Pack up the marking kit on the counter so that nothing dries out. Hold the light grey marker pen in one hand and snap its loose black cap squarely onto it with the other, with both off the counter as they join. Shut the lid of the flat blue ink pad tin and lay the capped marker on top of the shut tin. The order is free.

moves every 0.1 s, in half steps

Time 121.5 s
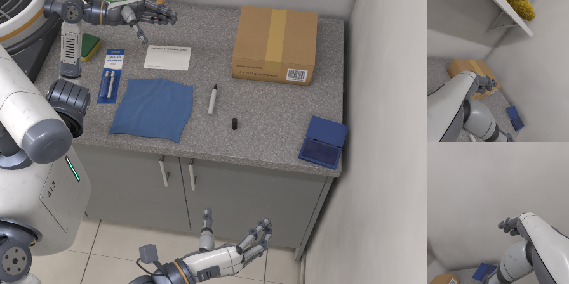C558 R510711335535523591593480469096t515488623i521606624m504606625r487607622l472604602e429752270 L465715471578524442441495419096t515512623i521394624m504394625r487393622l472396602e398760445

hold
Lm500502500
Li498500500m500519499r500511501l500502501
Li496500500m500544485r500542494l502524507
Li495500500m501555462r502563467l506554496
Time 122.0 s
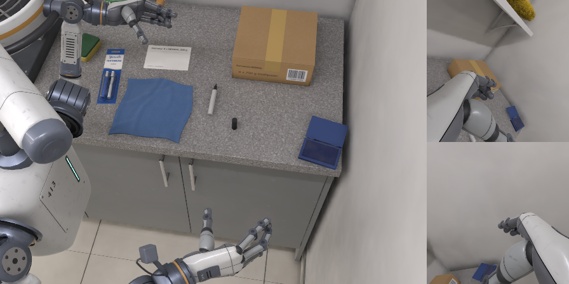C558 R510711335535523591593480469096t515488623i521606624m504606625r487607622l472604602e429752270 L465715471578524442441495419091t515512623i519394624m504417622r487410622l472403606e398760445

Lm502540457r503550448l507561468
Li498500500m502517469l505538455
Lm501504488l501511465
Lm500501494l500500486
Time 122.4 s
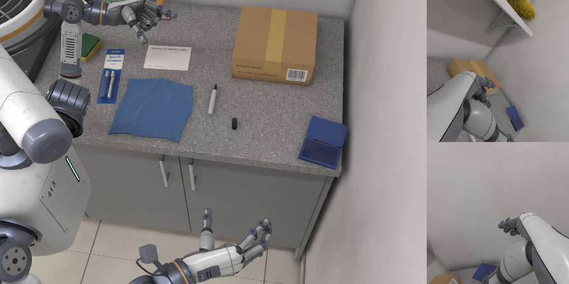C558 R510711335535523591593480469096t515488623i521606624m504606625r487607622l472604602e429752270 L465715471578524442441495419072t515512623i515395624m506456579r490460571l478462564e398760445

Lm500500496r500500495l501500495
Ll501499497
Ri501500500r500489501l500498501 Lm500500498r500500498l501500498
Ri502500500m501500500r500458494l502476507 Lr500500499l500499499
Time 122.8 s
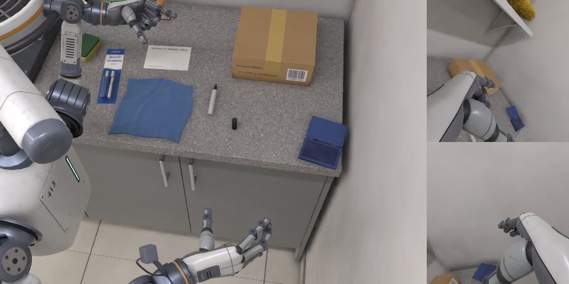C558 R510711335535523591593480469096t515488623i522605624m504606625r487599622l472602603e429752270 L465715471578524442441495419072t515512623i515394624m506456574r490460567l479462560e398760445

Ri502500500m502500500r502437467l506446496
Rm502500500r503450448l507439468
Rl505462455
Rl501489465
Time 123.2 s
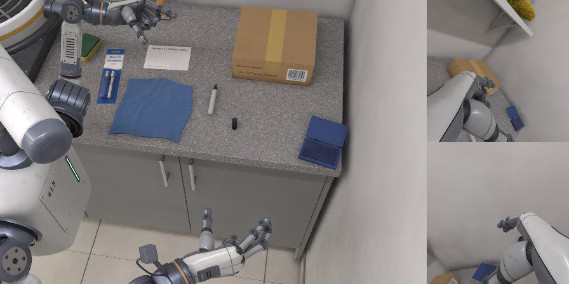C558 R510711335535523591593480469096t515488623i523606624m506606625r490540572l479537570e429752270 L465715471578524442441495419072t515512623i515394624m506457574r490460566l479461560e398760445

Rl500500486
Rr500501495l501500495 Lt500499500i500501500
Rl501501497 L514510495495496503500t500496501i500503501l500500499
Rr500500498l501500498 L538524490488492505500t500486503i500513503m500500498r500499498l500500498
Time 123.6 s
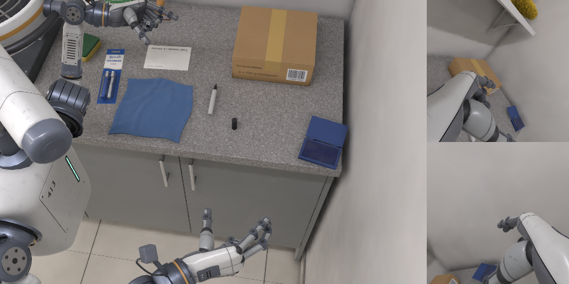C558 R510711336535523591593480469096t515488623i523606624m506606625r490540567l479538561e429752270 L467716470579523443443492418068t515510624i515397624m506457574r490460566l479461559e398760444

Rr500500499l500501499 L562540484481486509500t500497501i500503501m501500500r500499500l500499500
L580554478474480514500t500499500i500501500m500500501l500500501
L590560475469476516500t499500500i500501500m500500501r500500501l500500501
L594560476468476518500t500489502i500511502m500500498r500500498l500500499
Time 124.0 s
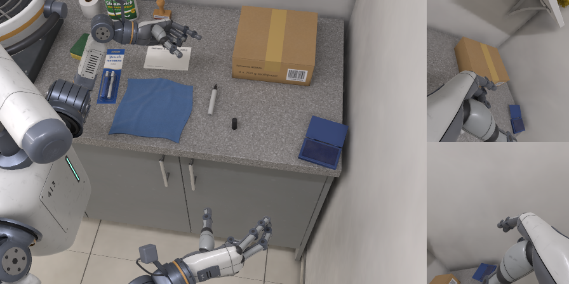C558 R510711335535523591593480469096t515488623i523606624m506606625r490540566l479539560e429752270 L483726467584521449455473415061t515505625i515402626m506457574r490459566l479461560e401764440

L594560476468476518500t500496500i500505500m500500501r500501500l501500500
L594562474466474518500t500498499m500500501
L594562474466474518500t500503498r500500501l500500501
L596562476466474518500t500498499i500502499
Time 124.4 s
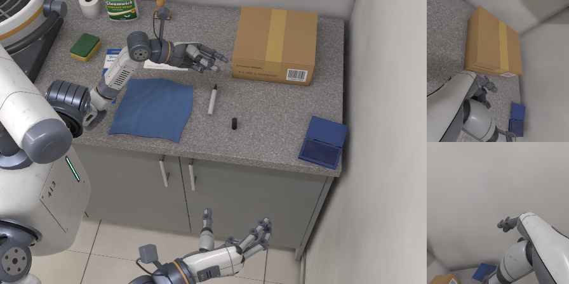C558 R510711335535523591593480469096t515488623i523606624m506606625r490540566l479539560e429752270 L504739461589521460476447419054t515500625i515407626m506457575r490460566l479461560e410766441

L598562475464474519500t500496500
L598562475466474520500t500494500i500504500
L594560476468474520500t500495500i500506500
L596562474466474520500t500494500
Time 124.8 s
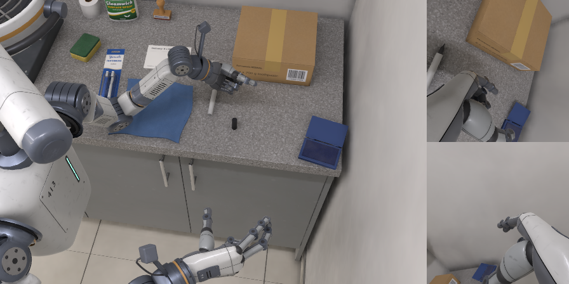C558 R510711336535523591593480469096t515488623i523606624m506606625r490540566l479539560e429752270 L528755456593526473502424435044t515494624i516414625m506457575r490460566l479461560e430766439

L596562474466474520500i500505500
L598562475466476518500t500495500i500505500
L596560476468476518500t500491500i500505500
L596562474468476518500t500495500i500505500
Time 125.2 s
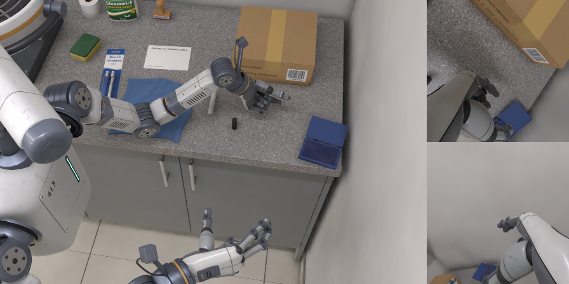C558 R510711336535523591593480469096t515488623i523606624m506606625r490540566l479539560e429752270 L547766451593532482521413455036t515488624i516419625m506457575r490460566l479461560e451762431

L581552476473480515500t500497500i500505500
L563540482478486511500t500497500i499505500
L536524491488492507500
L514512495t500496500
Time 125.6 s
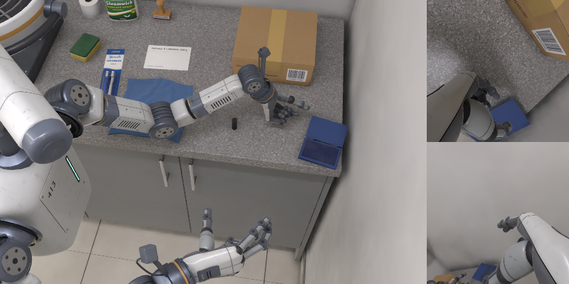C558 R510711336535523591593480469096t515488623i523606624m506606625r490540566l479539560e429752270 L561775448592537487533410472027t515483624i515425625m506457575r490460566l479461560e464755425

Lt500496499i500505499m500500499l500500499
Lt501490498i502512498m500500497r500500497l500500497
Lt500499500i500500501m500499500r499500500l501500500
L508508502t500502501i500496501m500500501r500500501
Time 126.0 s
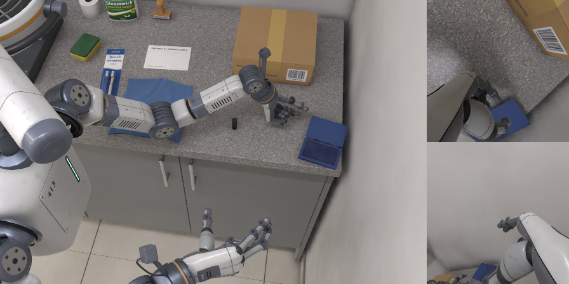C558 R510711335535523591593480469096t515488623i523606624m506606625r490540566l479539560e429752270 L561776447592537487533410472020t516477624i516430625m506456573r490460565l479461559e464754425

L522520502i499494501l500500501
L531526502
L531526502
L520518501
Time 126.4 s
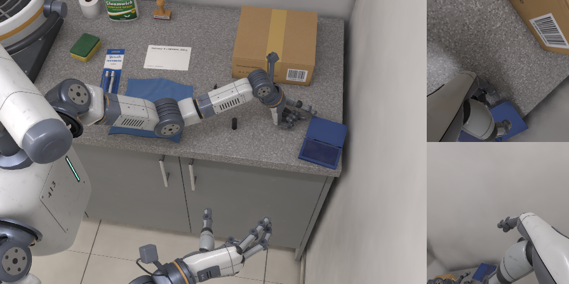C558 R510711335535523591593480469096t515488623i523606624m506606625r490540566l479539560e429752270 L567781448592537486533410472024t515480625i515426626m506457574r490460566l478461559e468750424

hold
L500502500
hold
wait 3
L500504500
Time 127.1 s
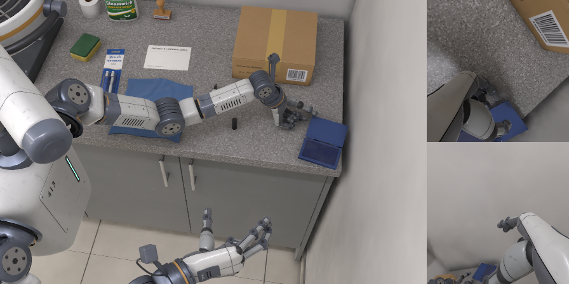C558 R510711335535523591593480469096t515488623i523606624m506606625r490540566l479539560e429752270 L568782448592537487533410472024t515480625i515426626m506457574r490460566l478461559e469750424

L500508500
L500510500
L500508500
L500508500
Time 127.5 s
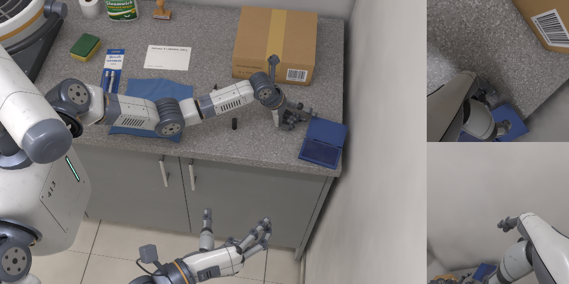C558 R510711335535523591593480469096t515488623i523606624m506606625r490540566l479539560e429752270 L568783448592537487533410472024t515480625i515427626m506457574r490460566l478461559e469750424

L500500500
Li500497500
hold
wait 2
Li499498500
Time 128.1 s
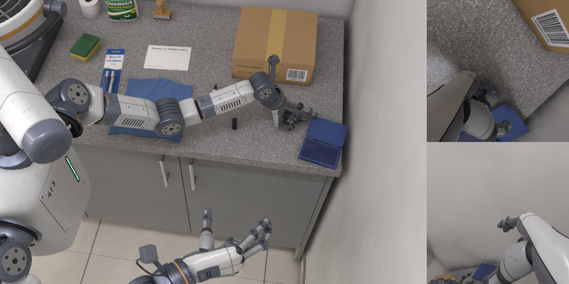C558 R510711335535523591593480469096t515488623i523606624m506606625r490540566l479539560e429752270 L568783448592537487533410472024t515480625i515426625m506457574r490460566l478461559e469750424

L506500500i499497500
L516500496
L522500494
L525502492
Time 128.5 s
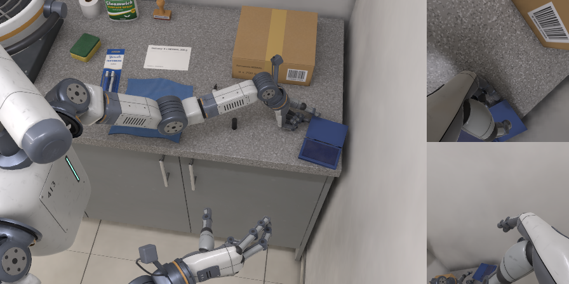C558 R510711335535523591593480469096t515488623i523606624m506606625r490540566l479539560e429752270 L571783447592537487533410472025t515481625i515425625m506457574r490460566l478461559e471747424

L522502494
L513502497
L507498498
L504494499501502498500
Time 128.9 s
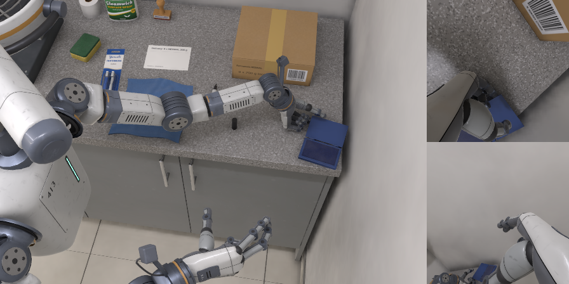C558 R510711335535523591593480469096t515488623i523606624m506606625r490540566l479539560e429752270 L574783446592538487533410472025t515481625i515425625m506457574r490460566l478461559e474742423

L502490499505508497500i500499500
L498486499512516495500i501501500
L496486499514522493500
L497488497517526492500i500502500
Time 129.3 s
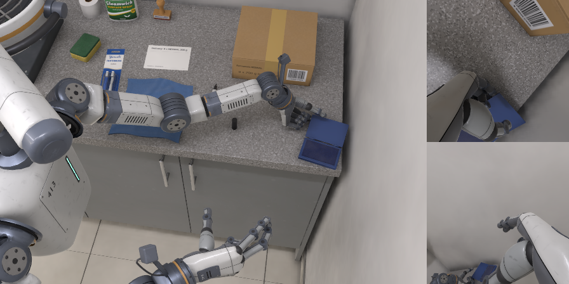C558 R510711335535523591593480469096t515488623i523606624m506606625r490540566l479539560e429752270 L574780446591536479527411463025t515481625i515424625m506457574r490460566l478461559e472745424

L497488495519528491500
L495488495521528491500
L495488496521528493500
L495490495519528493500
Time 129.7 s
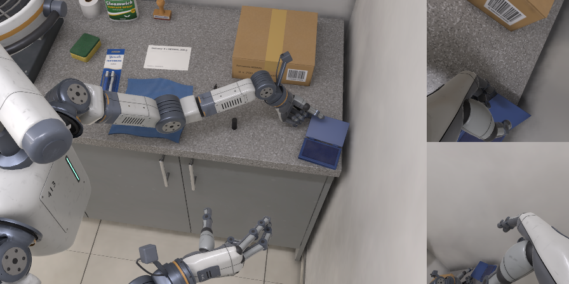C558 R510711335535523591593480469096t515488623i523606624m506606625r490540566l479539560e429752270 L573778444587535466512417445025t515481625i515425625m506457574r490460566l478461559e469749426

L493490494519528491500
L493490494519528491500
L495490495519528493500
L496492493519526493500
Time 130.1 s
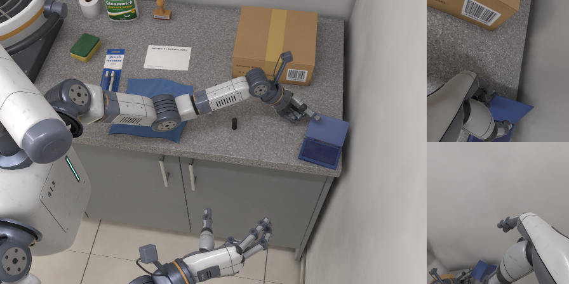C558 R510711335535523591593480469096t515488623i523606624m506606625r490540566l479539560e429752270 L571775442580536452493426433025t515481625i515425625m506457574r490460566l478461559e466751429

L493494494516524494500
L495494496512518495500
L499496498507512496500
hold
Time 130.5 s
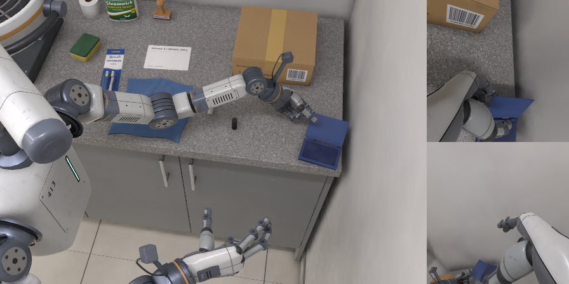C558 R510711336535523591593480469096t515488623i523606624m506606625r490540566l479539560e429752270 L570774441574538445481433428025t515481625i515425625m506457574r490460566l478461559e464752431

hold
L502506507502506499500
L505512514507510498500
L505512518507512496500
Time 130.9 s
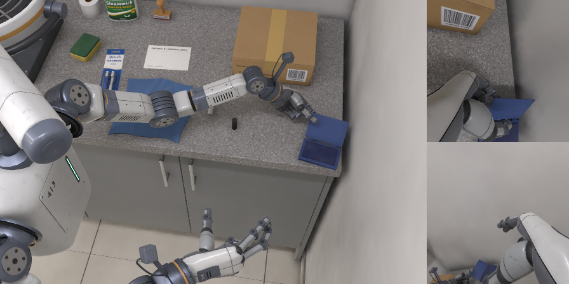C558 R510711335535523591593480469096t515488623i523606624m506606625r490540566l479539560e429752270 L571776442572538443477435428025t515481625i515425625m506457574r490460566l478461559e464751432

L506510516507512496500
L505506512
L502506507
hold
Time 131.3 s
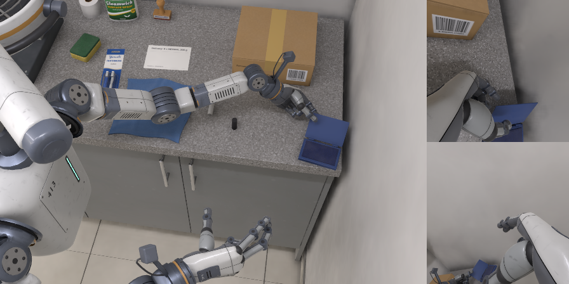C558 R510711335535523591593480469096t515488623i523606624m506606625r490540566l479539560e429752270 L571778445570539440472438427025t515481625i515425625m506457574r490460566l478461559e465749433

hold
Lt500495500i500505500
hold
Lt500495500i500505500
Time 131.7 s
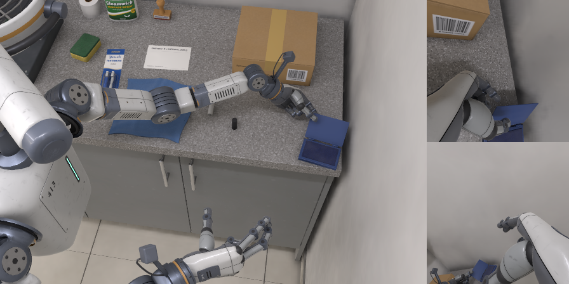C558 R510711335535523591593480469096t515488623i523606624m506606625r490540566l479539560e429752270 L571778445570539440472438427019t515476625i515429625m506457574r490460566l478461559e465749433

Lt500495500i500505500
Lt500495500i500505500
Lt499495500i500506500
Lt499495500i500506500
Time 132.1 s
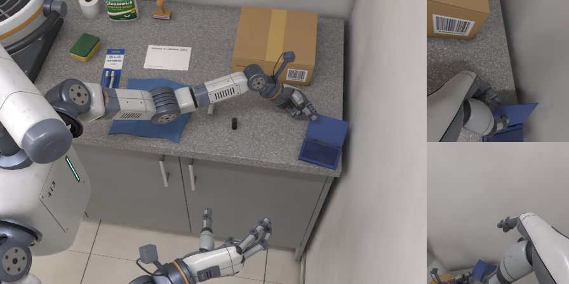C558 R510711335535523591593480469096t515488623i523606624m506606625r490540566l479539560e429752270 L571778445570539440472438427011t515471625i515434626m506457574r490460566l478461559e465749433

Lt500495500i501506500
Lt500495500i500506500
Lt500495500i500506500
Lt500495500i501506500
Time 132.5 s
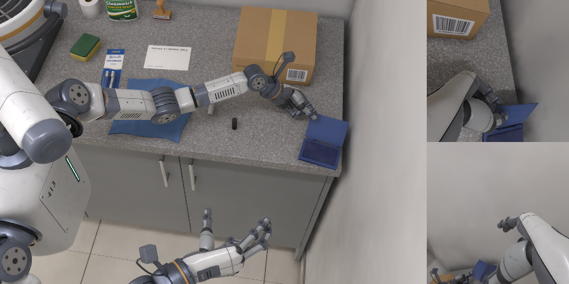C558 R510711335535523591593480469096t515488623i523606624m506606625r490540566l479539560e429752270 L571778445570539440472438427000t515465625i516443626m506457574r490460566l478461559e465749433

Lt500495500i501506500
Lt500495500i501506500
Lt500494499
Lt500496498i500505498r500500499
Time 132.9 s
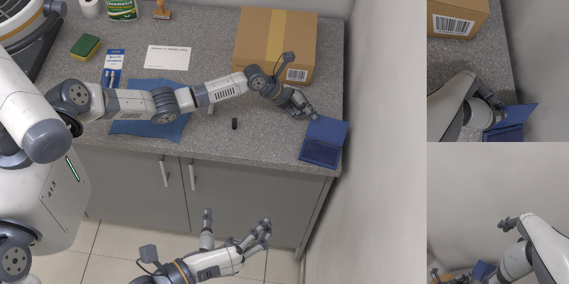C558 R510711336535523591593480469096t515488623i523606624m506606625r490540566l479539560e429752270 L571778445570539440472438427000t515461625i517447626m506457574r490460566l478461559e465749433

Lt501492497i501508497m500500498r500500498l501500499
Lt501487495i502511495m500500497r500500497l501500497
Li501509497m500500497r500500497
Lt501487495i501507497m500500497r500500497l501500497
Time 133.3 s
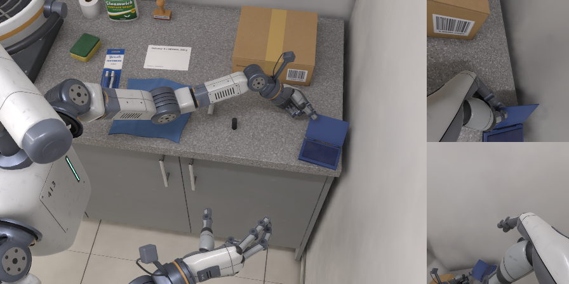C558 R510711335535523591593480469096t515488623i523606624m506606625r490540566l479539560e429752270 L571778445570539440472438427000t515462625i517450625m506457571r490460563l479461557e465749433

Lm500500497r500500497
Lm500500497r500500497l500500498
hold
Lm500500497r499500497l500500498
L500500500502500501500
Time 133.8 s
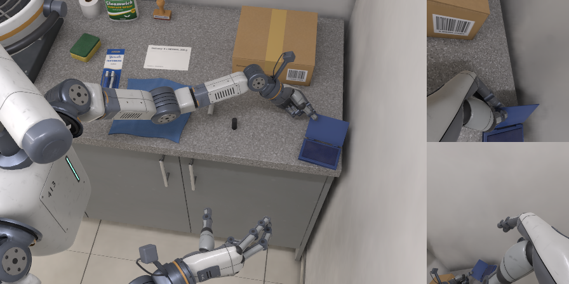C558 R510711335535523591593480469096t515488623i523606624m506606625r490540566l479539560e429752270 L571778445570539440472438427000t515463624i517451625m506456567r490460559l479461554e465749433

L499496496508500500500m500500497r500499498l500499498
L496490491516502500500
L496486484527502501500m500499498r500499499l500499499
L495486480533502501500
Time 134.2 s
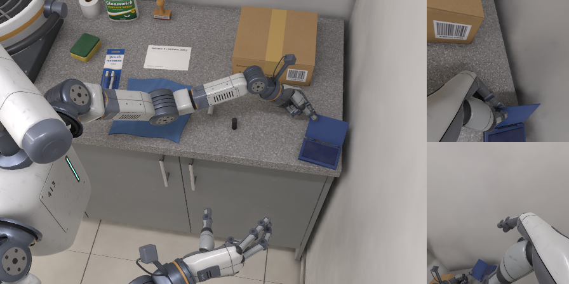C558 R510711336535523591593480469096t515488623i523606624m506606625r490540566l479539560e429752270 L571776443569546445472447420000t515463624i517451625m506456564r490459557l479460552e464750433

L494486478535502499500t501486496m500499498r499499499l500499499
L492488477535500499500
L492490475535500501500e491510495
L492492475535502501500r500498499
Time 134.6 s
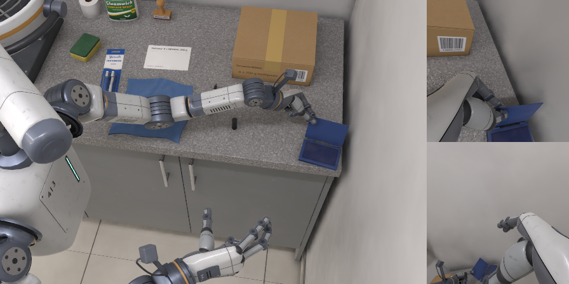C558 R510711335535523591593480469096t515488623i523606624m506606625r490540566l479539560e429752270 L569773439569560459471471409000t515463625i517451625m506455562r490458557l478459551e462754431

L494494476535502501500
L494498476535502501500
L492500475537502502500
L493504473537502502500
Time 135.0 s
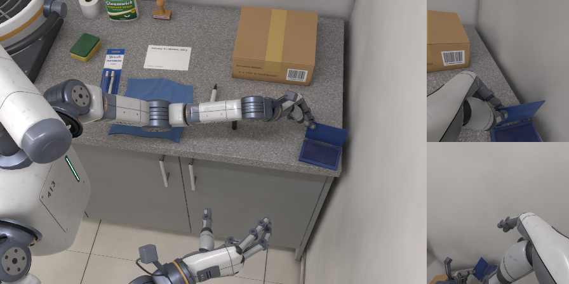C558 R510711335535523591593480469096t515488623i523606624m506606625r490540566l479539560e428752270 L568772435569569476470497405000t516462625i517451625m506455562r490457556l478459551e461756429

L493506473535502501500
L492508475535500501500
L492512475537500502500
L492514475537502502500
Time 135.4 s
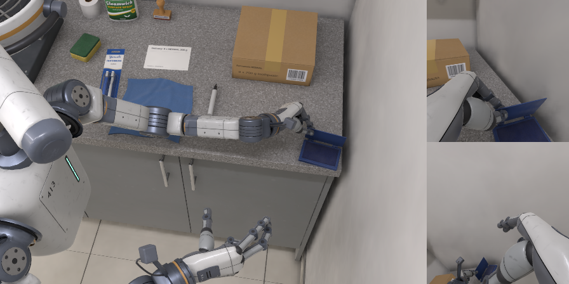C558 R510711335535523591593480469096t515488623i523606624m506606625r490540566l479539560e428752270 L566772430569573496470523407000t516462625i517451625m506455562r490457556l478459551e460758425

L492518475536502504500e499506489
L492522475534500503500e501504488
L493522481527500501500
L495514488518500501500t502485495i501505498
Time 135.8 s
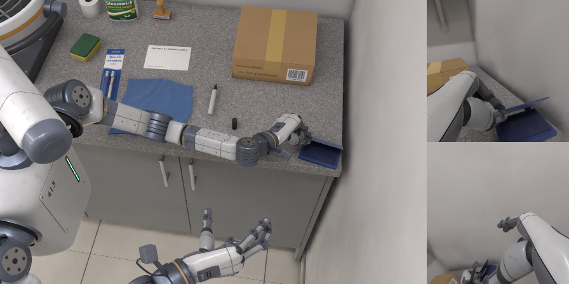C558 R510711335535523591593480469096t515488623i523606624m506606625r490540566l479539560e429752270 L564774425568572512469543415000t515463625i517451625m506455562r490457556l478459551e460759423

L496510491510500503500
L498508491
hold
L501504498500500500500
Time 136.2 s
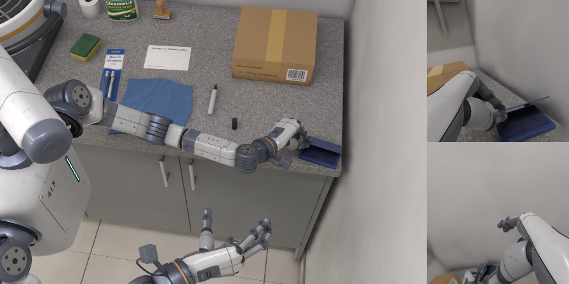C558 R510711335535523591593480469096t515488623i523606624m506606625r490540566l479539560e429752270 L564776423568572517469548418000t515463625i517451625m506455562r490457556l478459551e460759422

L500502500
hold
Lt502488496i500503499
Lt501496499i500501500
Lt500501500i500499500
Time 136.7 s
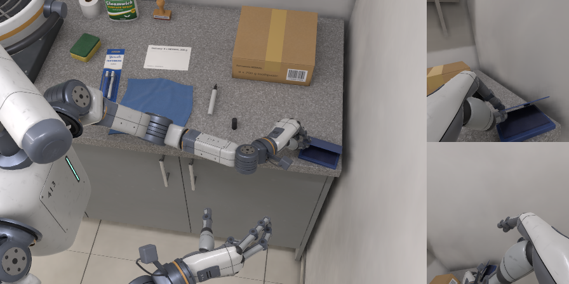C558 R510711335535523591593480469096t515488623i523606624m506606625r490540566l479539560e429752270 L564776423568571517469549418000t515463625i517450625m506455562r490457556l478459551e460759421

Lt500503500i500497501
Lt500505499i499495501
Lt501515499i498480501m500501505r500502503l500500503
Lt501520499i498473500m500501506r500503504l500501503
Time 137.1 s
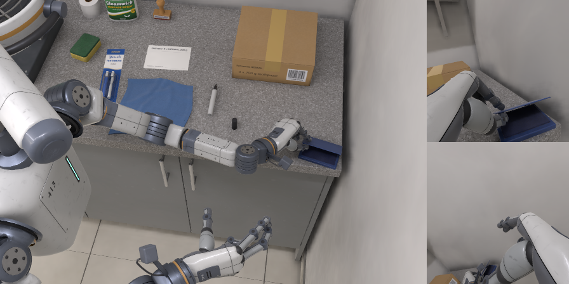C558 R510711335535523591593480469096t515488623i523606624m506606625r490540566l479539560e429752270 L564776423568572517469548418006t515471625i516444627m506456563r490457557l478459552e460759421

Lt501512500i499481500r500502507l501502506
Lt500503500i500491499r500500504l500501503
Li500499499m500500506r500500503l500500503
Lr500500502l500500502
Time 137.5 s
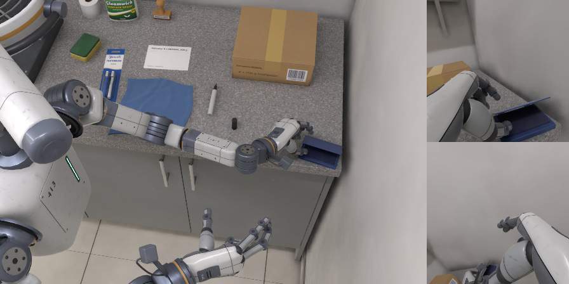C558 R510711335535523591593480469096t515488623i523606624m506606625r490540566l479539560e429752270 L564776423568572517469548418026t515482625i515426626m506456569r490459563l478460557e460759421

Lt500499500r500500502
L501500498m500500502r500500502
L501504490495500503500r500500502l501500501
L499508479488498507500
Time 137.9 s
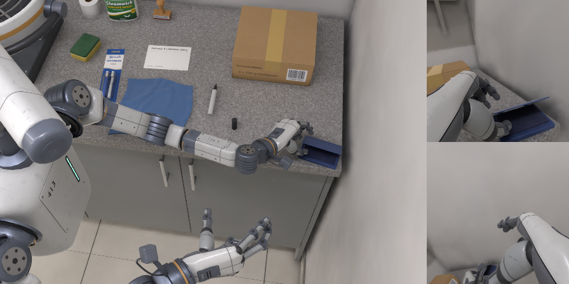C558 R510711336535523591593480469096t515488623i523606624m506606625r490540566l479539560e429752270 L564776423568572516469548418025t515481625i515425625m506456574r490459565l478460558e460759421

L500510475481496509500
L500512477478496511500l500501501
L500514485476496512500
L498516491474496514500
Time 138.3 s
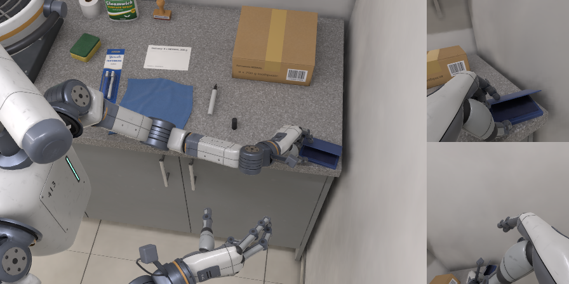C558 R510711335535523591593480469096t515488623i523606624m506606625r490540566l479539560e429752270 L563780417561579505468530410025t515481625i515425625m506457574r490460566l479461560e462759417

L500514494474496514500
L501512496478496511500
L502510501485498508500
L499510502490498506500
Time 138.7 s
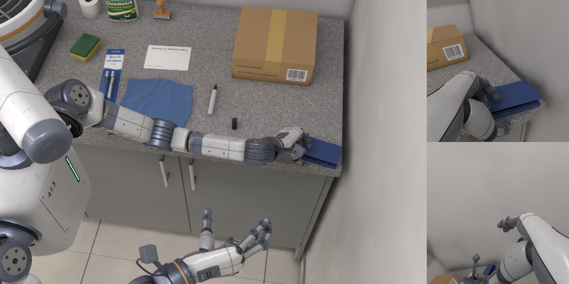C558 R510711335535523591593480469096t515488623i523606624m506606625r490540566l479539560e429752270 L563783416554584493469512406025t515481625i515425625m506457574r490460566l479461560e464757415

L499510502
L500508500498500501500
L500508500498500501500
L500506500
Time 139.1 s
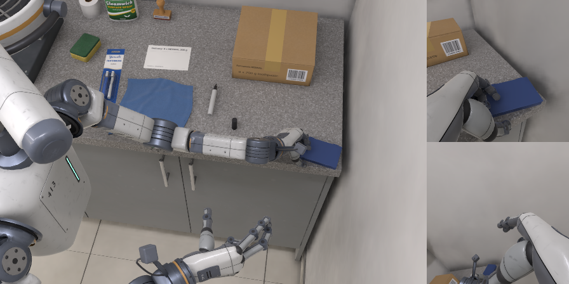C558 R510711335535523591593480469096t515488623i523606624m506606625r490540566l479539560e429752270 L563784416553584491469509405025t515481625i515425625m506457574r490460566l479461560e464757415

L500506500
hold
hold
R510506517503498503500t500503501i500497501m500498500l500500499 L494478500
R519512536508494508500t500509502i500493502m500496500r500500498l500500498 L486450507499502502500t500499500
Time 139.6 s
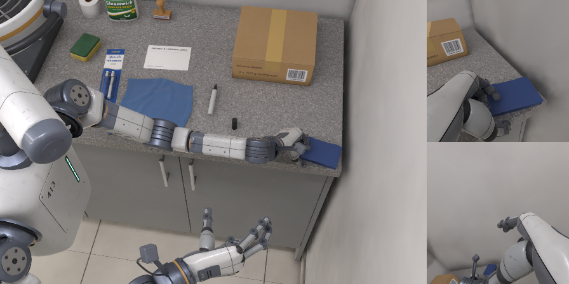C558 R511712337534523591593481470096t515488623i523605624m506606625r490540566l479539560e430752271 L563783416553584491469509405025t515481625i515425625m506457574r490460566l479461560e464758415

R529518553511492513500t500504501i500496501m500495500r499500500l500500499 L469440529499514502500t500494499i500504500m500500499r500500499l500499499e480506551
R533522563513490514500t500508502i500493501m500495500r500500499 L450448548501528502500t500491498i500508499m500500497r500500497l501500497e457510582
R533522571513490514500t500502500i501497500m500496500r500500501l500500501 L442462561503538503500t500497500i500502500m499500500r500501500l501500500
R534524573512490516500t500506501i500499500r501500500 L441476563503542505500t500501500m500500501r500500501l500500501
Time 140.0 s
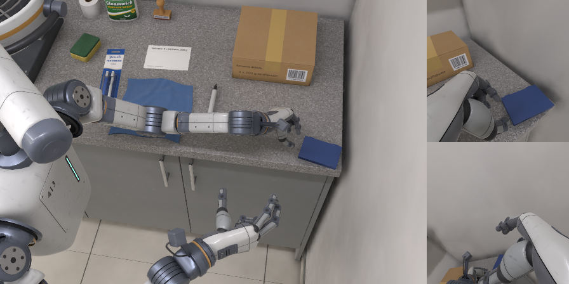C558 R517716351525517595597493476086t515497625i523597626m506600625r490540565l479539559e438754281 L553772425549586482452509413016t515474623i515431625m506457572r490460564l479461558e456759430

R531526570510490515500t500515501i500496501m500493500r500500498l500501498 L444484561503540505500t500505501i500497501
R526526571508492515500t500501499i500497499m500495500r500500501l501500500 L443482563503540505500t500503500
R522528572505492512500t500498498i500498499m500495500r500500501l500500501 L441484565501542504500
R519530576503492511500t500496498i500495499m500495500 L441488565501542504500i500501500
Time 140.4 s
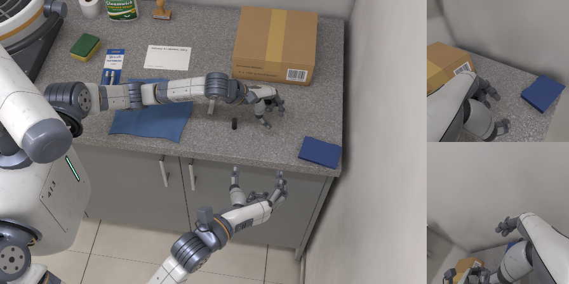C558 R522721365517513598598504482075t515504625i523593626m506594625r490540565l479539559e445755292 L542769437539588472430508429021t515478624i515427626m506457574r490460566l478461560e441755449

R516530577501492513500t500502500i500496500m500495500e533482523 L441492563503540505500
R513530576499492510500t500506500i500495500m500495500e537468508 L442496561503540505500t500499501
R512534572495492509500t500506500i500496500m500495500e531476523 L442498561501542504500
R509534573494492509500t500510500i500491500m500495500e523488544 L441500563501542504500t499500500i500502499
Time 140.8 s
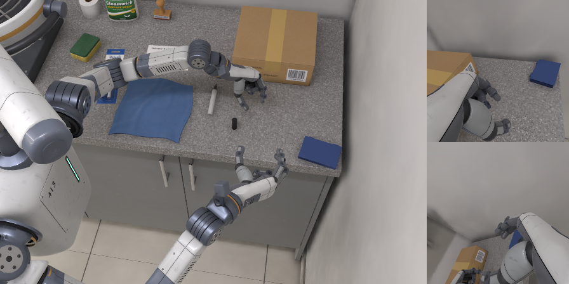C558 R525728382509514599599512489068t515505624i523589625m506588625r490540566l478539560e452751298 L528767450526589463412507454021t515478624i515428626m506457574r490460566l478461560e427747461

R507536574492494506500t500504500i500495500m500495500e519492551 L439504564503540505500t500499500i500501500e472484513
R508538571491494504500t500504500i500495500m500495500e517492550 L440506562503540505500e483490508
R507540566489494503500t500503500i500495500m500495500 L440508560503542505500
R505540566485496502500t500509500m500495500e520480543 L440510560503542505500
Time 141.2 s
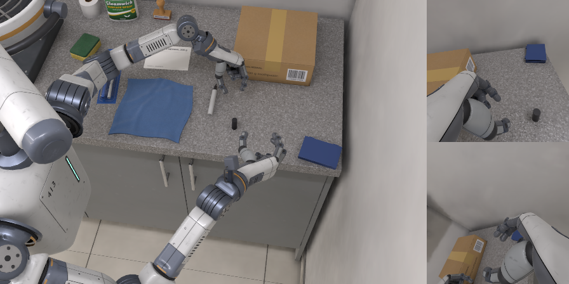C558 R527737400502522598598516494054t515512624i523580626m506581625r490540566l478539560e457749309 L512768465509590458401504487020t515477625i515429626m506457574r490460566l478461560e422744464

R503542565484496500500t500504500i500495500m500495500e524470533 L440512560503540505500
R504540561484496498500t500504500i500495500m500495500e525464532 L443516557503538505500
R504534547488498499500t500503500i500495500m500495500e520466526 L462526541503528503500t500501500
R502524532492498500500t500504500i500496500m500495500e514472518 L480536521503516503500
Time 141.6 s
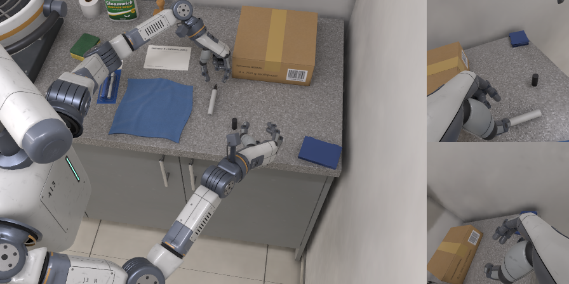C558 R528745412500531595599515495043t515517624i523575626m506576625r490540566l478539560e462741316 L501771476496591459401501512019t515477625i515429626m506457574r490460566l478461560e424739466

R502512517t500504500 L490528508
Rt500506499i500496499m500497499r500500499l501500499
R500500500t500513497i500493498m500494498r500500497l501500497
Rt499500500i501500500m501500500r499500500l501500500
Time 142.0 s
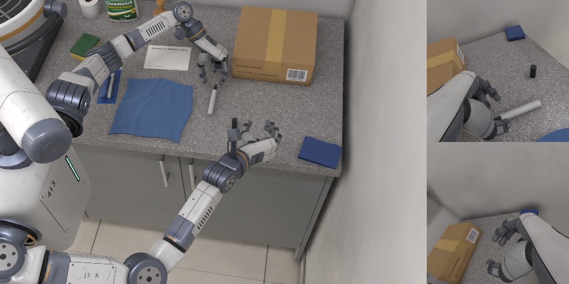C558 R528748415499534594599515496028t515526623i523569625m506570624r491540565l479539559e462739318 L499776478493591460401500517020t515478625i515429626m506457574r490460566l478461560e425739466

Ri500503501l500500501 L500502500
Ri500504501m500503501r500500502 L502514499
L503528497
L501536496
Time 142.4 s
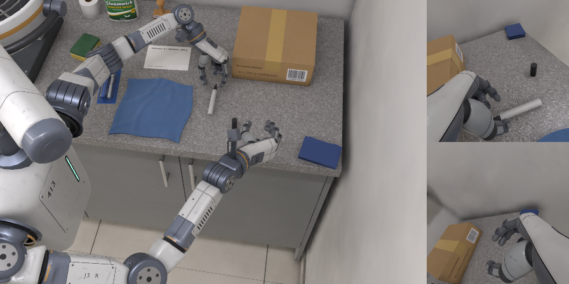C558 R528748415499534594599515496034t514523624i524571625m506571625r490540566l479539559e462739318 L499779478493591460401500517020t515478625i515429626m506457574r490460566l478461560e425740465

Rt501500500 L502536494
L502534494
L501530496
L502518499
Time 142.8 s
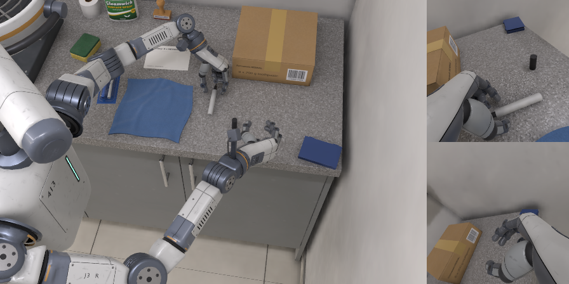C558 R528748415499534594599515496034t515523624i524571625m506571625r490540566l479539559e462740318 L499786477493591460401500517020t515478625i515429626m506457574r490460566l478461560e426743464

L502506501
hold
hold
L500502500
L500504500
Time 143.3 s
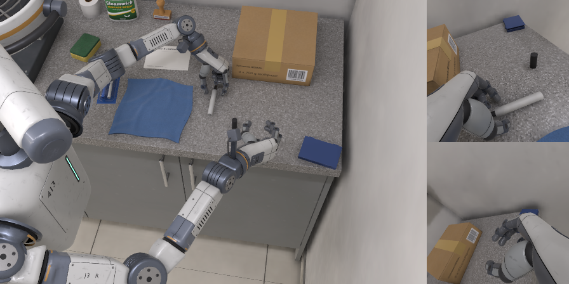C558 R528748415499534594599515496034t515523624i524571625m506571625r490540566l479539559e462739318 L500787477493591460401500517020t515478625i515429626m506457574r490460566l478461560e426743464

L500508500
L500508500
L500508500
L500500500
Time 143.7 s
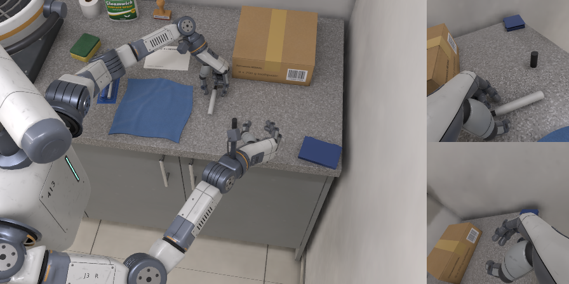C558 R528748415499534594599515496034t515523624i524571625m506571625r490540566l479539559e462739318 L500788477493591460401500517021t516478625i515429626m506457574r490460566l478461560e426743463

Lt499499500
hold
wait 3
Lt500494500i500506500
hold
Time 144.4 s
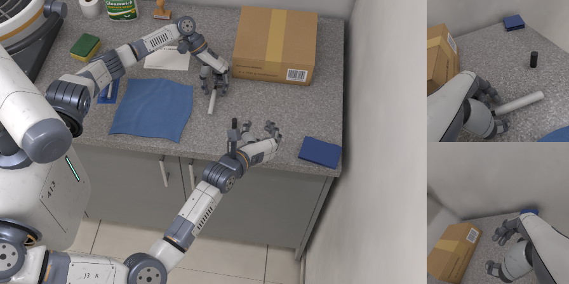C558 R528748415499534594599515496034t515523624i524571625m506571625r490540566l479539559e462739318 L500788477493591460401500517016t515475625i515432626m506457574r490460566l478461560e426743463

Lt500494500i500506500
L500500500t500495500i500506500
Lt500495500i500506500
Lt499495500i500507500
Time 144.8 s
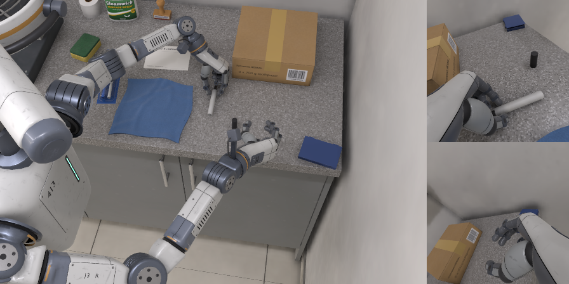C558 R528748415499534594599515496034t515523624i524571625m506571625r490540566l479539559e462739318 L500788477493591460401500517006t515469625i516439626m506457574r490460566l478461560e426743463

Lt500495500i501507500
Lt500499499i501503499
Lt500491497i501509497m500500499r500500499l501500499
L500500500500502500500t501484494i502515493m500500497r500500497l501500497
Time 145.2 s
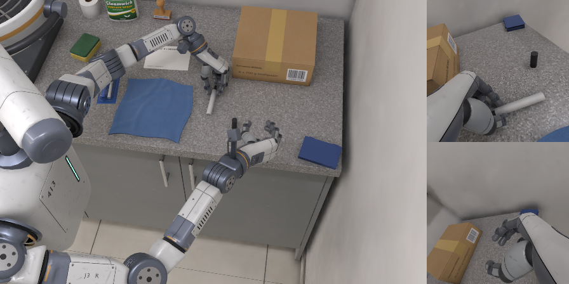C558 R528748415499534594599515496034t515523624i524571625m506571625r490540566l479539559e462739318 L500788477493591460401500517004t515468625i516442626m506457574r490460566l479461560e426743463

Lt502481494i503517493
Lt502488496i502511496m500500497r500500497l501500497
Lt501491498i501508498m500500497r500500497l501500497
Lm500500497
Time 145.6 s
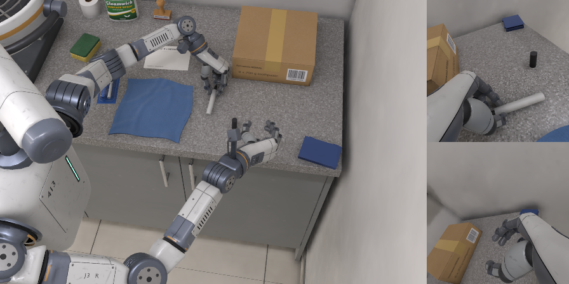C558 R528748415499534594599515496034t515523624i524571625m506571625r490540566l479539559e462739318 L499788477493591460402500518003t515467624i516442626m507456569r490460561l479461555e427743463

Li501509497m500500497r500500497l500500498
Lm500500497l500500498
Lm500500497r500499497l500500498
hold
Lm500500497l500499499
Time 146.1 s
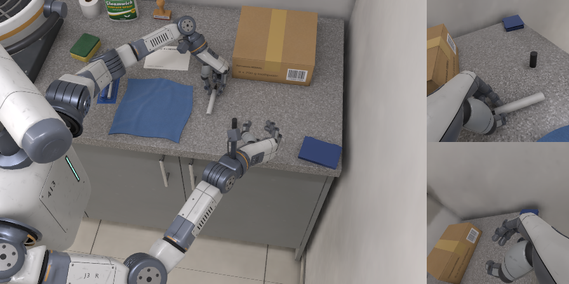C558 R528748415499534594599515496034t515523624i524571625m506571625r490540566l479539559e462739318 L500788477493591460402500518003t515467625i516442626m507456566r490459558l479461553e427743463

Lr499499498l500499499
hold
Lt502490497m500499499r500499499l500499499
hold
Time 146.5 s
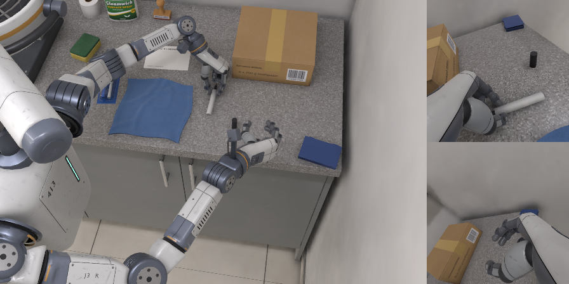C558 R528748415499534594599515496034t515523624i524571625m506571625r490540566l479539559e462739318 L500788477493591460402500518004t515467624i516442626m507455563r490458556l478459551e427743463

Lr500498499l500499499
hold
hold
Lt501495499i501505499r500501500
Lt500501500i500501500
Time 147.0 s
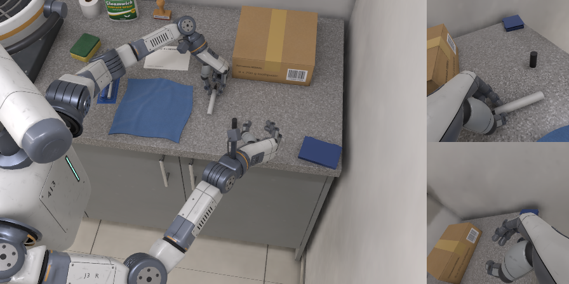C558 R528748415499534594599515496034t515523624i524571625m506571625r490540566l479539559e462739318 L500788477493591460402500518004t516467624i516441626m507455563r490457556l478458550e427743463

Lt500502500i500498500
Lt500504500i500496500
Lt500505500i499493500m500500502r500501502l500501502
Lt500503500m500500504r500501504l500501503
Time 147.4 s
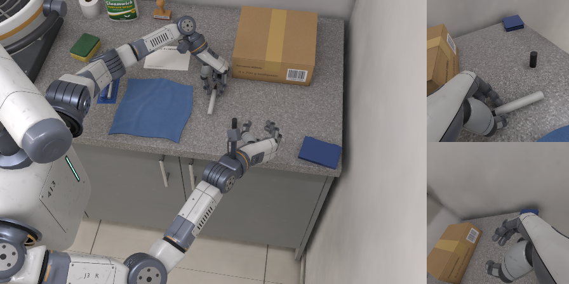C558 R528748415499534594599515496034t515523624i524571625m506571625r490540566l479539559e462739318 L500788477493591460402500518010t516471625i516437626m507455563r490458556l478459551e427743463

Li499497500m500501504l501502506
Lt500499500m499501507r500501506l500500504
Li500501499m499500504l500500502
L500504500m500499504r500501504l500500502
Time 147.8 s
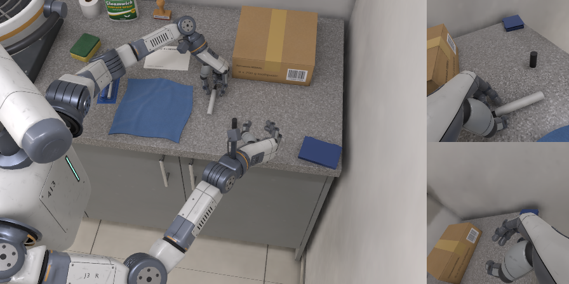C558 R528748415499534594599515496034t515523624i524571625m506571625r490540566l479539559e462739318 L500788477493591460402500518012t516472625i515434626m506456570r490460563l478460556e427743463

Lt500494500i501507500m500500504r500500503l501501504
Lt499494500i500505500
Lt499494500i500505500
Lt499494500i501506500
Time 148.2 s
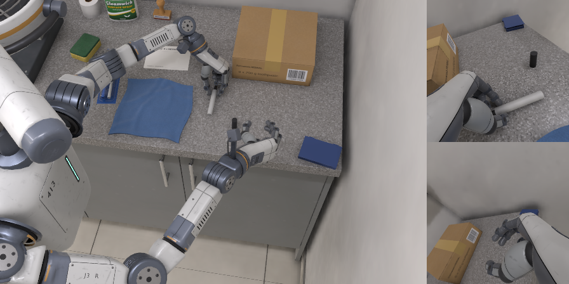C558 R528748415499534594599515496034t515523624i524571625m506571625r490540566l479539559e462739318 L499788477493591460402500518006t516468625i515439626m506456574r490460566l479461560e427743463

Lt499493499
Lt500493498i501505498
Lt500486495i502511495m500500498r500500498l500500498
Lt501480492i503518492m500500497r500500497l501500497
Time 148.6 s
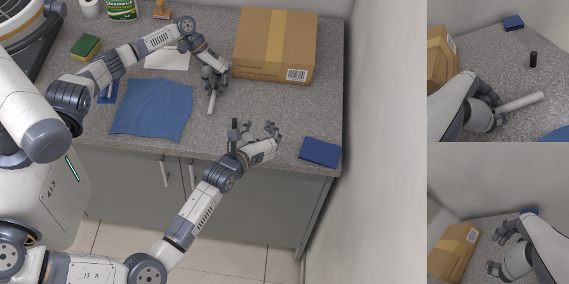C558 R528748415499534594599515496034t515523624i524571625m506571625r490540566l479539559e462740318 L500788477493591460402500518003t516467625i516441626m506456574r490460565l479461559e427743463

Lt501479492i503519492m500500497
Lt501479492i503520492m500500497r500500497l501499497
Lm500500497r500500497
Lm500500497l500500498
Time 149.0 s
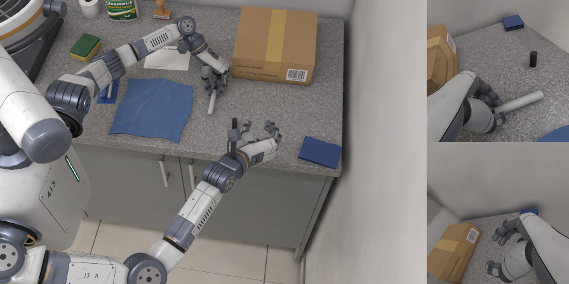C558 R528748415499534594599515496034t515523624i524571625m506571625r490540566l479539559e462739318 L499788477493591460402500518002t516466624i516441625m506456570r490460561l479460556e427743463

Lm500500497r500500497l500500498
L499488498
L497464495m500500497r500499497l500499498
L498440491t501486495i503514495m500500497l500499498
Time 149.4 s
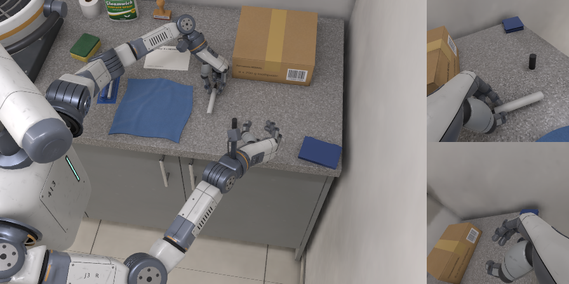C558 R528748415499534594599515496034t515523624i524571625m506571625r490540566l479539559e462740318 L499786476493591460402500517002t516465624i516441625m506456567r491460559l479460554e425742464

L499424489502502499500t501491497i502509497m500500497
L507420481508504492500t501490497i502510497m500500497r499499499l500499498
L517430469514510485500t501487496i501512496m500499498r499499499
L523442463520514479500t501489497i501510497
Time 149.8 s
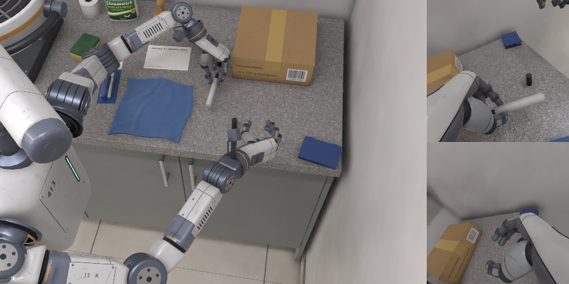C558 R528748415499534594599515496034t515523624i524571625m506571625r490540566l479539559e462739318 L501769472497594466402504521003t516466624i516441625m506455563r490458557l478458551e422740466

L527456462525516476500t501490497i501509497r500499499
L527466462525516478500
L527468462525518478500
L527468462525518476500r500499500
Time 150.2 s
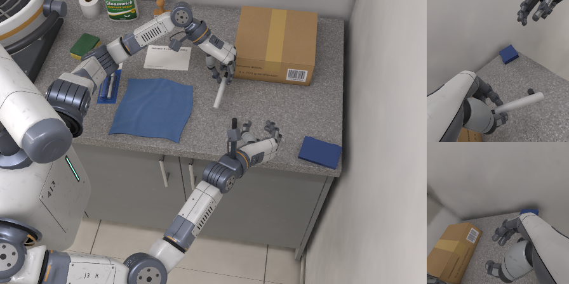C558 R528748415499534594599515496034t515523624i524571625m506571625r490540566l479539559e462739318 L507760465511598485408515535003t516466624i516441625m506455563r490458556l478458551e422741465

L526470457526516474500
L525472455523516475500
L525474455523518475500
L523478454525516476500t501489497i501511497
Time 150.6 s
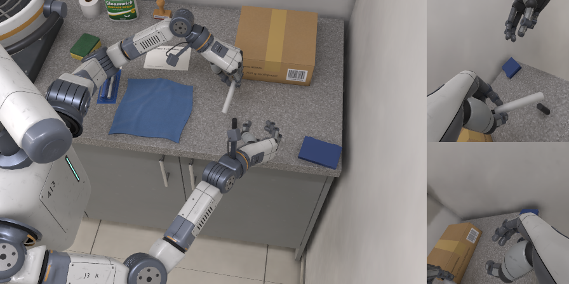C558 R528748415499534594599515496034t515523624i524571625m506571625r490540566l479539559e462739318 L514754456528596502417524550003t516466624i516441625m506455563r490457556l478458551e422742464

L522478450525516476500t501490497i501510497e500498500
L522480448523516475500
L522482448525516476500
L521484446525518476500t502488497i502512496
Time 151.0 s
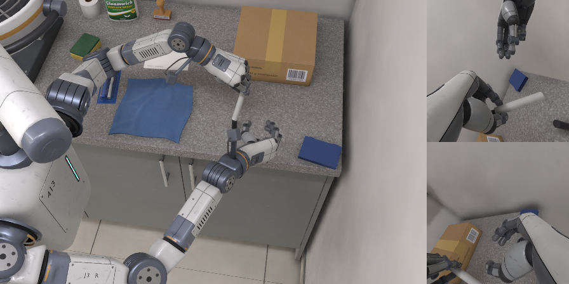C558 R528748415499534594599515496034t515523624i524571625m506571625r490540566l479539559e462739318 L519750447544589514427526563003t516466624i516441626m506455563r490457556l478458551e423742464

L521484446523518475500t502490498i502510497
L522486444523516475500t502488497i502512496
L521486446525516478500t501486495i502514495
L517488453522514481500t501484494i502516494
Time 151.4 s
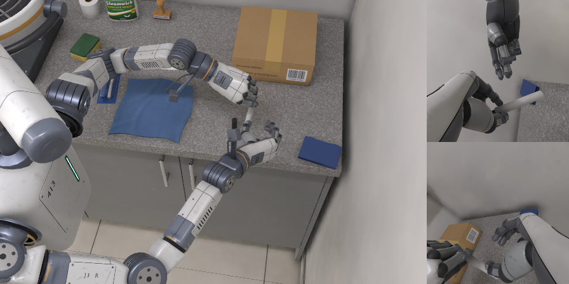C558 R528748415499534594599515496034t515523624i524571625m506571625r490540566l479539559e462739318 L525746435561575524440524577003t516466625i516441626m506455563r490457556l478458551e426741465

L513492466515510483500t501486495i502514495
L508496477509508488500t501489497i502512496
L503498490t501491498i502510497
hold
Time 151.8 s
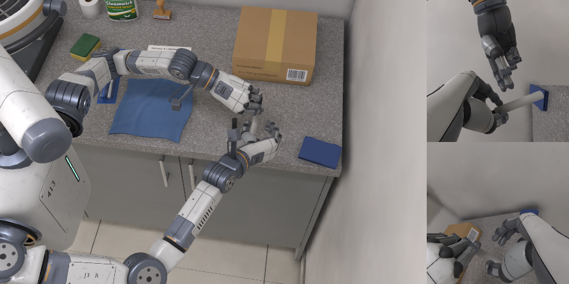C558 R528748415499534594599515496034t515523624i524571625m506571625r490540566l479539559e462739318 L527744428571566527449521583003t516466625i516441626m506455563r490457556l478458551e427741464

Lt501490497
hold
R500504508
R500514525502500499500e504494518
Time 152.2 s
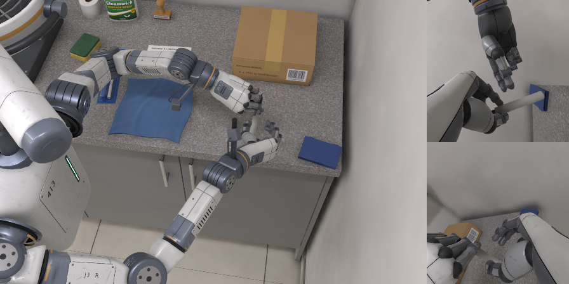C558 R528748415499534594599515496034t515523624i524571625m506571625r490540566l479539559e462739318 L527743428571566527449521583003t516466625i516441626m506455563r490457556l478458551e427741464

R499520535e504490524
R501520535502500499500e502488530
R500514529502500499500e501490525
R500510516e503492513
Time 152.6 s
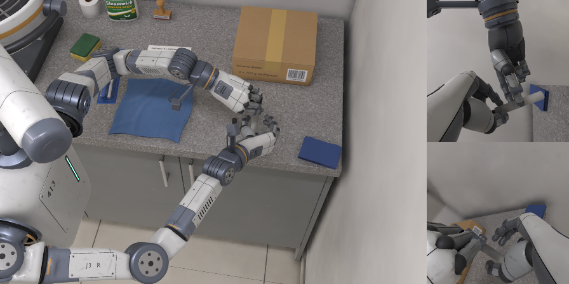C558 R528752422499532595599514496034t515523624i524571625m506571625r490540566l479539559e463737324 L527743428570566527449522583003t516466625i516441626m506455563r490457556l478458551e427741464

R500504506e503494505
Re501496502
hold
hold
Rt500505500i500495500m500496500
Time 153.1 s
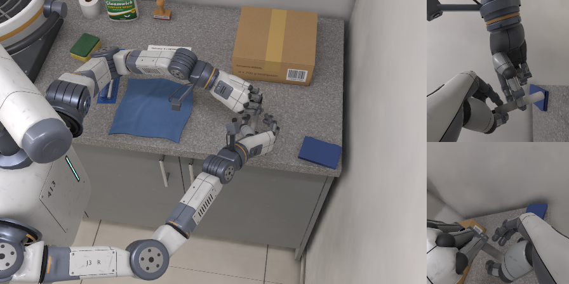C558 R528753424499532595599514496033t515523624i524571625m506571625r490540566l479539559e463736325 L527743428570566527449522583003t516466625i516441626m506455563r490457556l478458551e427741464

hold
Ri500495500m500495500
Rt500504500i500495500m500496500
Rt500504500i500495500m500496500
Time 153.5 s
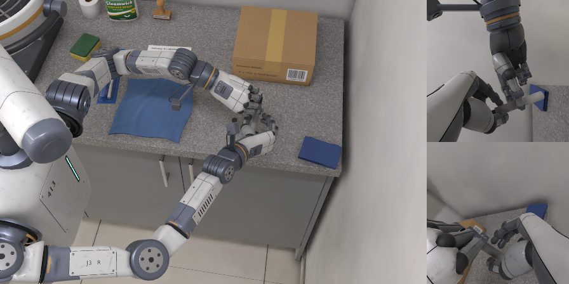C558 R528753424499532595599514496021t515529624i524564625m506565625r490540566l479539559e463736325 L527744428570566527449522583003t516466625i516441626m506455563r490457556l478458551e427741465

Ri500495500m500496500
Rt500504500i500495500m500495500
Rt500504500i500495500m500495500
Rt500504500i500495500m500495500
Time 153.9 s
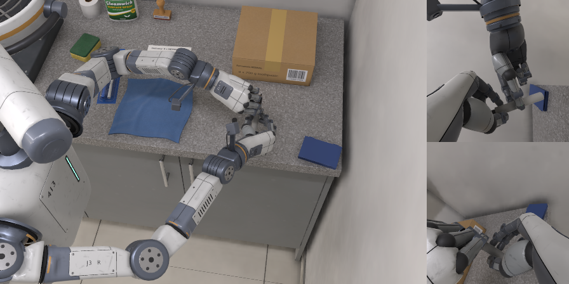C558 R528753424499532595599514496013t515531625i524559626m506560625r490540566l479539559e463736325 L527744428570566527449522583003t516466625i516441626m506455563r490457556l478458551e427741464

Rt500499500i500499500m500498500
Rt500506498i499497499m500499499r500500499
Rt501511497i499495498m500497498r500500497l500500498
Rt501515495i499494497m500495497l501500497
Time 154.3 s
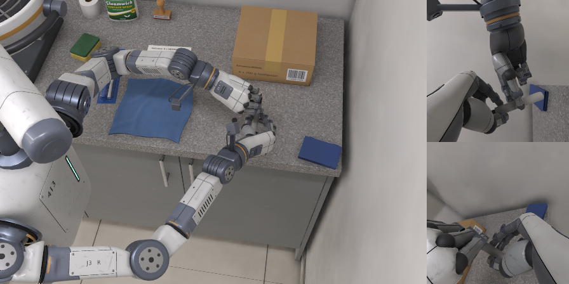C558 R528753424499532595599514496012t515532624i524558626m506559625r490540564l479539558e463736325 L527744428570566527449522583003t516466625i516441626m506455563r490457556l478458551e427741465

Rt501514496r500500497
Ri499493498r500500497l501501497
Rr500500497
Rr500500497l500500498
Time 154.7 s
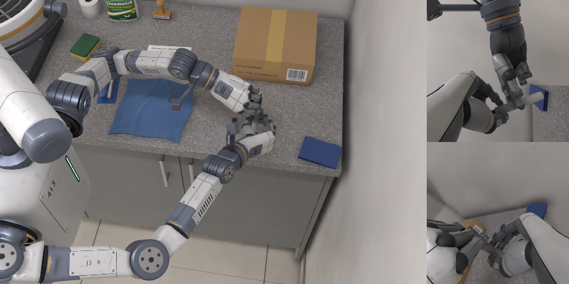C558 R528753424499532595599514496011t515533624i524558626m506559625r490540561l479540555e463736325 L527743428570566527449522583003t516466625i516441626m506455563r490457556l478458551e427741464

Rr500500497l500500498
hold
Rt502521493i498489496m499491496r499501498l500501498
Rt503529488i497485494m499487494
hold
Rt503529488i496484494m499486494r500501499l500501499
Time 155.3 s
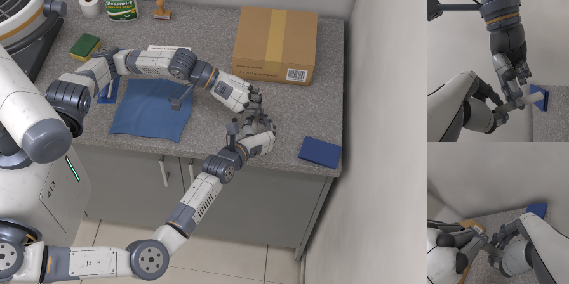C558 R528753424499532595599514496010t515534624i524558626m506559625r490541558l479541552e463736325 L527743428570566527449522583003t516466625i516441626m506455563r490457556l478458551e427741465

hold
Rr500501499l500501499
hold
Rt504526489i499486494m501489495r500501499 Lt501495499i500505499
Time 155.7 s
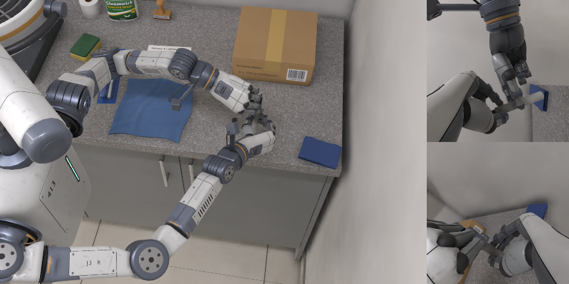C558 R528753424499532595599514496010t515533624i522557626m505558625r490542557l478542551e463736325 L527744428570566527449522583003t516466625i516441626m506455563r490457556l478458551e427741464

Rt503524491i499488495m501491496 Lt501500500i500501500
Rt503522492r500501499 Lt500502500i500498500
Rt502521493i498489496m499491496 Lt500504500i500496500
Rt502520493m499492496 Lt499510499i499490499m500500502r500501502l500501501
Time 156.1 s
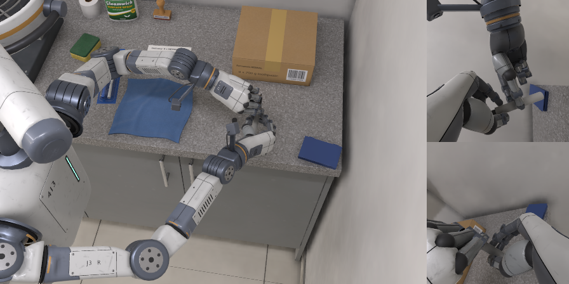C558 R528753424499532595599514496010t515533624i524558626m507558625r490543556l478542551e463736325 L527743428570566527449522583006t517468625i516439626m506455563r490457556l478458551e427741464

Ri498490496 Lt499508499m500503504r500500504l500502505
Rt502519493 Li499495500m500501505r500501504l500501504
Lt499501500i500499500m500501508l501502504
L492496498t499501500i500499500r500503504l501501504
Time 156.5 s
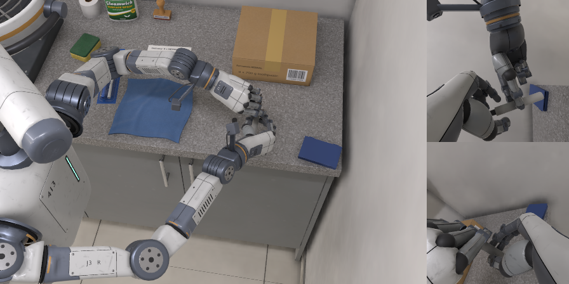C558 R528753424499532595599514496010t515533624i524558626m506558625r490543556l478542551e463736325 L527743428570566527449522583018t516476624i515430626m507457568r490458560l478460555e427741464

Rt502518494 L474486495m500500505r500502504l501501504
Ri498491497m500493497 L458480495t500501500r500501505
L452478495m500500502r500500502
L452492516503498505500r500500502
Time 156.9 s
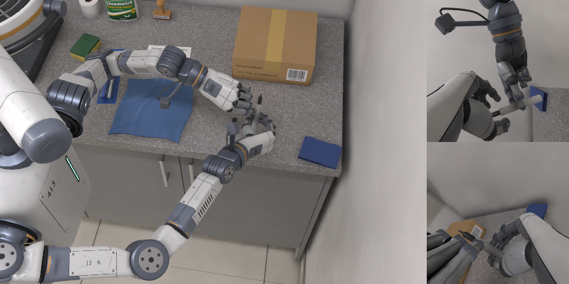C558 R528753424499532595599514496010t515533624i524558626m507559625r490543556l478542551e463736325 L519740427571566526449522583019t515477624i515429625m507457573r490460565l479461559e422743464

L454516554507494512500
L460544570510492517500
L471572561512492518500
L483592541510492515500
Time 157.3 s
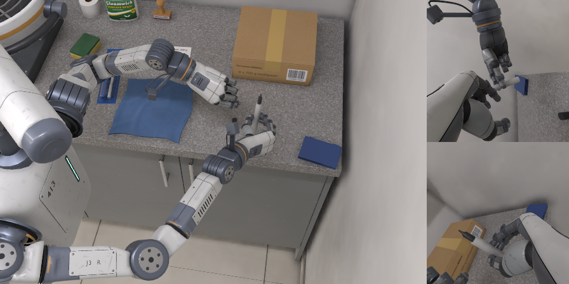C558 R528753424499532595599514496010t515533624i524558626m507559625r490543556l478542551e463736325 L510749440562571534443511582019t515477624i515429625m507457574r490460566l479461559e412746462

L493602519508492515500
L498594506507494512500
L502572501506496510500
L501546498
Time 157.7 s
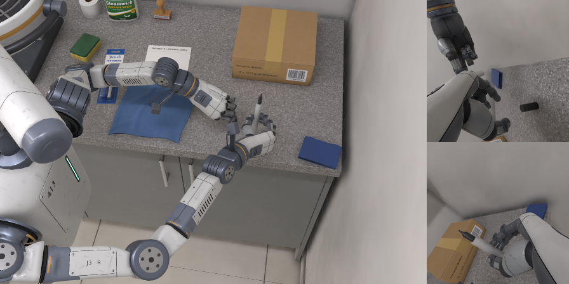C558 R528753424499532595599514496010t515533624i524558626m507559625r490543556l478542551e463736325 L509767442554574540439502579019t515477624i515429625m507457574r490460566l479461559e408750458

L501518498
hold
hold
L500500500
L500502500
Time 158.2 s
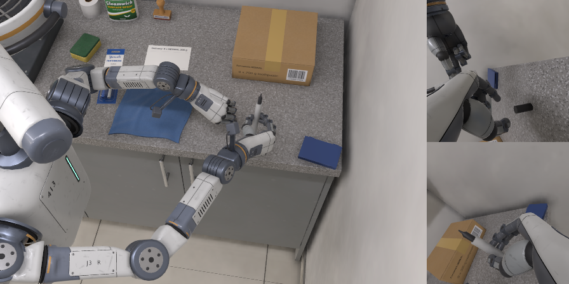C558 R528753424499532595599514496010t515533624i524558626m507559625r490543556l478542551e463736325 L509771442553574541439500579019t515477624i515429625m507457574r490460566l479461559e408750458

L505516504
L511530507
L512536508
L513536506
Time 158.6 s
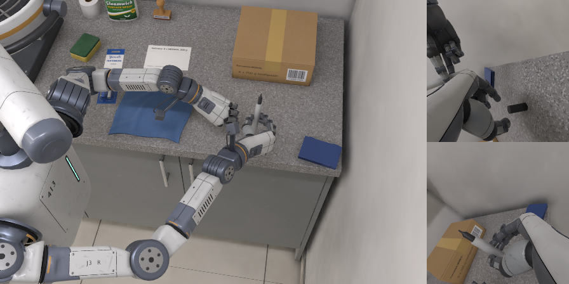C558 R528753424499532595599514496010t515533624i524558626m507559625r490543556l478542551e463736325 L511777443553575541439500579019t515477624i515429625m507457574r490460566l479461559e408751457

L511536505
L509534505
L507522504
L503510503500498500500
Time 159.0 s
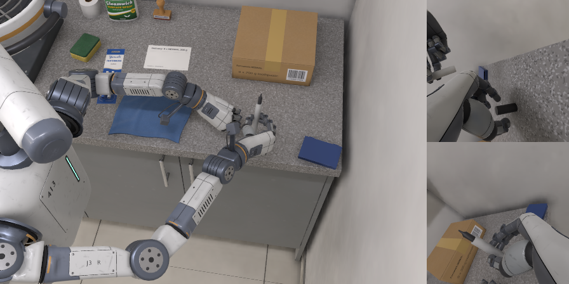C558 R528753424499532595599514496010t515533624i524558626m507559625r490543556l478542551e463736325 L513784445553574541439500579019t515477624i515429625m507457574r490460566l479461559e409752456

hold
L500502500
hold
Lt500495500i500505500
hold
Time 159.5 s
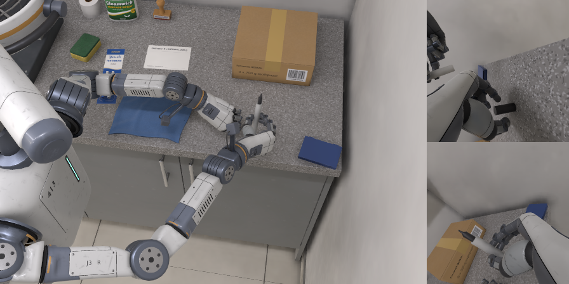C558 R528753424499532595599514496010t515533624i524558626m507559625r490543556l478542551e463736325 L514784445553574541438500579018t515476624i515430625m507457574r490460566l479461559e409753456

Li500505500
Lt500496500i500505500
Li500505500
Lt500496500i501506500
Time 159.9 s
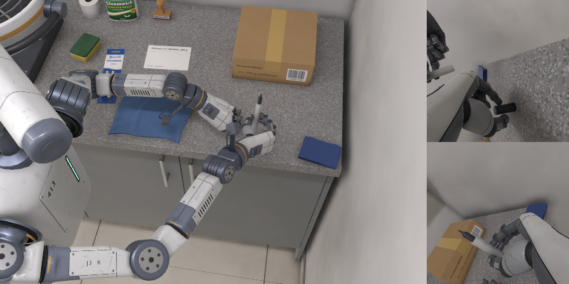C558 R528753424499532595599514496010t515533624i524558626m507559625r490543556l478542551e463736325 L514784445553574541438500579008t515470624i515437626m507457574r490460566l479461559e409753456

Lt500496500i501506500
Lt500496500i501506500
Rt503518494 Lt500498499i500503499
Lt501493498i501507497m500500498r500500498l500499499
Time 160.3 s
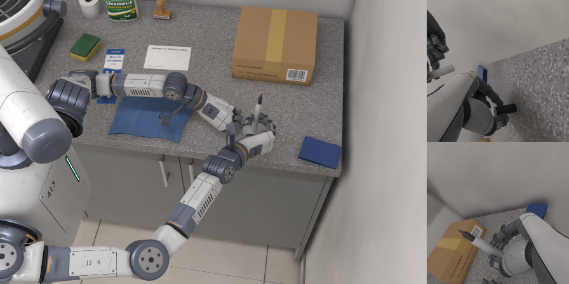C558 R528753424499532595599514496010t516533624i524558626m507559625r490543556l478542551e463736325 L514784445553574541438500579005t515469625i516440626m507457574r490460566l479461559e409753456

Lt501488496i502512495m500500497r500500497l500500497
Lt501487496m500500497r500500497l501500497
Li502512496m500500497r500500497l501499497
Lm500500497r500500497l501499498
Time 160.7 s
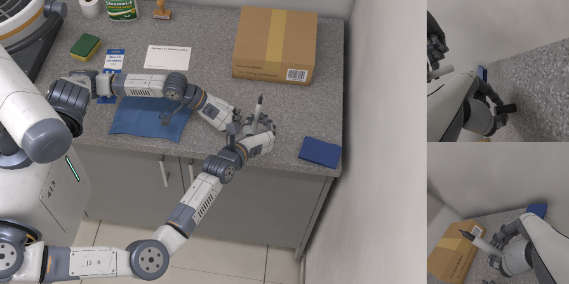C558 R528753424499532595599514496010t516533624i524558626m507559625r490543556l478542551e463736325 L514784445553574541438500579004t516468624i516441625m507457570r490460562l479460555e409753456

Lm500500497r500500497l500500498
Lm500500497r500500497l500500498
hold
Lt502481493i503519492m500500497r500499498l500499498
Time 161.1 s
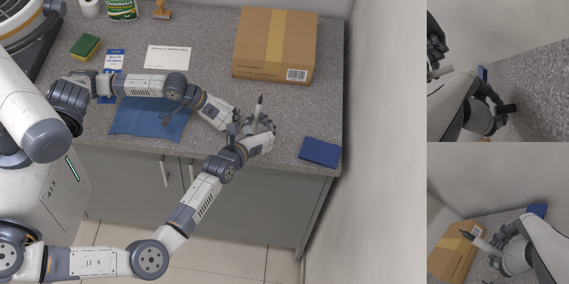C558 R528753424499532595599514496010t516533624i524558626m507559625r490543556l478542551e463736325 L514784445553574541438500579004t515467624i517441625m507457567r491460559l479460553e409753456

Lt503473489i505527487m500500497
Lt503473489i504528487r499499498
Lm500499498l500499499
Lr500499499
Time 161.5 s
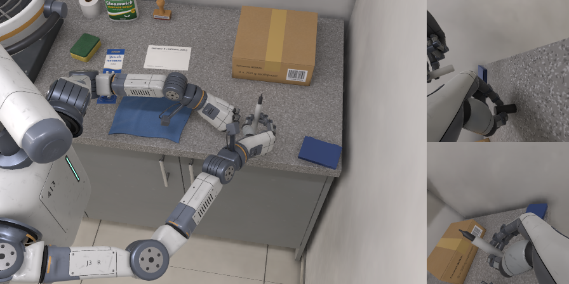C558 R528753424499532595599514496010t516533624i524558626m507559625r490543556l478542551e463736325 L514784445553574541438500579003t515467624i516442625m507456564r490459557l479459552e409753456

Lr500499499l500499499
hold
Rt503525490i498486494m499489494 L498488499
Rt504529488i497485493m499487493 L498464499t504473488m500499499r500499499
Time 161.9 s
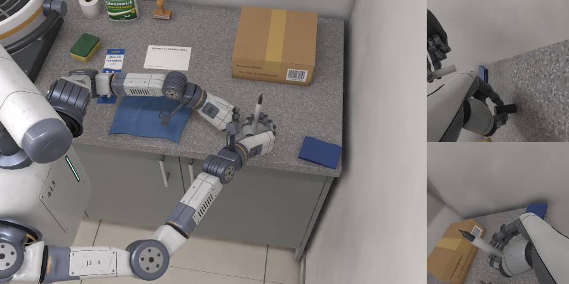C558 R528753424499532595599514496010t516533624i524558626m507558625r490543556l478542551e463736325 L513783445553574541438500579003t515467624i517442625m507455563r490458557l478458551e409753456

Rt504530488i497484494m499486494 L498442501
Rt504530487i497485494 L498428501496502501500
Rm498487494 L498416499491502504500
L500410500488502505500
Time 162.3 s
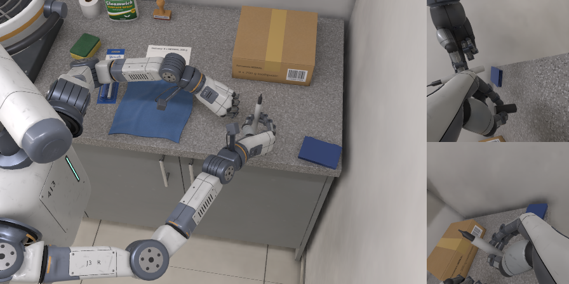C558 R528753424499532595599514496009t516533624i525558626m507558625r490543556l478542551e463736325 L513768445552576538439502579003t516466623i517441626m507454563r490458556l478458551e412747461

L502404501486502505500
L504402501484502504500
L509406498484502506500
L516408496482502505500
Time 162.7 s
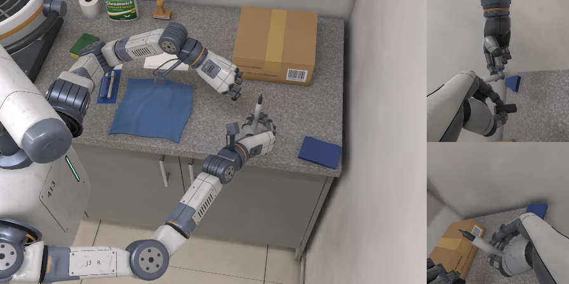C558 R528753424499532595599514496009t516534624i525558626m506558625r490543556l478542551e463736325 L514744444550583527440510579003t516466623i517441626m507454563r490458556l478458551e420739466

L526410495482502505500
L538414492482502505500
L547420486482502505500
L554428484482502504500
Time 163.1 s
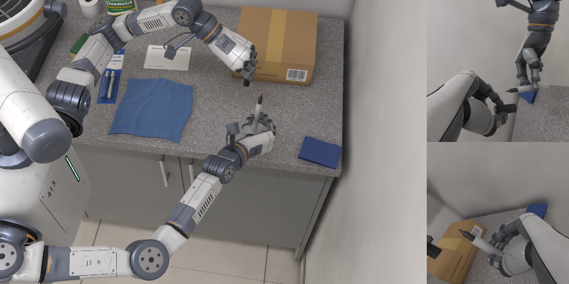C558 R528753424499532595599514496009t516534624i525558626m506558625r490543556l478542551e463736325 L521727441547587515441518578003t516466623i517441626m507454563r490458556l478458551e431721471

L553448481485500502500
L545478479487500503500t504474490i505528486
L531506477
L518522480
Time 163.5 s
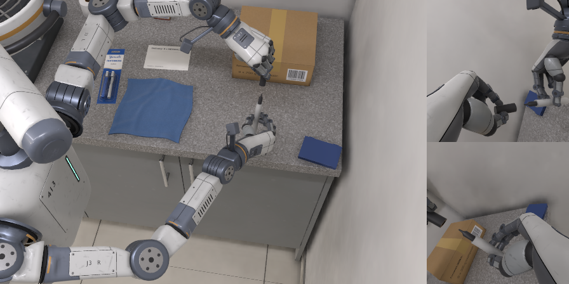C558 R528753424499532595599514496009t516534624i525558626m506558625r490543556l478542551e463736325 L530721437545589508440523577003t517466624i516442625m507454563r490458556l478458551e435702471

L508524488
hold
L501504498498500499500t501473488
hold
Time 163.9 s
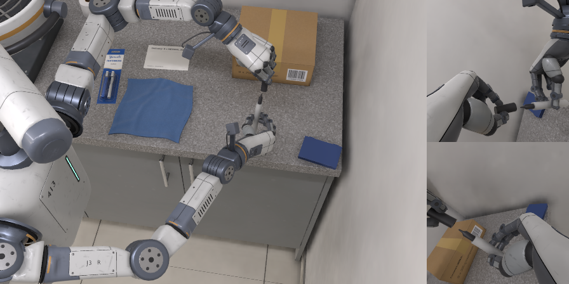C558 R528753424499532595599514496009t516534624i525558626m506558625r490543556l478542551e463736325 L532724435545589507441524577003t517466624i516442625m507454563r490458556l478458551e436702471

hold
L498502499506502502500
L497506497512504503500
L497506495513504506500
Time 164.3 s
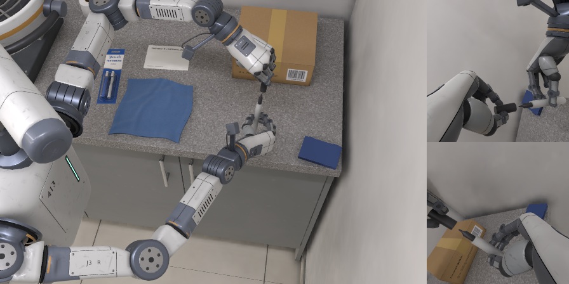C558 R528753424499532595599514496009t516534624i525558626m506558625r490543556l478542551e463736325 L531724435544589511442519579003t517466624i516442625m507454563r490458556l478458551e436700471

L499506496513502506500
L499504496507502504500
hold
hold
hold
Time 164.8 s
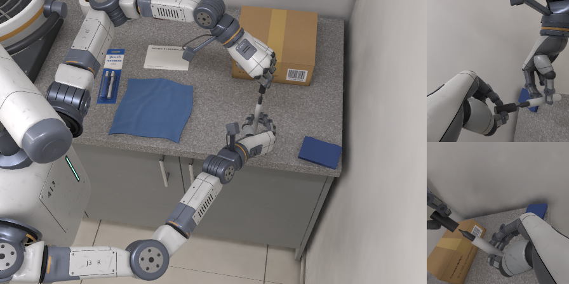C558 R528753424499532595599514496009t516534624i525558626m506558625r490543556l478542551e463736325 L531725434542590514442514580003t517466624i516442625m507454563r490458556l478458551e437696470

L500504500499498498500
L498508499495498495500t501474489
L497512497
L497516495
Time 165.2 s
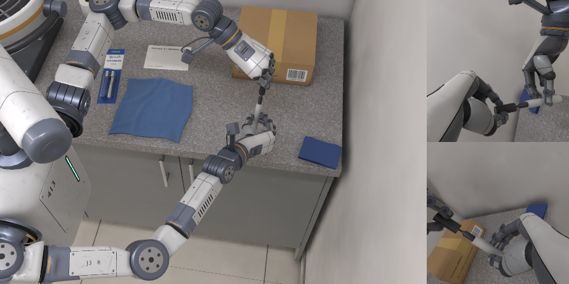C558 R528753424499532595599514496009t516534624i525558626m506558625r490543556l478542551e463736325 L531727434544589513442517579003t516466624i516442625m507454563r490458556l478458551e436700471

L498518493
L497518495
L495518495
L496520493
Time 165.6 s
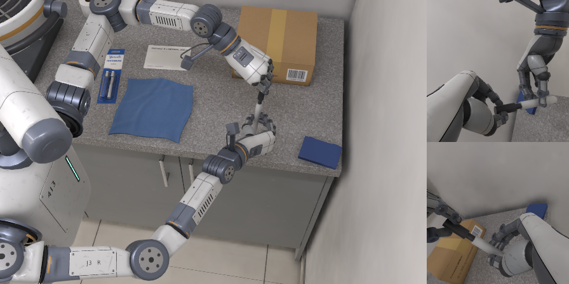C558 R528753424499532595599514496009t516534624i525558626m506558625r490543556l478542551e463736325 L530730433543589513442517579003t516466624i516442625m507454563r490458556l478458551e436702471

Rt503529488i496484493m499486493 L498520493
L497518495
L497510497
hold
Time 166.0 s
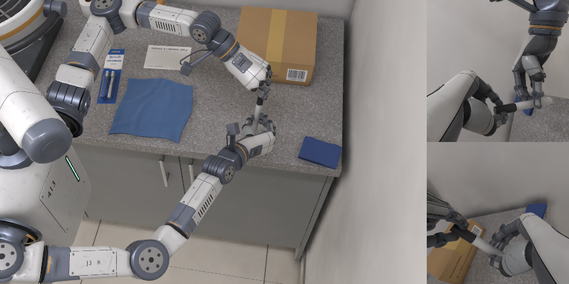C558 R528753424499532595599514496009t515533624i525557625m506558625r490543556l478542551e463736325 L530734431544589513442517579003t516466624i516442625m507454563r490458556l478458551e436704472

L500504500
hold
hold
L498508499
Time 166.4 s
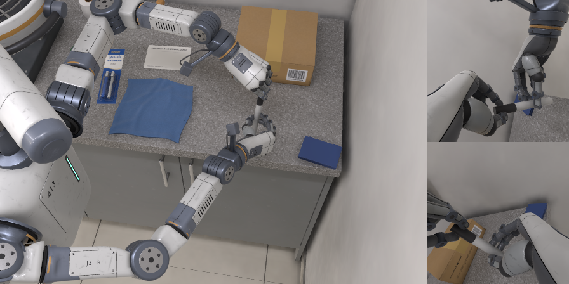C558 R528753424499532595599514496009t515533624i525557625m506558625r490543556l478542551e463736325 L530734431544589513442517579003t516466624i516442625m507454563r490458556l478458551e436704472

L499512498
L497514497
L497516497
Rt505530487 L497518497
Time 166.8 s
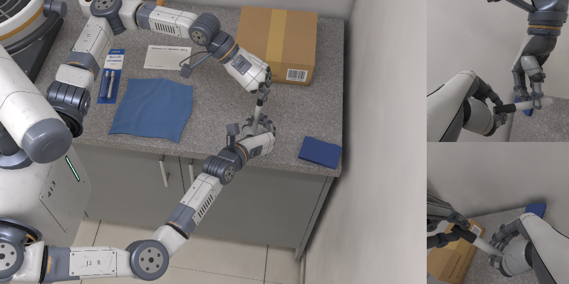C558 R528753423499532595599514496009t515533624i525557625m506558625r490543556l478542551e463736325 L530734431545589513442518579003t514466624i516442625m507454563r490458556l478458551e435705472

L497520497
hold
hold
hold
L498508501
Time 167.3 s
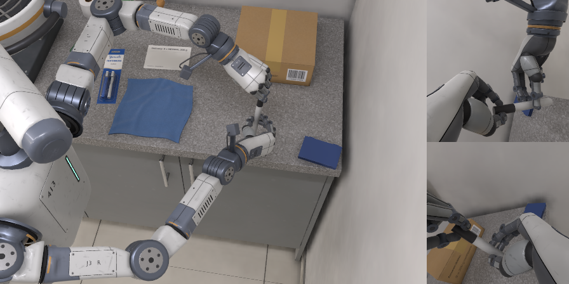C558 R528754423499533595599515496009t515533624i525557625m506558625r490543556l478542551e463736325 L530735431545588513442518579003t514466624i516442625m507454563r490458556l478458551e435705472

L499502504
L499496504
L499496504
L501498502
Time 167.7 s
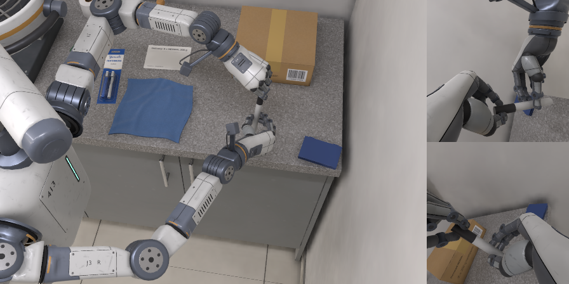C558 R528753424499532595599514496009t516533624i525557625m506558625r490543556l478542551e463736325 L530733431544589513442517579003t515466624i516442625m507454563r490458556l478458551e435704472

hold
hold
hold
L499498502
L501492504
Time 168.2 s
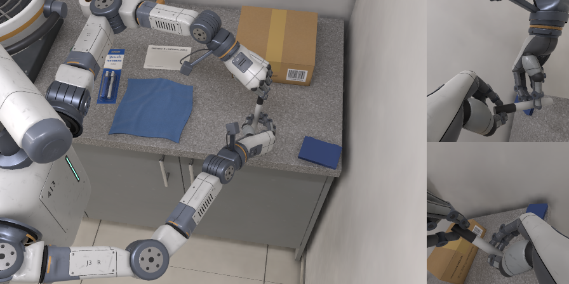C558 R528753424499532595599514496009t516533624i525557625m506558625r490543556l478542551e463736325 L530733432544589513442517579003t515466624i516442625m507454563r490458556l478458551e436703472

hold
Rt504530487i495483493
hold
hold
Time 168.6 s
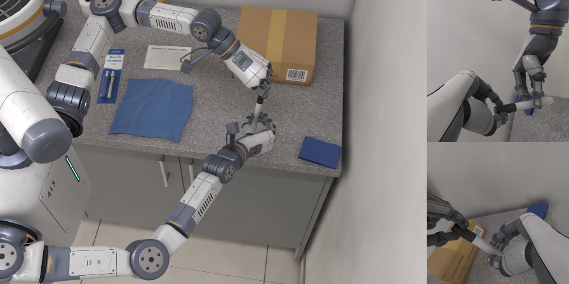C558 R528752424499531595599514496009t516533624i523558626m506558625r490543556l478542551e463736325 L530733432543589513442517580003t516466624i516442625m507454563r490458556l478458551e436703472

Rt502516495i499491497m500493497 L500500500
Rt501500500i501500500m500499500 L499504498
Rt500498500i501502500m500502500
R500502494t500500499i501500500m500501500
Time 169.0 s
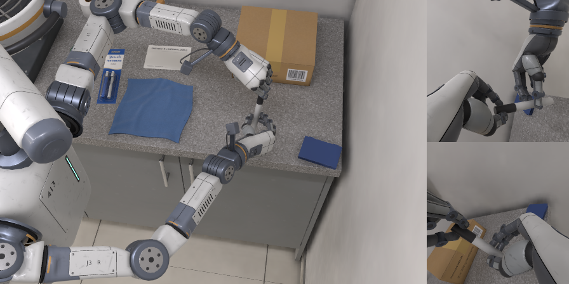C558 R528753424499532595599514496013t516531625i524559626m506559626r490543556l478542551e463736325 L530733432544589513442517579003t516466624i516442625m507454563r490458556l478458551e436703472

R500494477t500499500i501502500m500502500e505494472 L499498504
R501484457i500501500m500501500e512486449 L500496508
R503476436502502501500t500488500i500514500m500513500r500500503l501498502e511482430 L501496511
R501472428506502502500t499496500i499506500m500506500r500499504l500499503e504488424 L501498511500498500500
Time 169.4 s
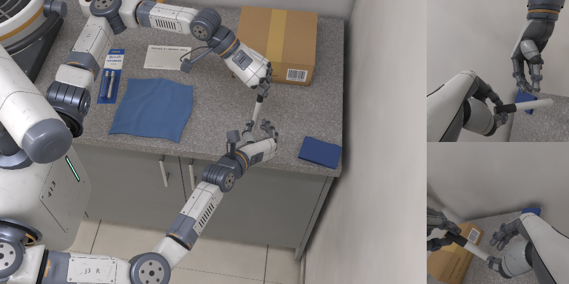C558 R528749415500531595599514495020t516528625i524563626m506563626r490543556l478542551e465734315 L530733433543589513442517580003t516466624i516442625m507454563r490458556l478458551e435704472

R504466422512504501500t499489499i499514499m500513499r500498507l501498506e494498424 L502506507494492498500
R509458422518508501500t499498500i500503500m500503500l500499504 L501514504486484498500
R509454422518510501500t499492500i500509500m500509500r500500504 L501522504480478499500
R506454419519510499500t500496500i500504500m500504500r500500502l500500502 L503526503474472497500
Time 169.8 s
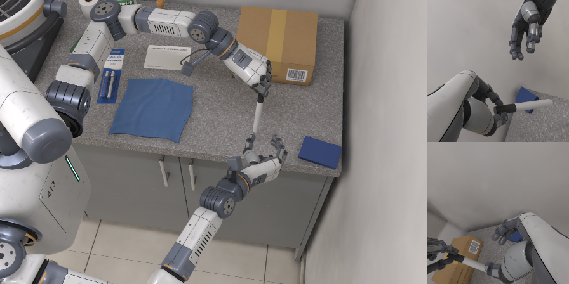C558 R530740397506520598598516491039t515519625i524574626m506573625r490541563l478540557e462735299 L530736434543590509434525571003t516466624i516442625m507454563r490458556l478458551e434712472

R500458417516510496500t500494500i500507500m500507500r500500502 L505528504472470497500
R496458416512510495500t500497500i500503500m500503500 L507530504472470497500e486540496
R491460417506510491500t500495500i500504500m500505500r500499501l500500501 L509528505471470498500
R488462416503508490500t500495500i500504500m500504500r500499501 L510528503471470498500
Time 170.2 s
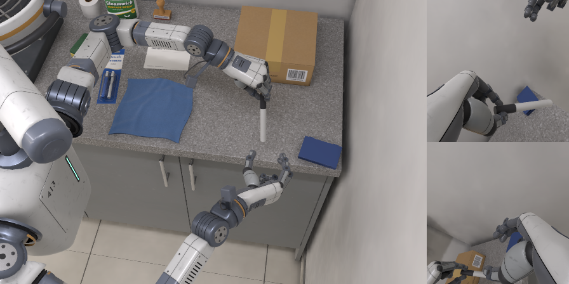C558 R529730379515511598598512484051t515514625i524580626m506580625r490541565l478540558e455738285 L532742435544590499421540547003t516466624i516442625m507454563r490458556l478458551e430721471

R485464417501508490500 L512528501471470498500
R487466420501508490500i500503500m500503500 L514528502471470500500
R489474435500506492500 L516526502471470500500
R492480454500504494500m500501500 L518526503471470500500
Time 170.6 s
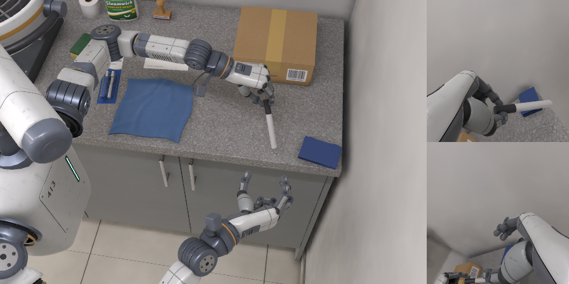C558 R527723361521510597597505478059t515510625i524584626m506584625r490540566l478540559e448735273 L535748435546588490414547518003t516466624i516442625m507454563r490458556l478458551e430729470

R496488476 L518528503471470500500
L520528501471468500500
L521526499471470500500
L521526498471470500500
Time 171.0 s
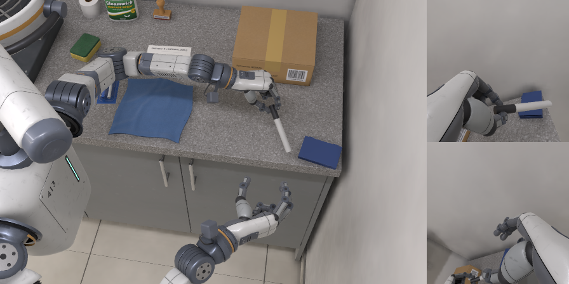C558 R526722358522510597597504477060t515510625i524584626m506584625r490540566l478540559e446734270 L539754435550585481413548487003t515466624i516442625m507454563r490458556l478458551e432743463

L521528498471470500500
L521524498471470500500
L524526496471468500500
L524526494473470501500
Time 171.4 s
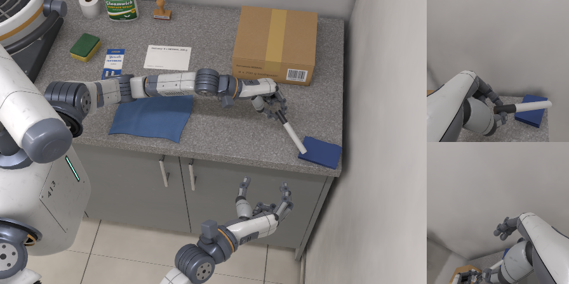C558 R526722359522510597597504478060t515510625i524584626m506584625r490540566l478540559e446734271 L545760434555580474420541456003t515466624i516442625m507454563r490458556l478458551e435756451

L522528494473470501500
L522528494472468503500
L525526492472468503500
L525526490473468501500i506529485
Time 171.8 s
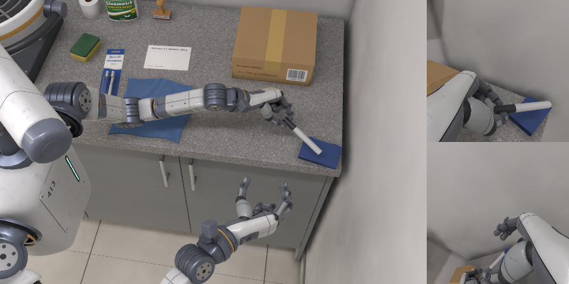C558 R526722359522510597597504478060t515510625i524584626m506584625r490540566l478540559e446734271 L550766432560575471432528432003t515466624i516442625m507454563r490458556l478458551e441764437

L524528488473468501500
L522528487474468503500e527512439
L523528485474466503500e528506441
L521528485476468504500e528502441
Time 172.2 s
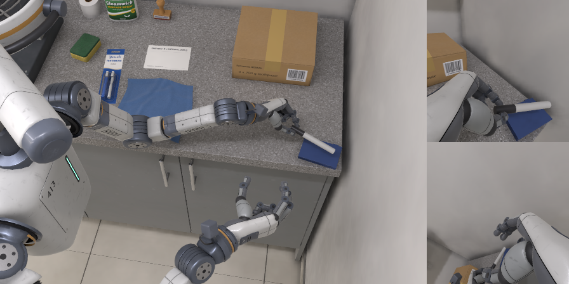C558 R526722359522510597597504477060t515510625i524584626m506584625r490540566l478540559e446734271 L555772429566570472452510413003t515467624i516442625m507454563r490458556l478458551e447767423

L516522488481476503500e523500454
L513516491487482503500e516496478
R500500500 L507508496494490500500e510496494
hold
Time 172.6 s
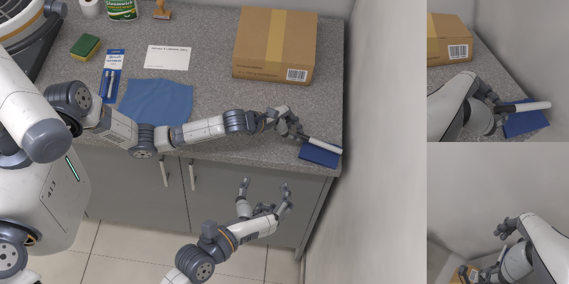C558 R526722359522510597597504478060t515510625i524584626m506584625r490540566l478540559e446734271 L558775427569568474464500407003t515467624i516442625m507454563r490458556l478458551e451766417

hold
hold
hold
hold
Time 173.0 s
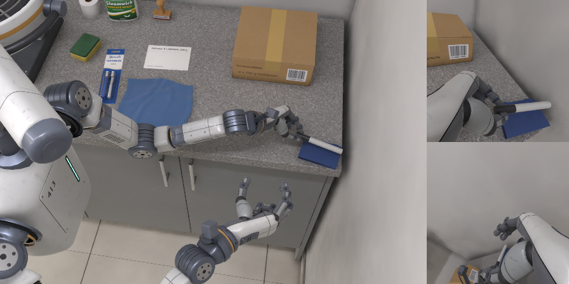C558 R526722358522510597597504478060t515510625i524584626m506584625r490540566l478540559e446734270 L558775427569568474465500406003t515467624i516442625m507454563r490458556l478458551e451766417

L502516499499498496500
L504530499496498493500
L503536497494498490500e486506505
L503532497496498491500e488504515
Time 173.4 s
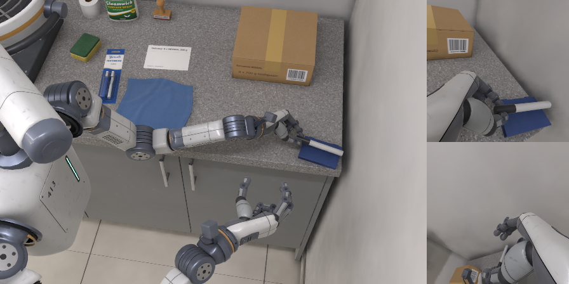C558 R526722358522510597597504478060t515510625i524584626m506584625r490540566l478540559e446734270 L559780427572564473466500406003t515467624i516442625m507454563r490458556l478458551e449767416

L502520499
hold
L500500500
hold
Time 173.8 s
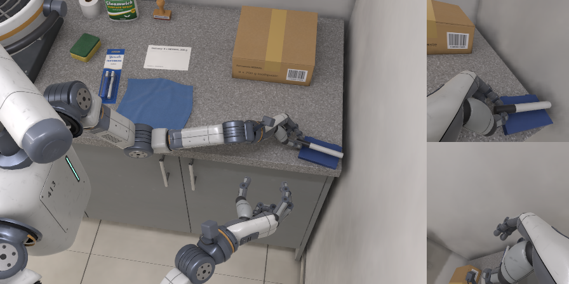C558 R526722358522510597597504478060t515510625i524584626m506584625r490540566l478540559e446734270 L560783427574562473466500406003t515467624i516442625m507454563r490458556l478458551e448768418

hold
hold
L500502500
L500506500
L500508500
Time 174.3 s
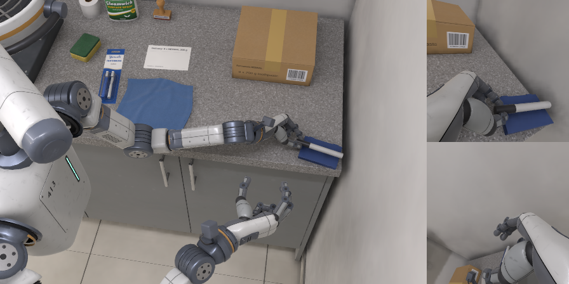C558 R526722358522510597597504478060t515510625i524584626m506584625r490540566l478540559e446734270 L560784427574562473466500406003t515467624i516442625m507454563r490458556l478458551e448768417

L500506500
L500506500
L500508500
L500508500
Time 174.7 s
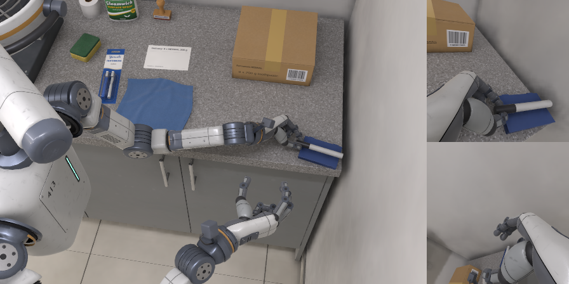C558 R526722358522510597597504478060t515510625i524584626m506584625r490540566l478540559e446734270 L560785427574562473466500406003t516467624i516442625m507454563r490458556l478458551e448768417

L500500500
hold
hold
hold
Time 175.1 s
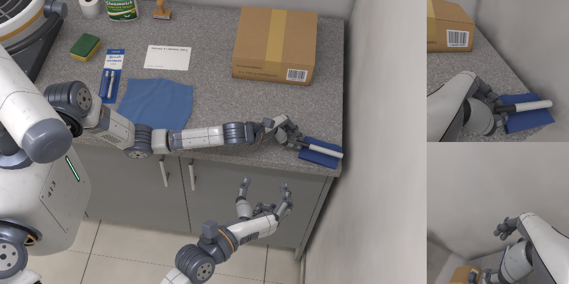C558 R526722358522510597597504478060t515510625i524584626m506584625r490540566l478540559e446734270 L560785427574562473466500406003t516467624i516442625m507454563r490458556l478458551e448768417

hold
L500500500
Lt501481493i504521491
Lt500494498i501506498
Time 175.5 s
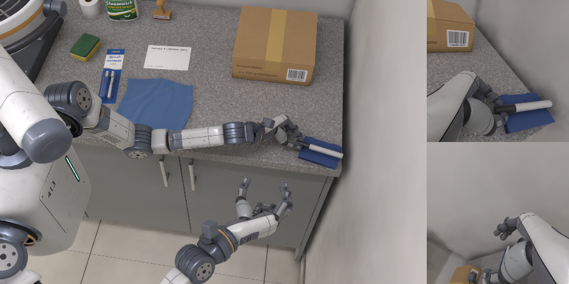C558 R526722358522510597597504478060t515510625i524584626m506584625r490540566l478540559e446734270 L560785427574562473466500406004t515467624i516442625m507454563r490458556l478458551e448768417

Lt500501500i500499500
Lt500503500i500497500
Lt500505500i499495500m500500501r500500501
Lt500507500i499492499m500499503r500502503l500501501
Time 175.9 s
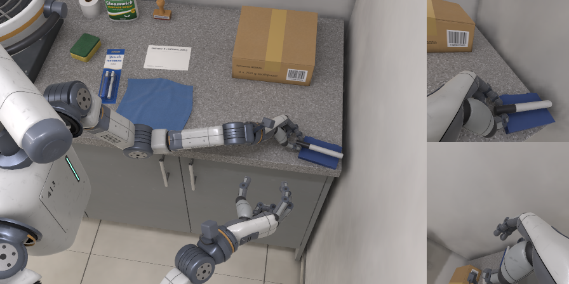C558 R526722358522510597597504478060t515510625i524584626m506584625r490540566l478540559e446734270 L560785427574562473466500406009t515470624i516438625m507454563r490458556l478458551e448768417

Lt500505500m500501505r500502506l501502505
Lt500502500i500496500m499502508r500501504l500502504
Lm499501505r500500503l501502504
Lr500500502l501502503
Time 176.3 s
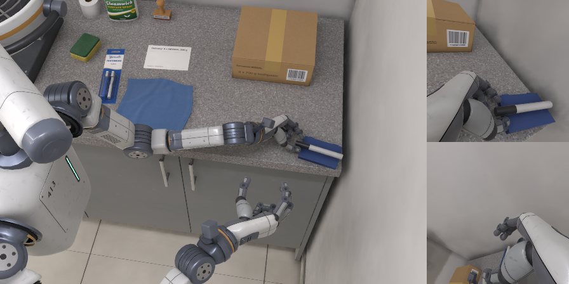C558 R526722358522510597597504478060t515510625i524584626m506584625r490540566l478540559e446734270 L560785427574562473466500406016t515475624i515431625m506456570r490459561l478461555e448768417

Li500501500m500500502
Lm500500502r500500502l500500502
Lm500500502r500500502
L498496501m500500502r500500502
L491480504m500500502r500500502l500499501
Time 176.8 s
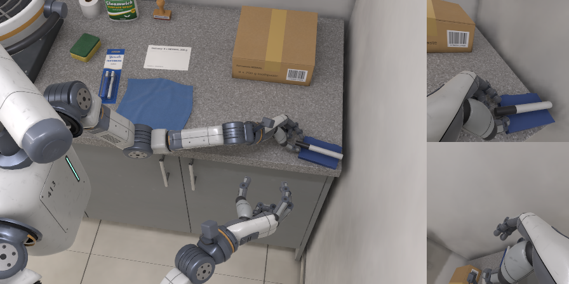C558 R526722358522510597597504478060t515510625i524584626m506584625r490540566l478540559e446734270 L559784427574562473466500406016t515475624i515432625m506456573r490460565l479462558e447768417

L484464506t500502500i500498500
L475452508m500500501
L465448507t500505500i500495500l500500501
L459450505
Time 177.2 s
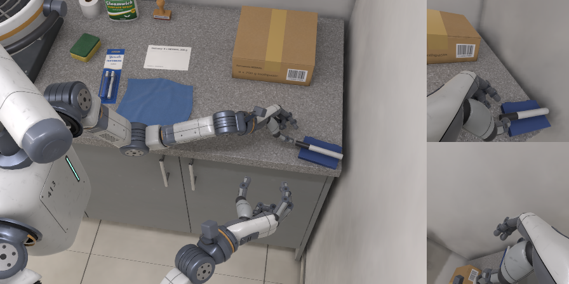C558 R526722358522510597597504478060t515510625i524584626m506584625r490540566l478540559e446734270 L553773428574562474466500406021t515478624i515428625m506456574r490460566l479461559e445769420

L457454505t500507500i500493500
L457458505
L458462503t500507500i500494500
L458462503i500495500e483502516
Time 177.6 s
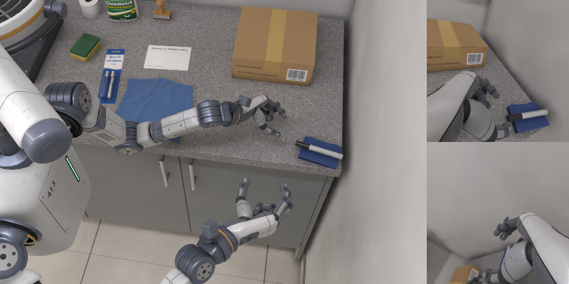C558 R526722358522510597597504478060t515510625i524584626m506584625r490540566l478540559e446734270 L543764429574562473466500406032t515485624i515421625m506456574r490460566l478461560e440770422

L460460504t500506500i500494500e485500519
L464466503
L470474502
L485486502
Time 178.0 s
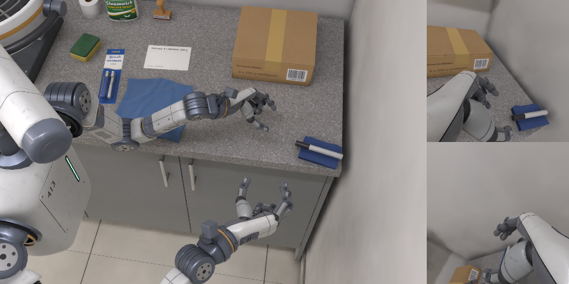C558 R526722358522510597597504478060t515510625i524584626m506584625r490540566l478540559e446734270 L536757430574562473466500406039t515490624i515416625m506456574r490460566l478461560e437770424

hold
L500500500
hold
hold
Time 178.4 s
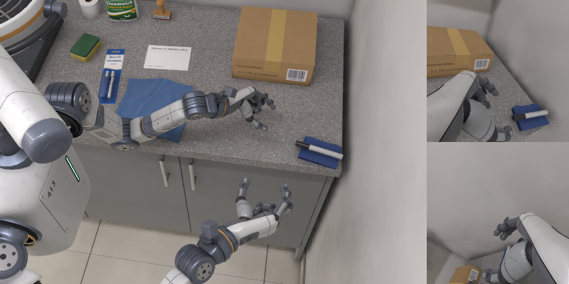C558 R526722358522510597597504478060t515510625i524584626m506584625r490540566l478540559e446734270 L536757430574562473466500406039t515490624i515416625m506456574r490460566l478461560e437770425

hold
hold
hold
hold
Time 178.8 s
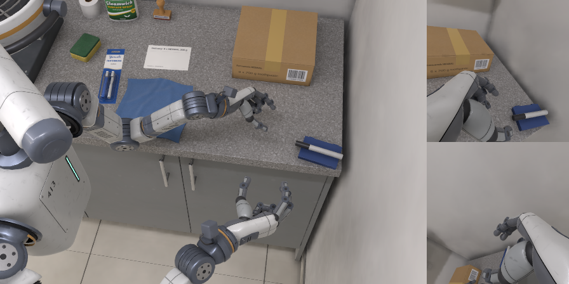C558 R526722358522510597597504478060t515510625i524584626m506584625r490540566l478540559e446734271 L536757430574562473466500406039t515490624i515416625m506456574r490460566l478461560e437770425

done
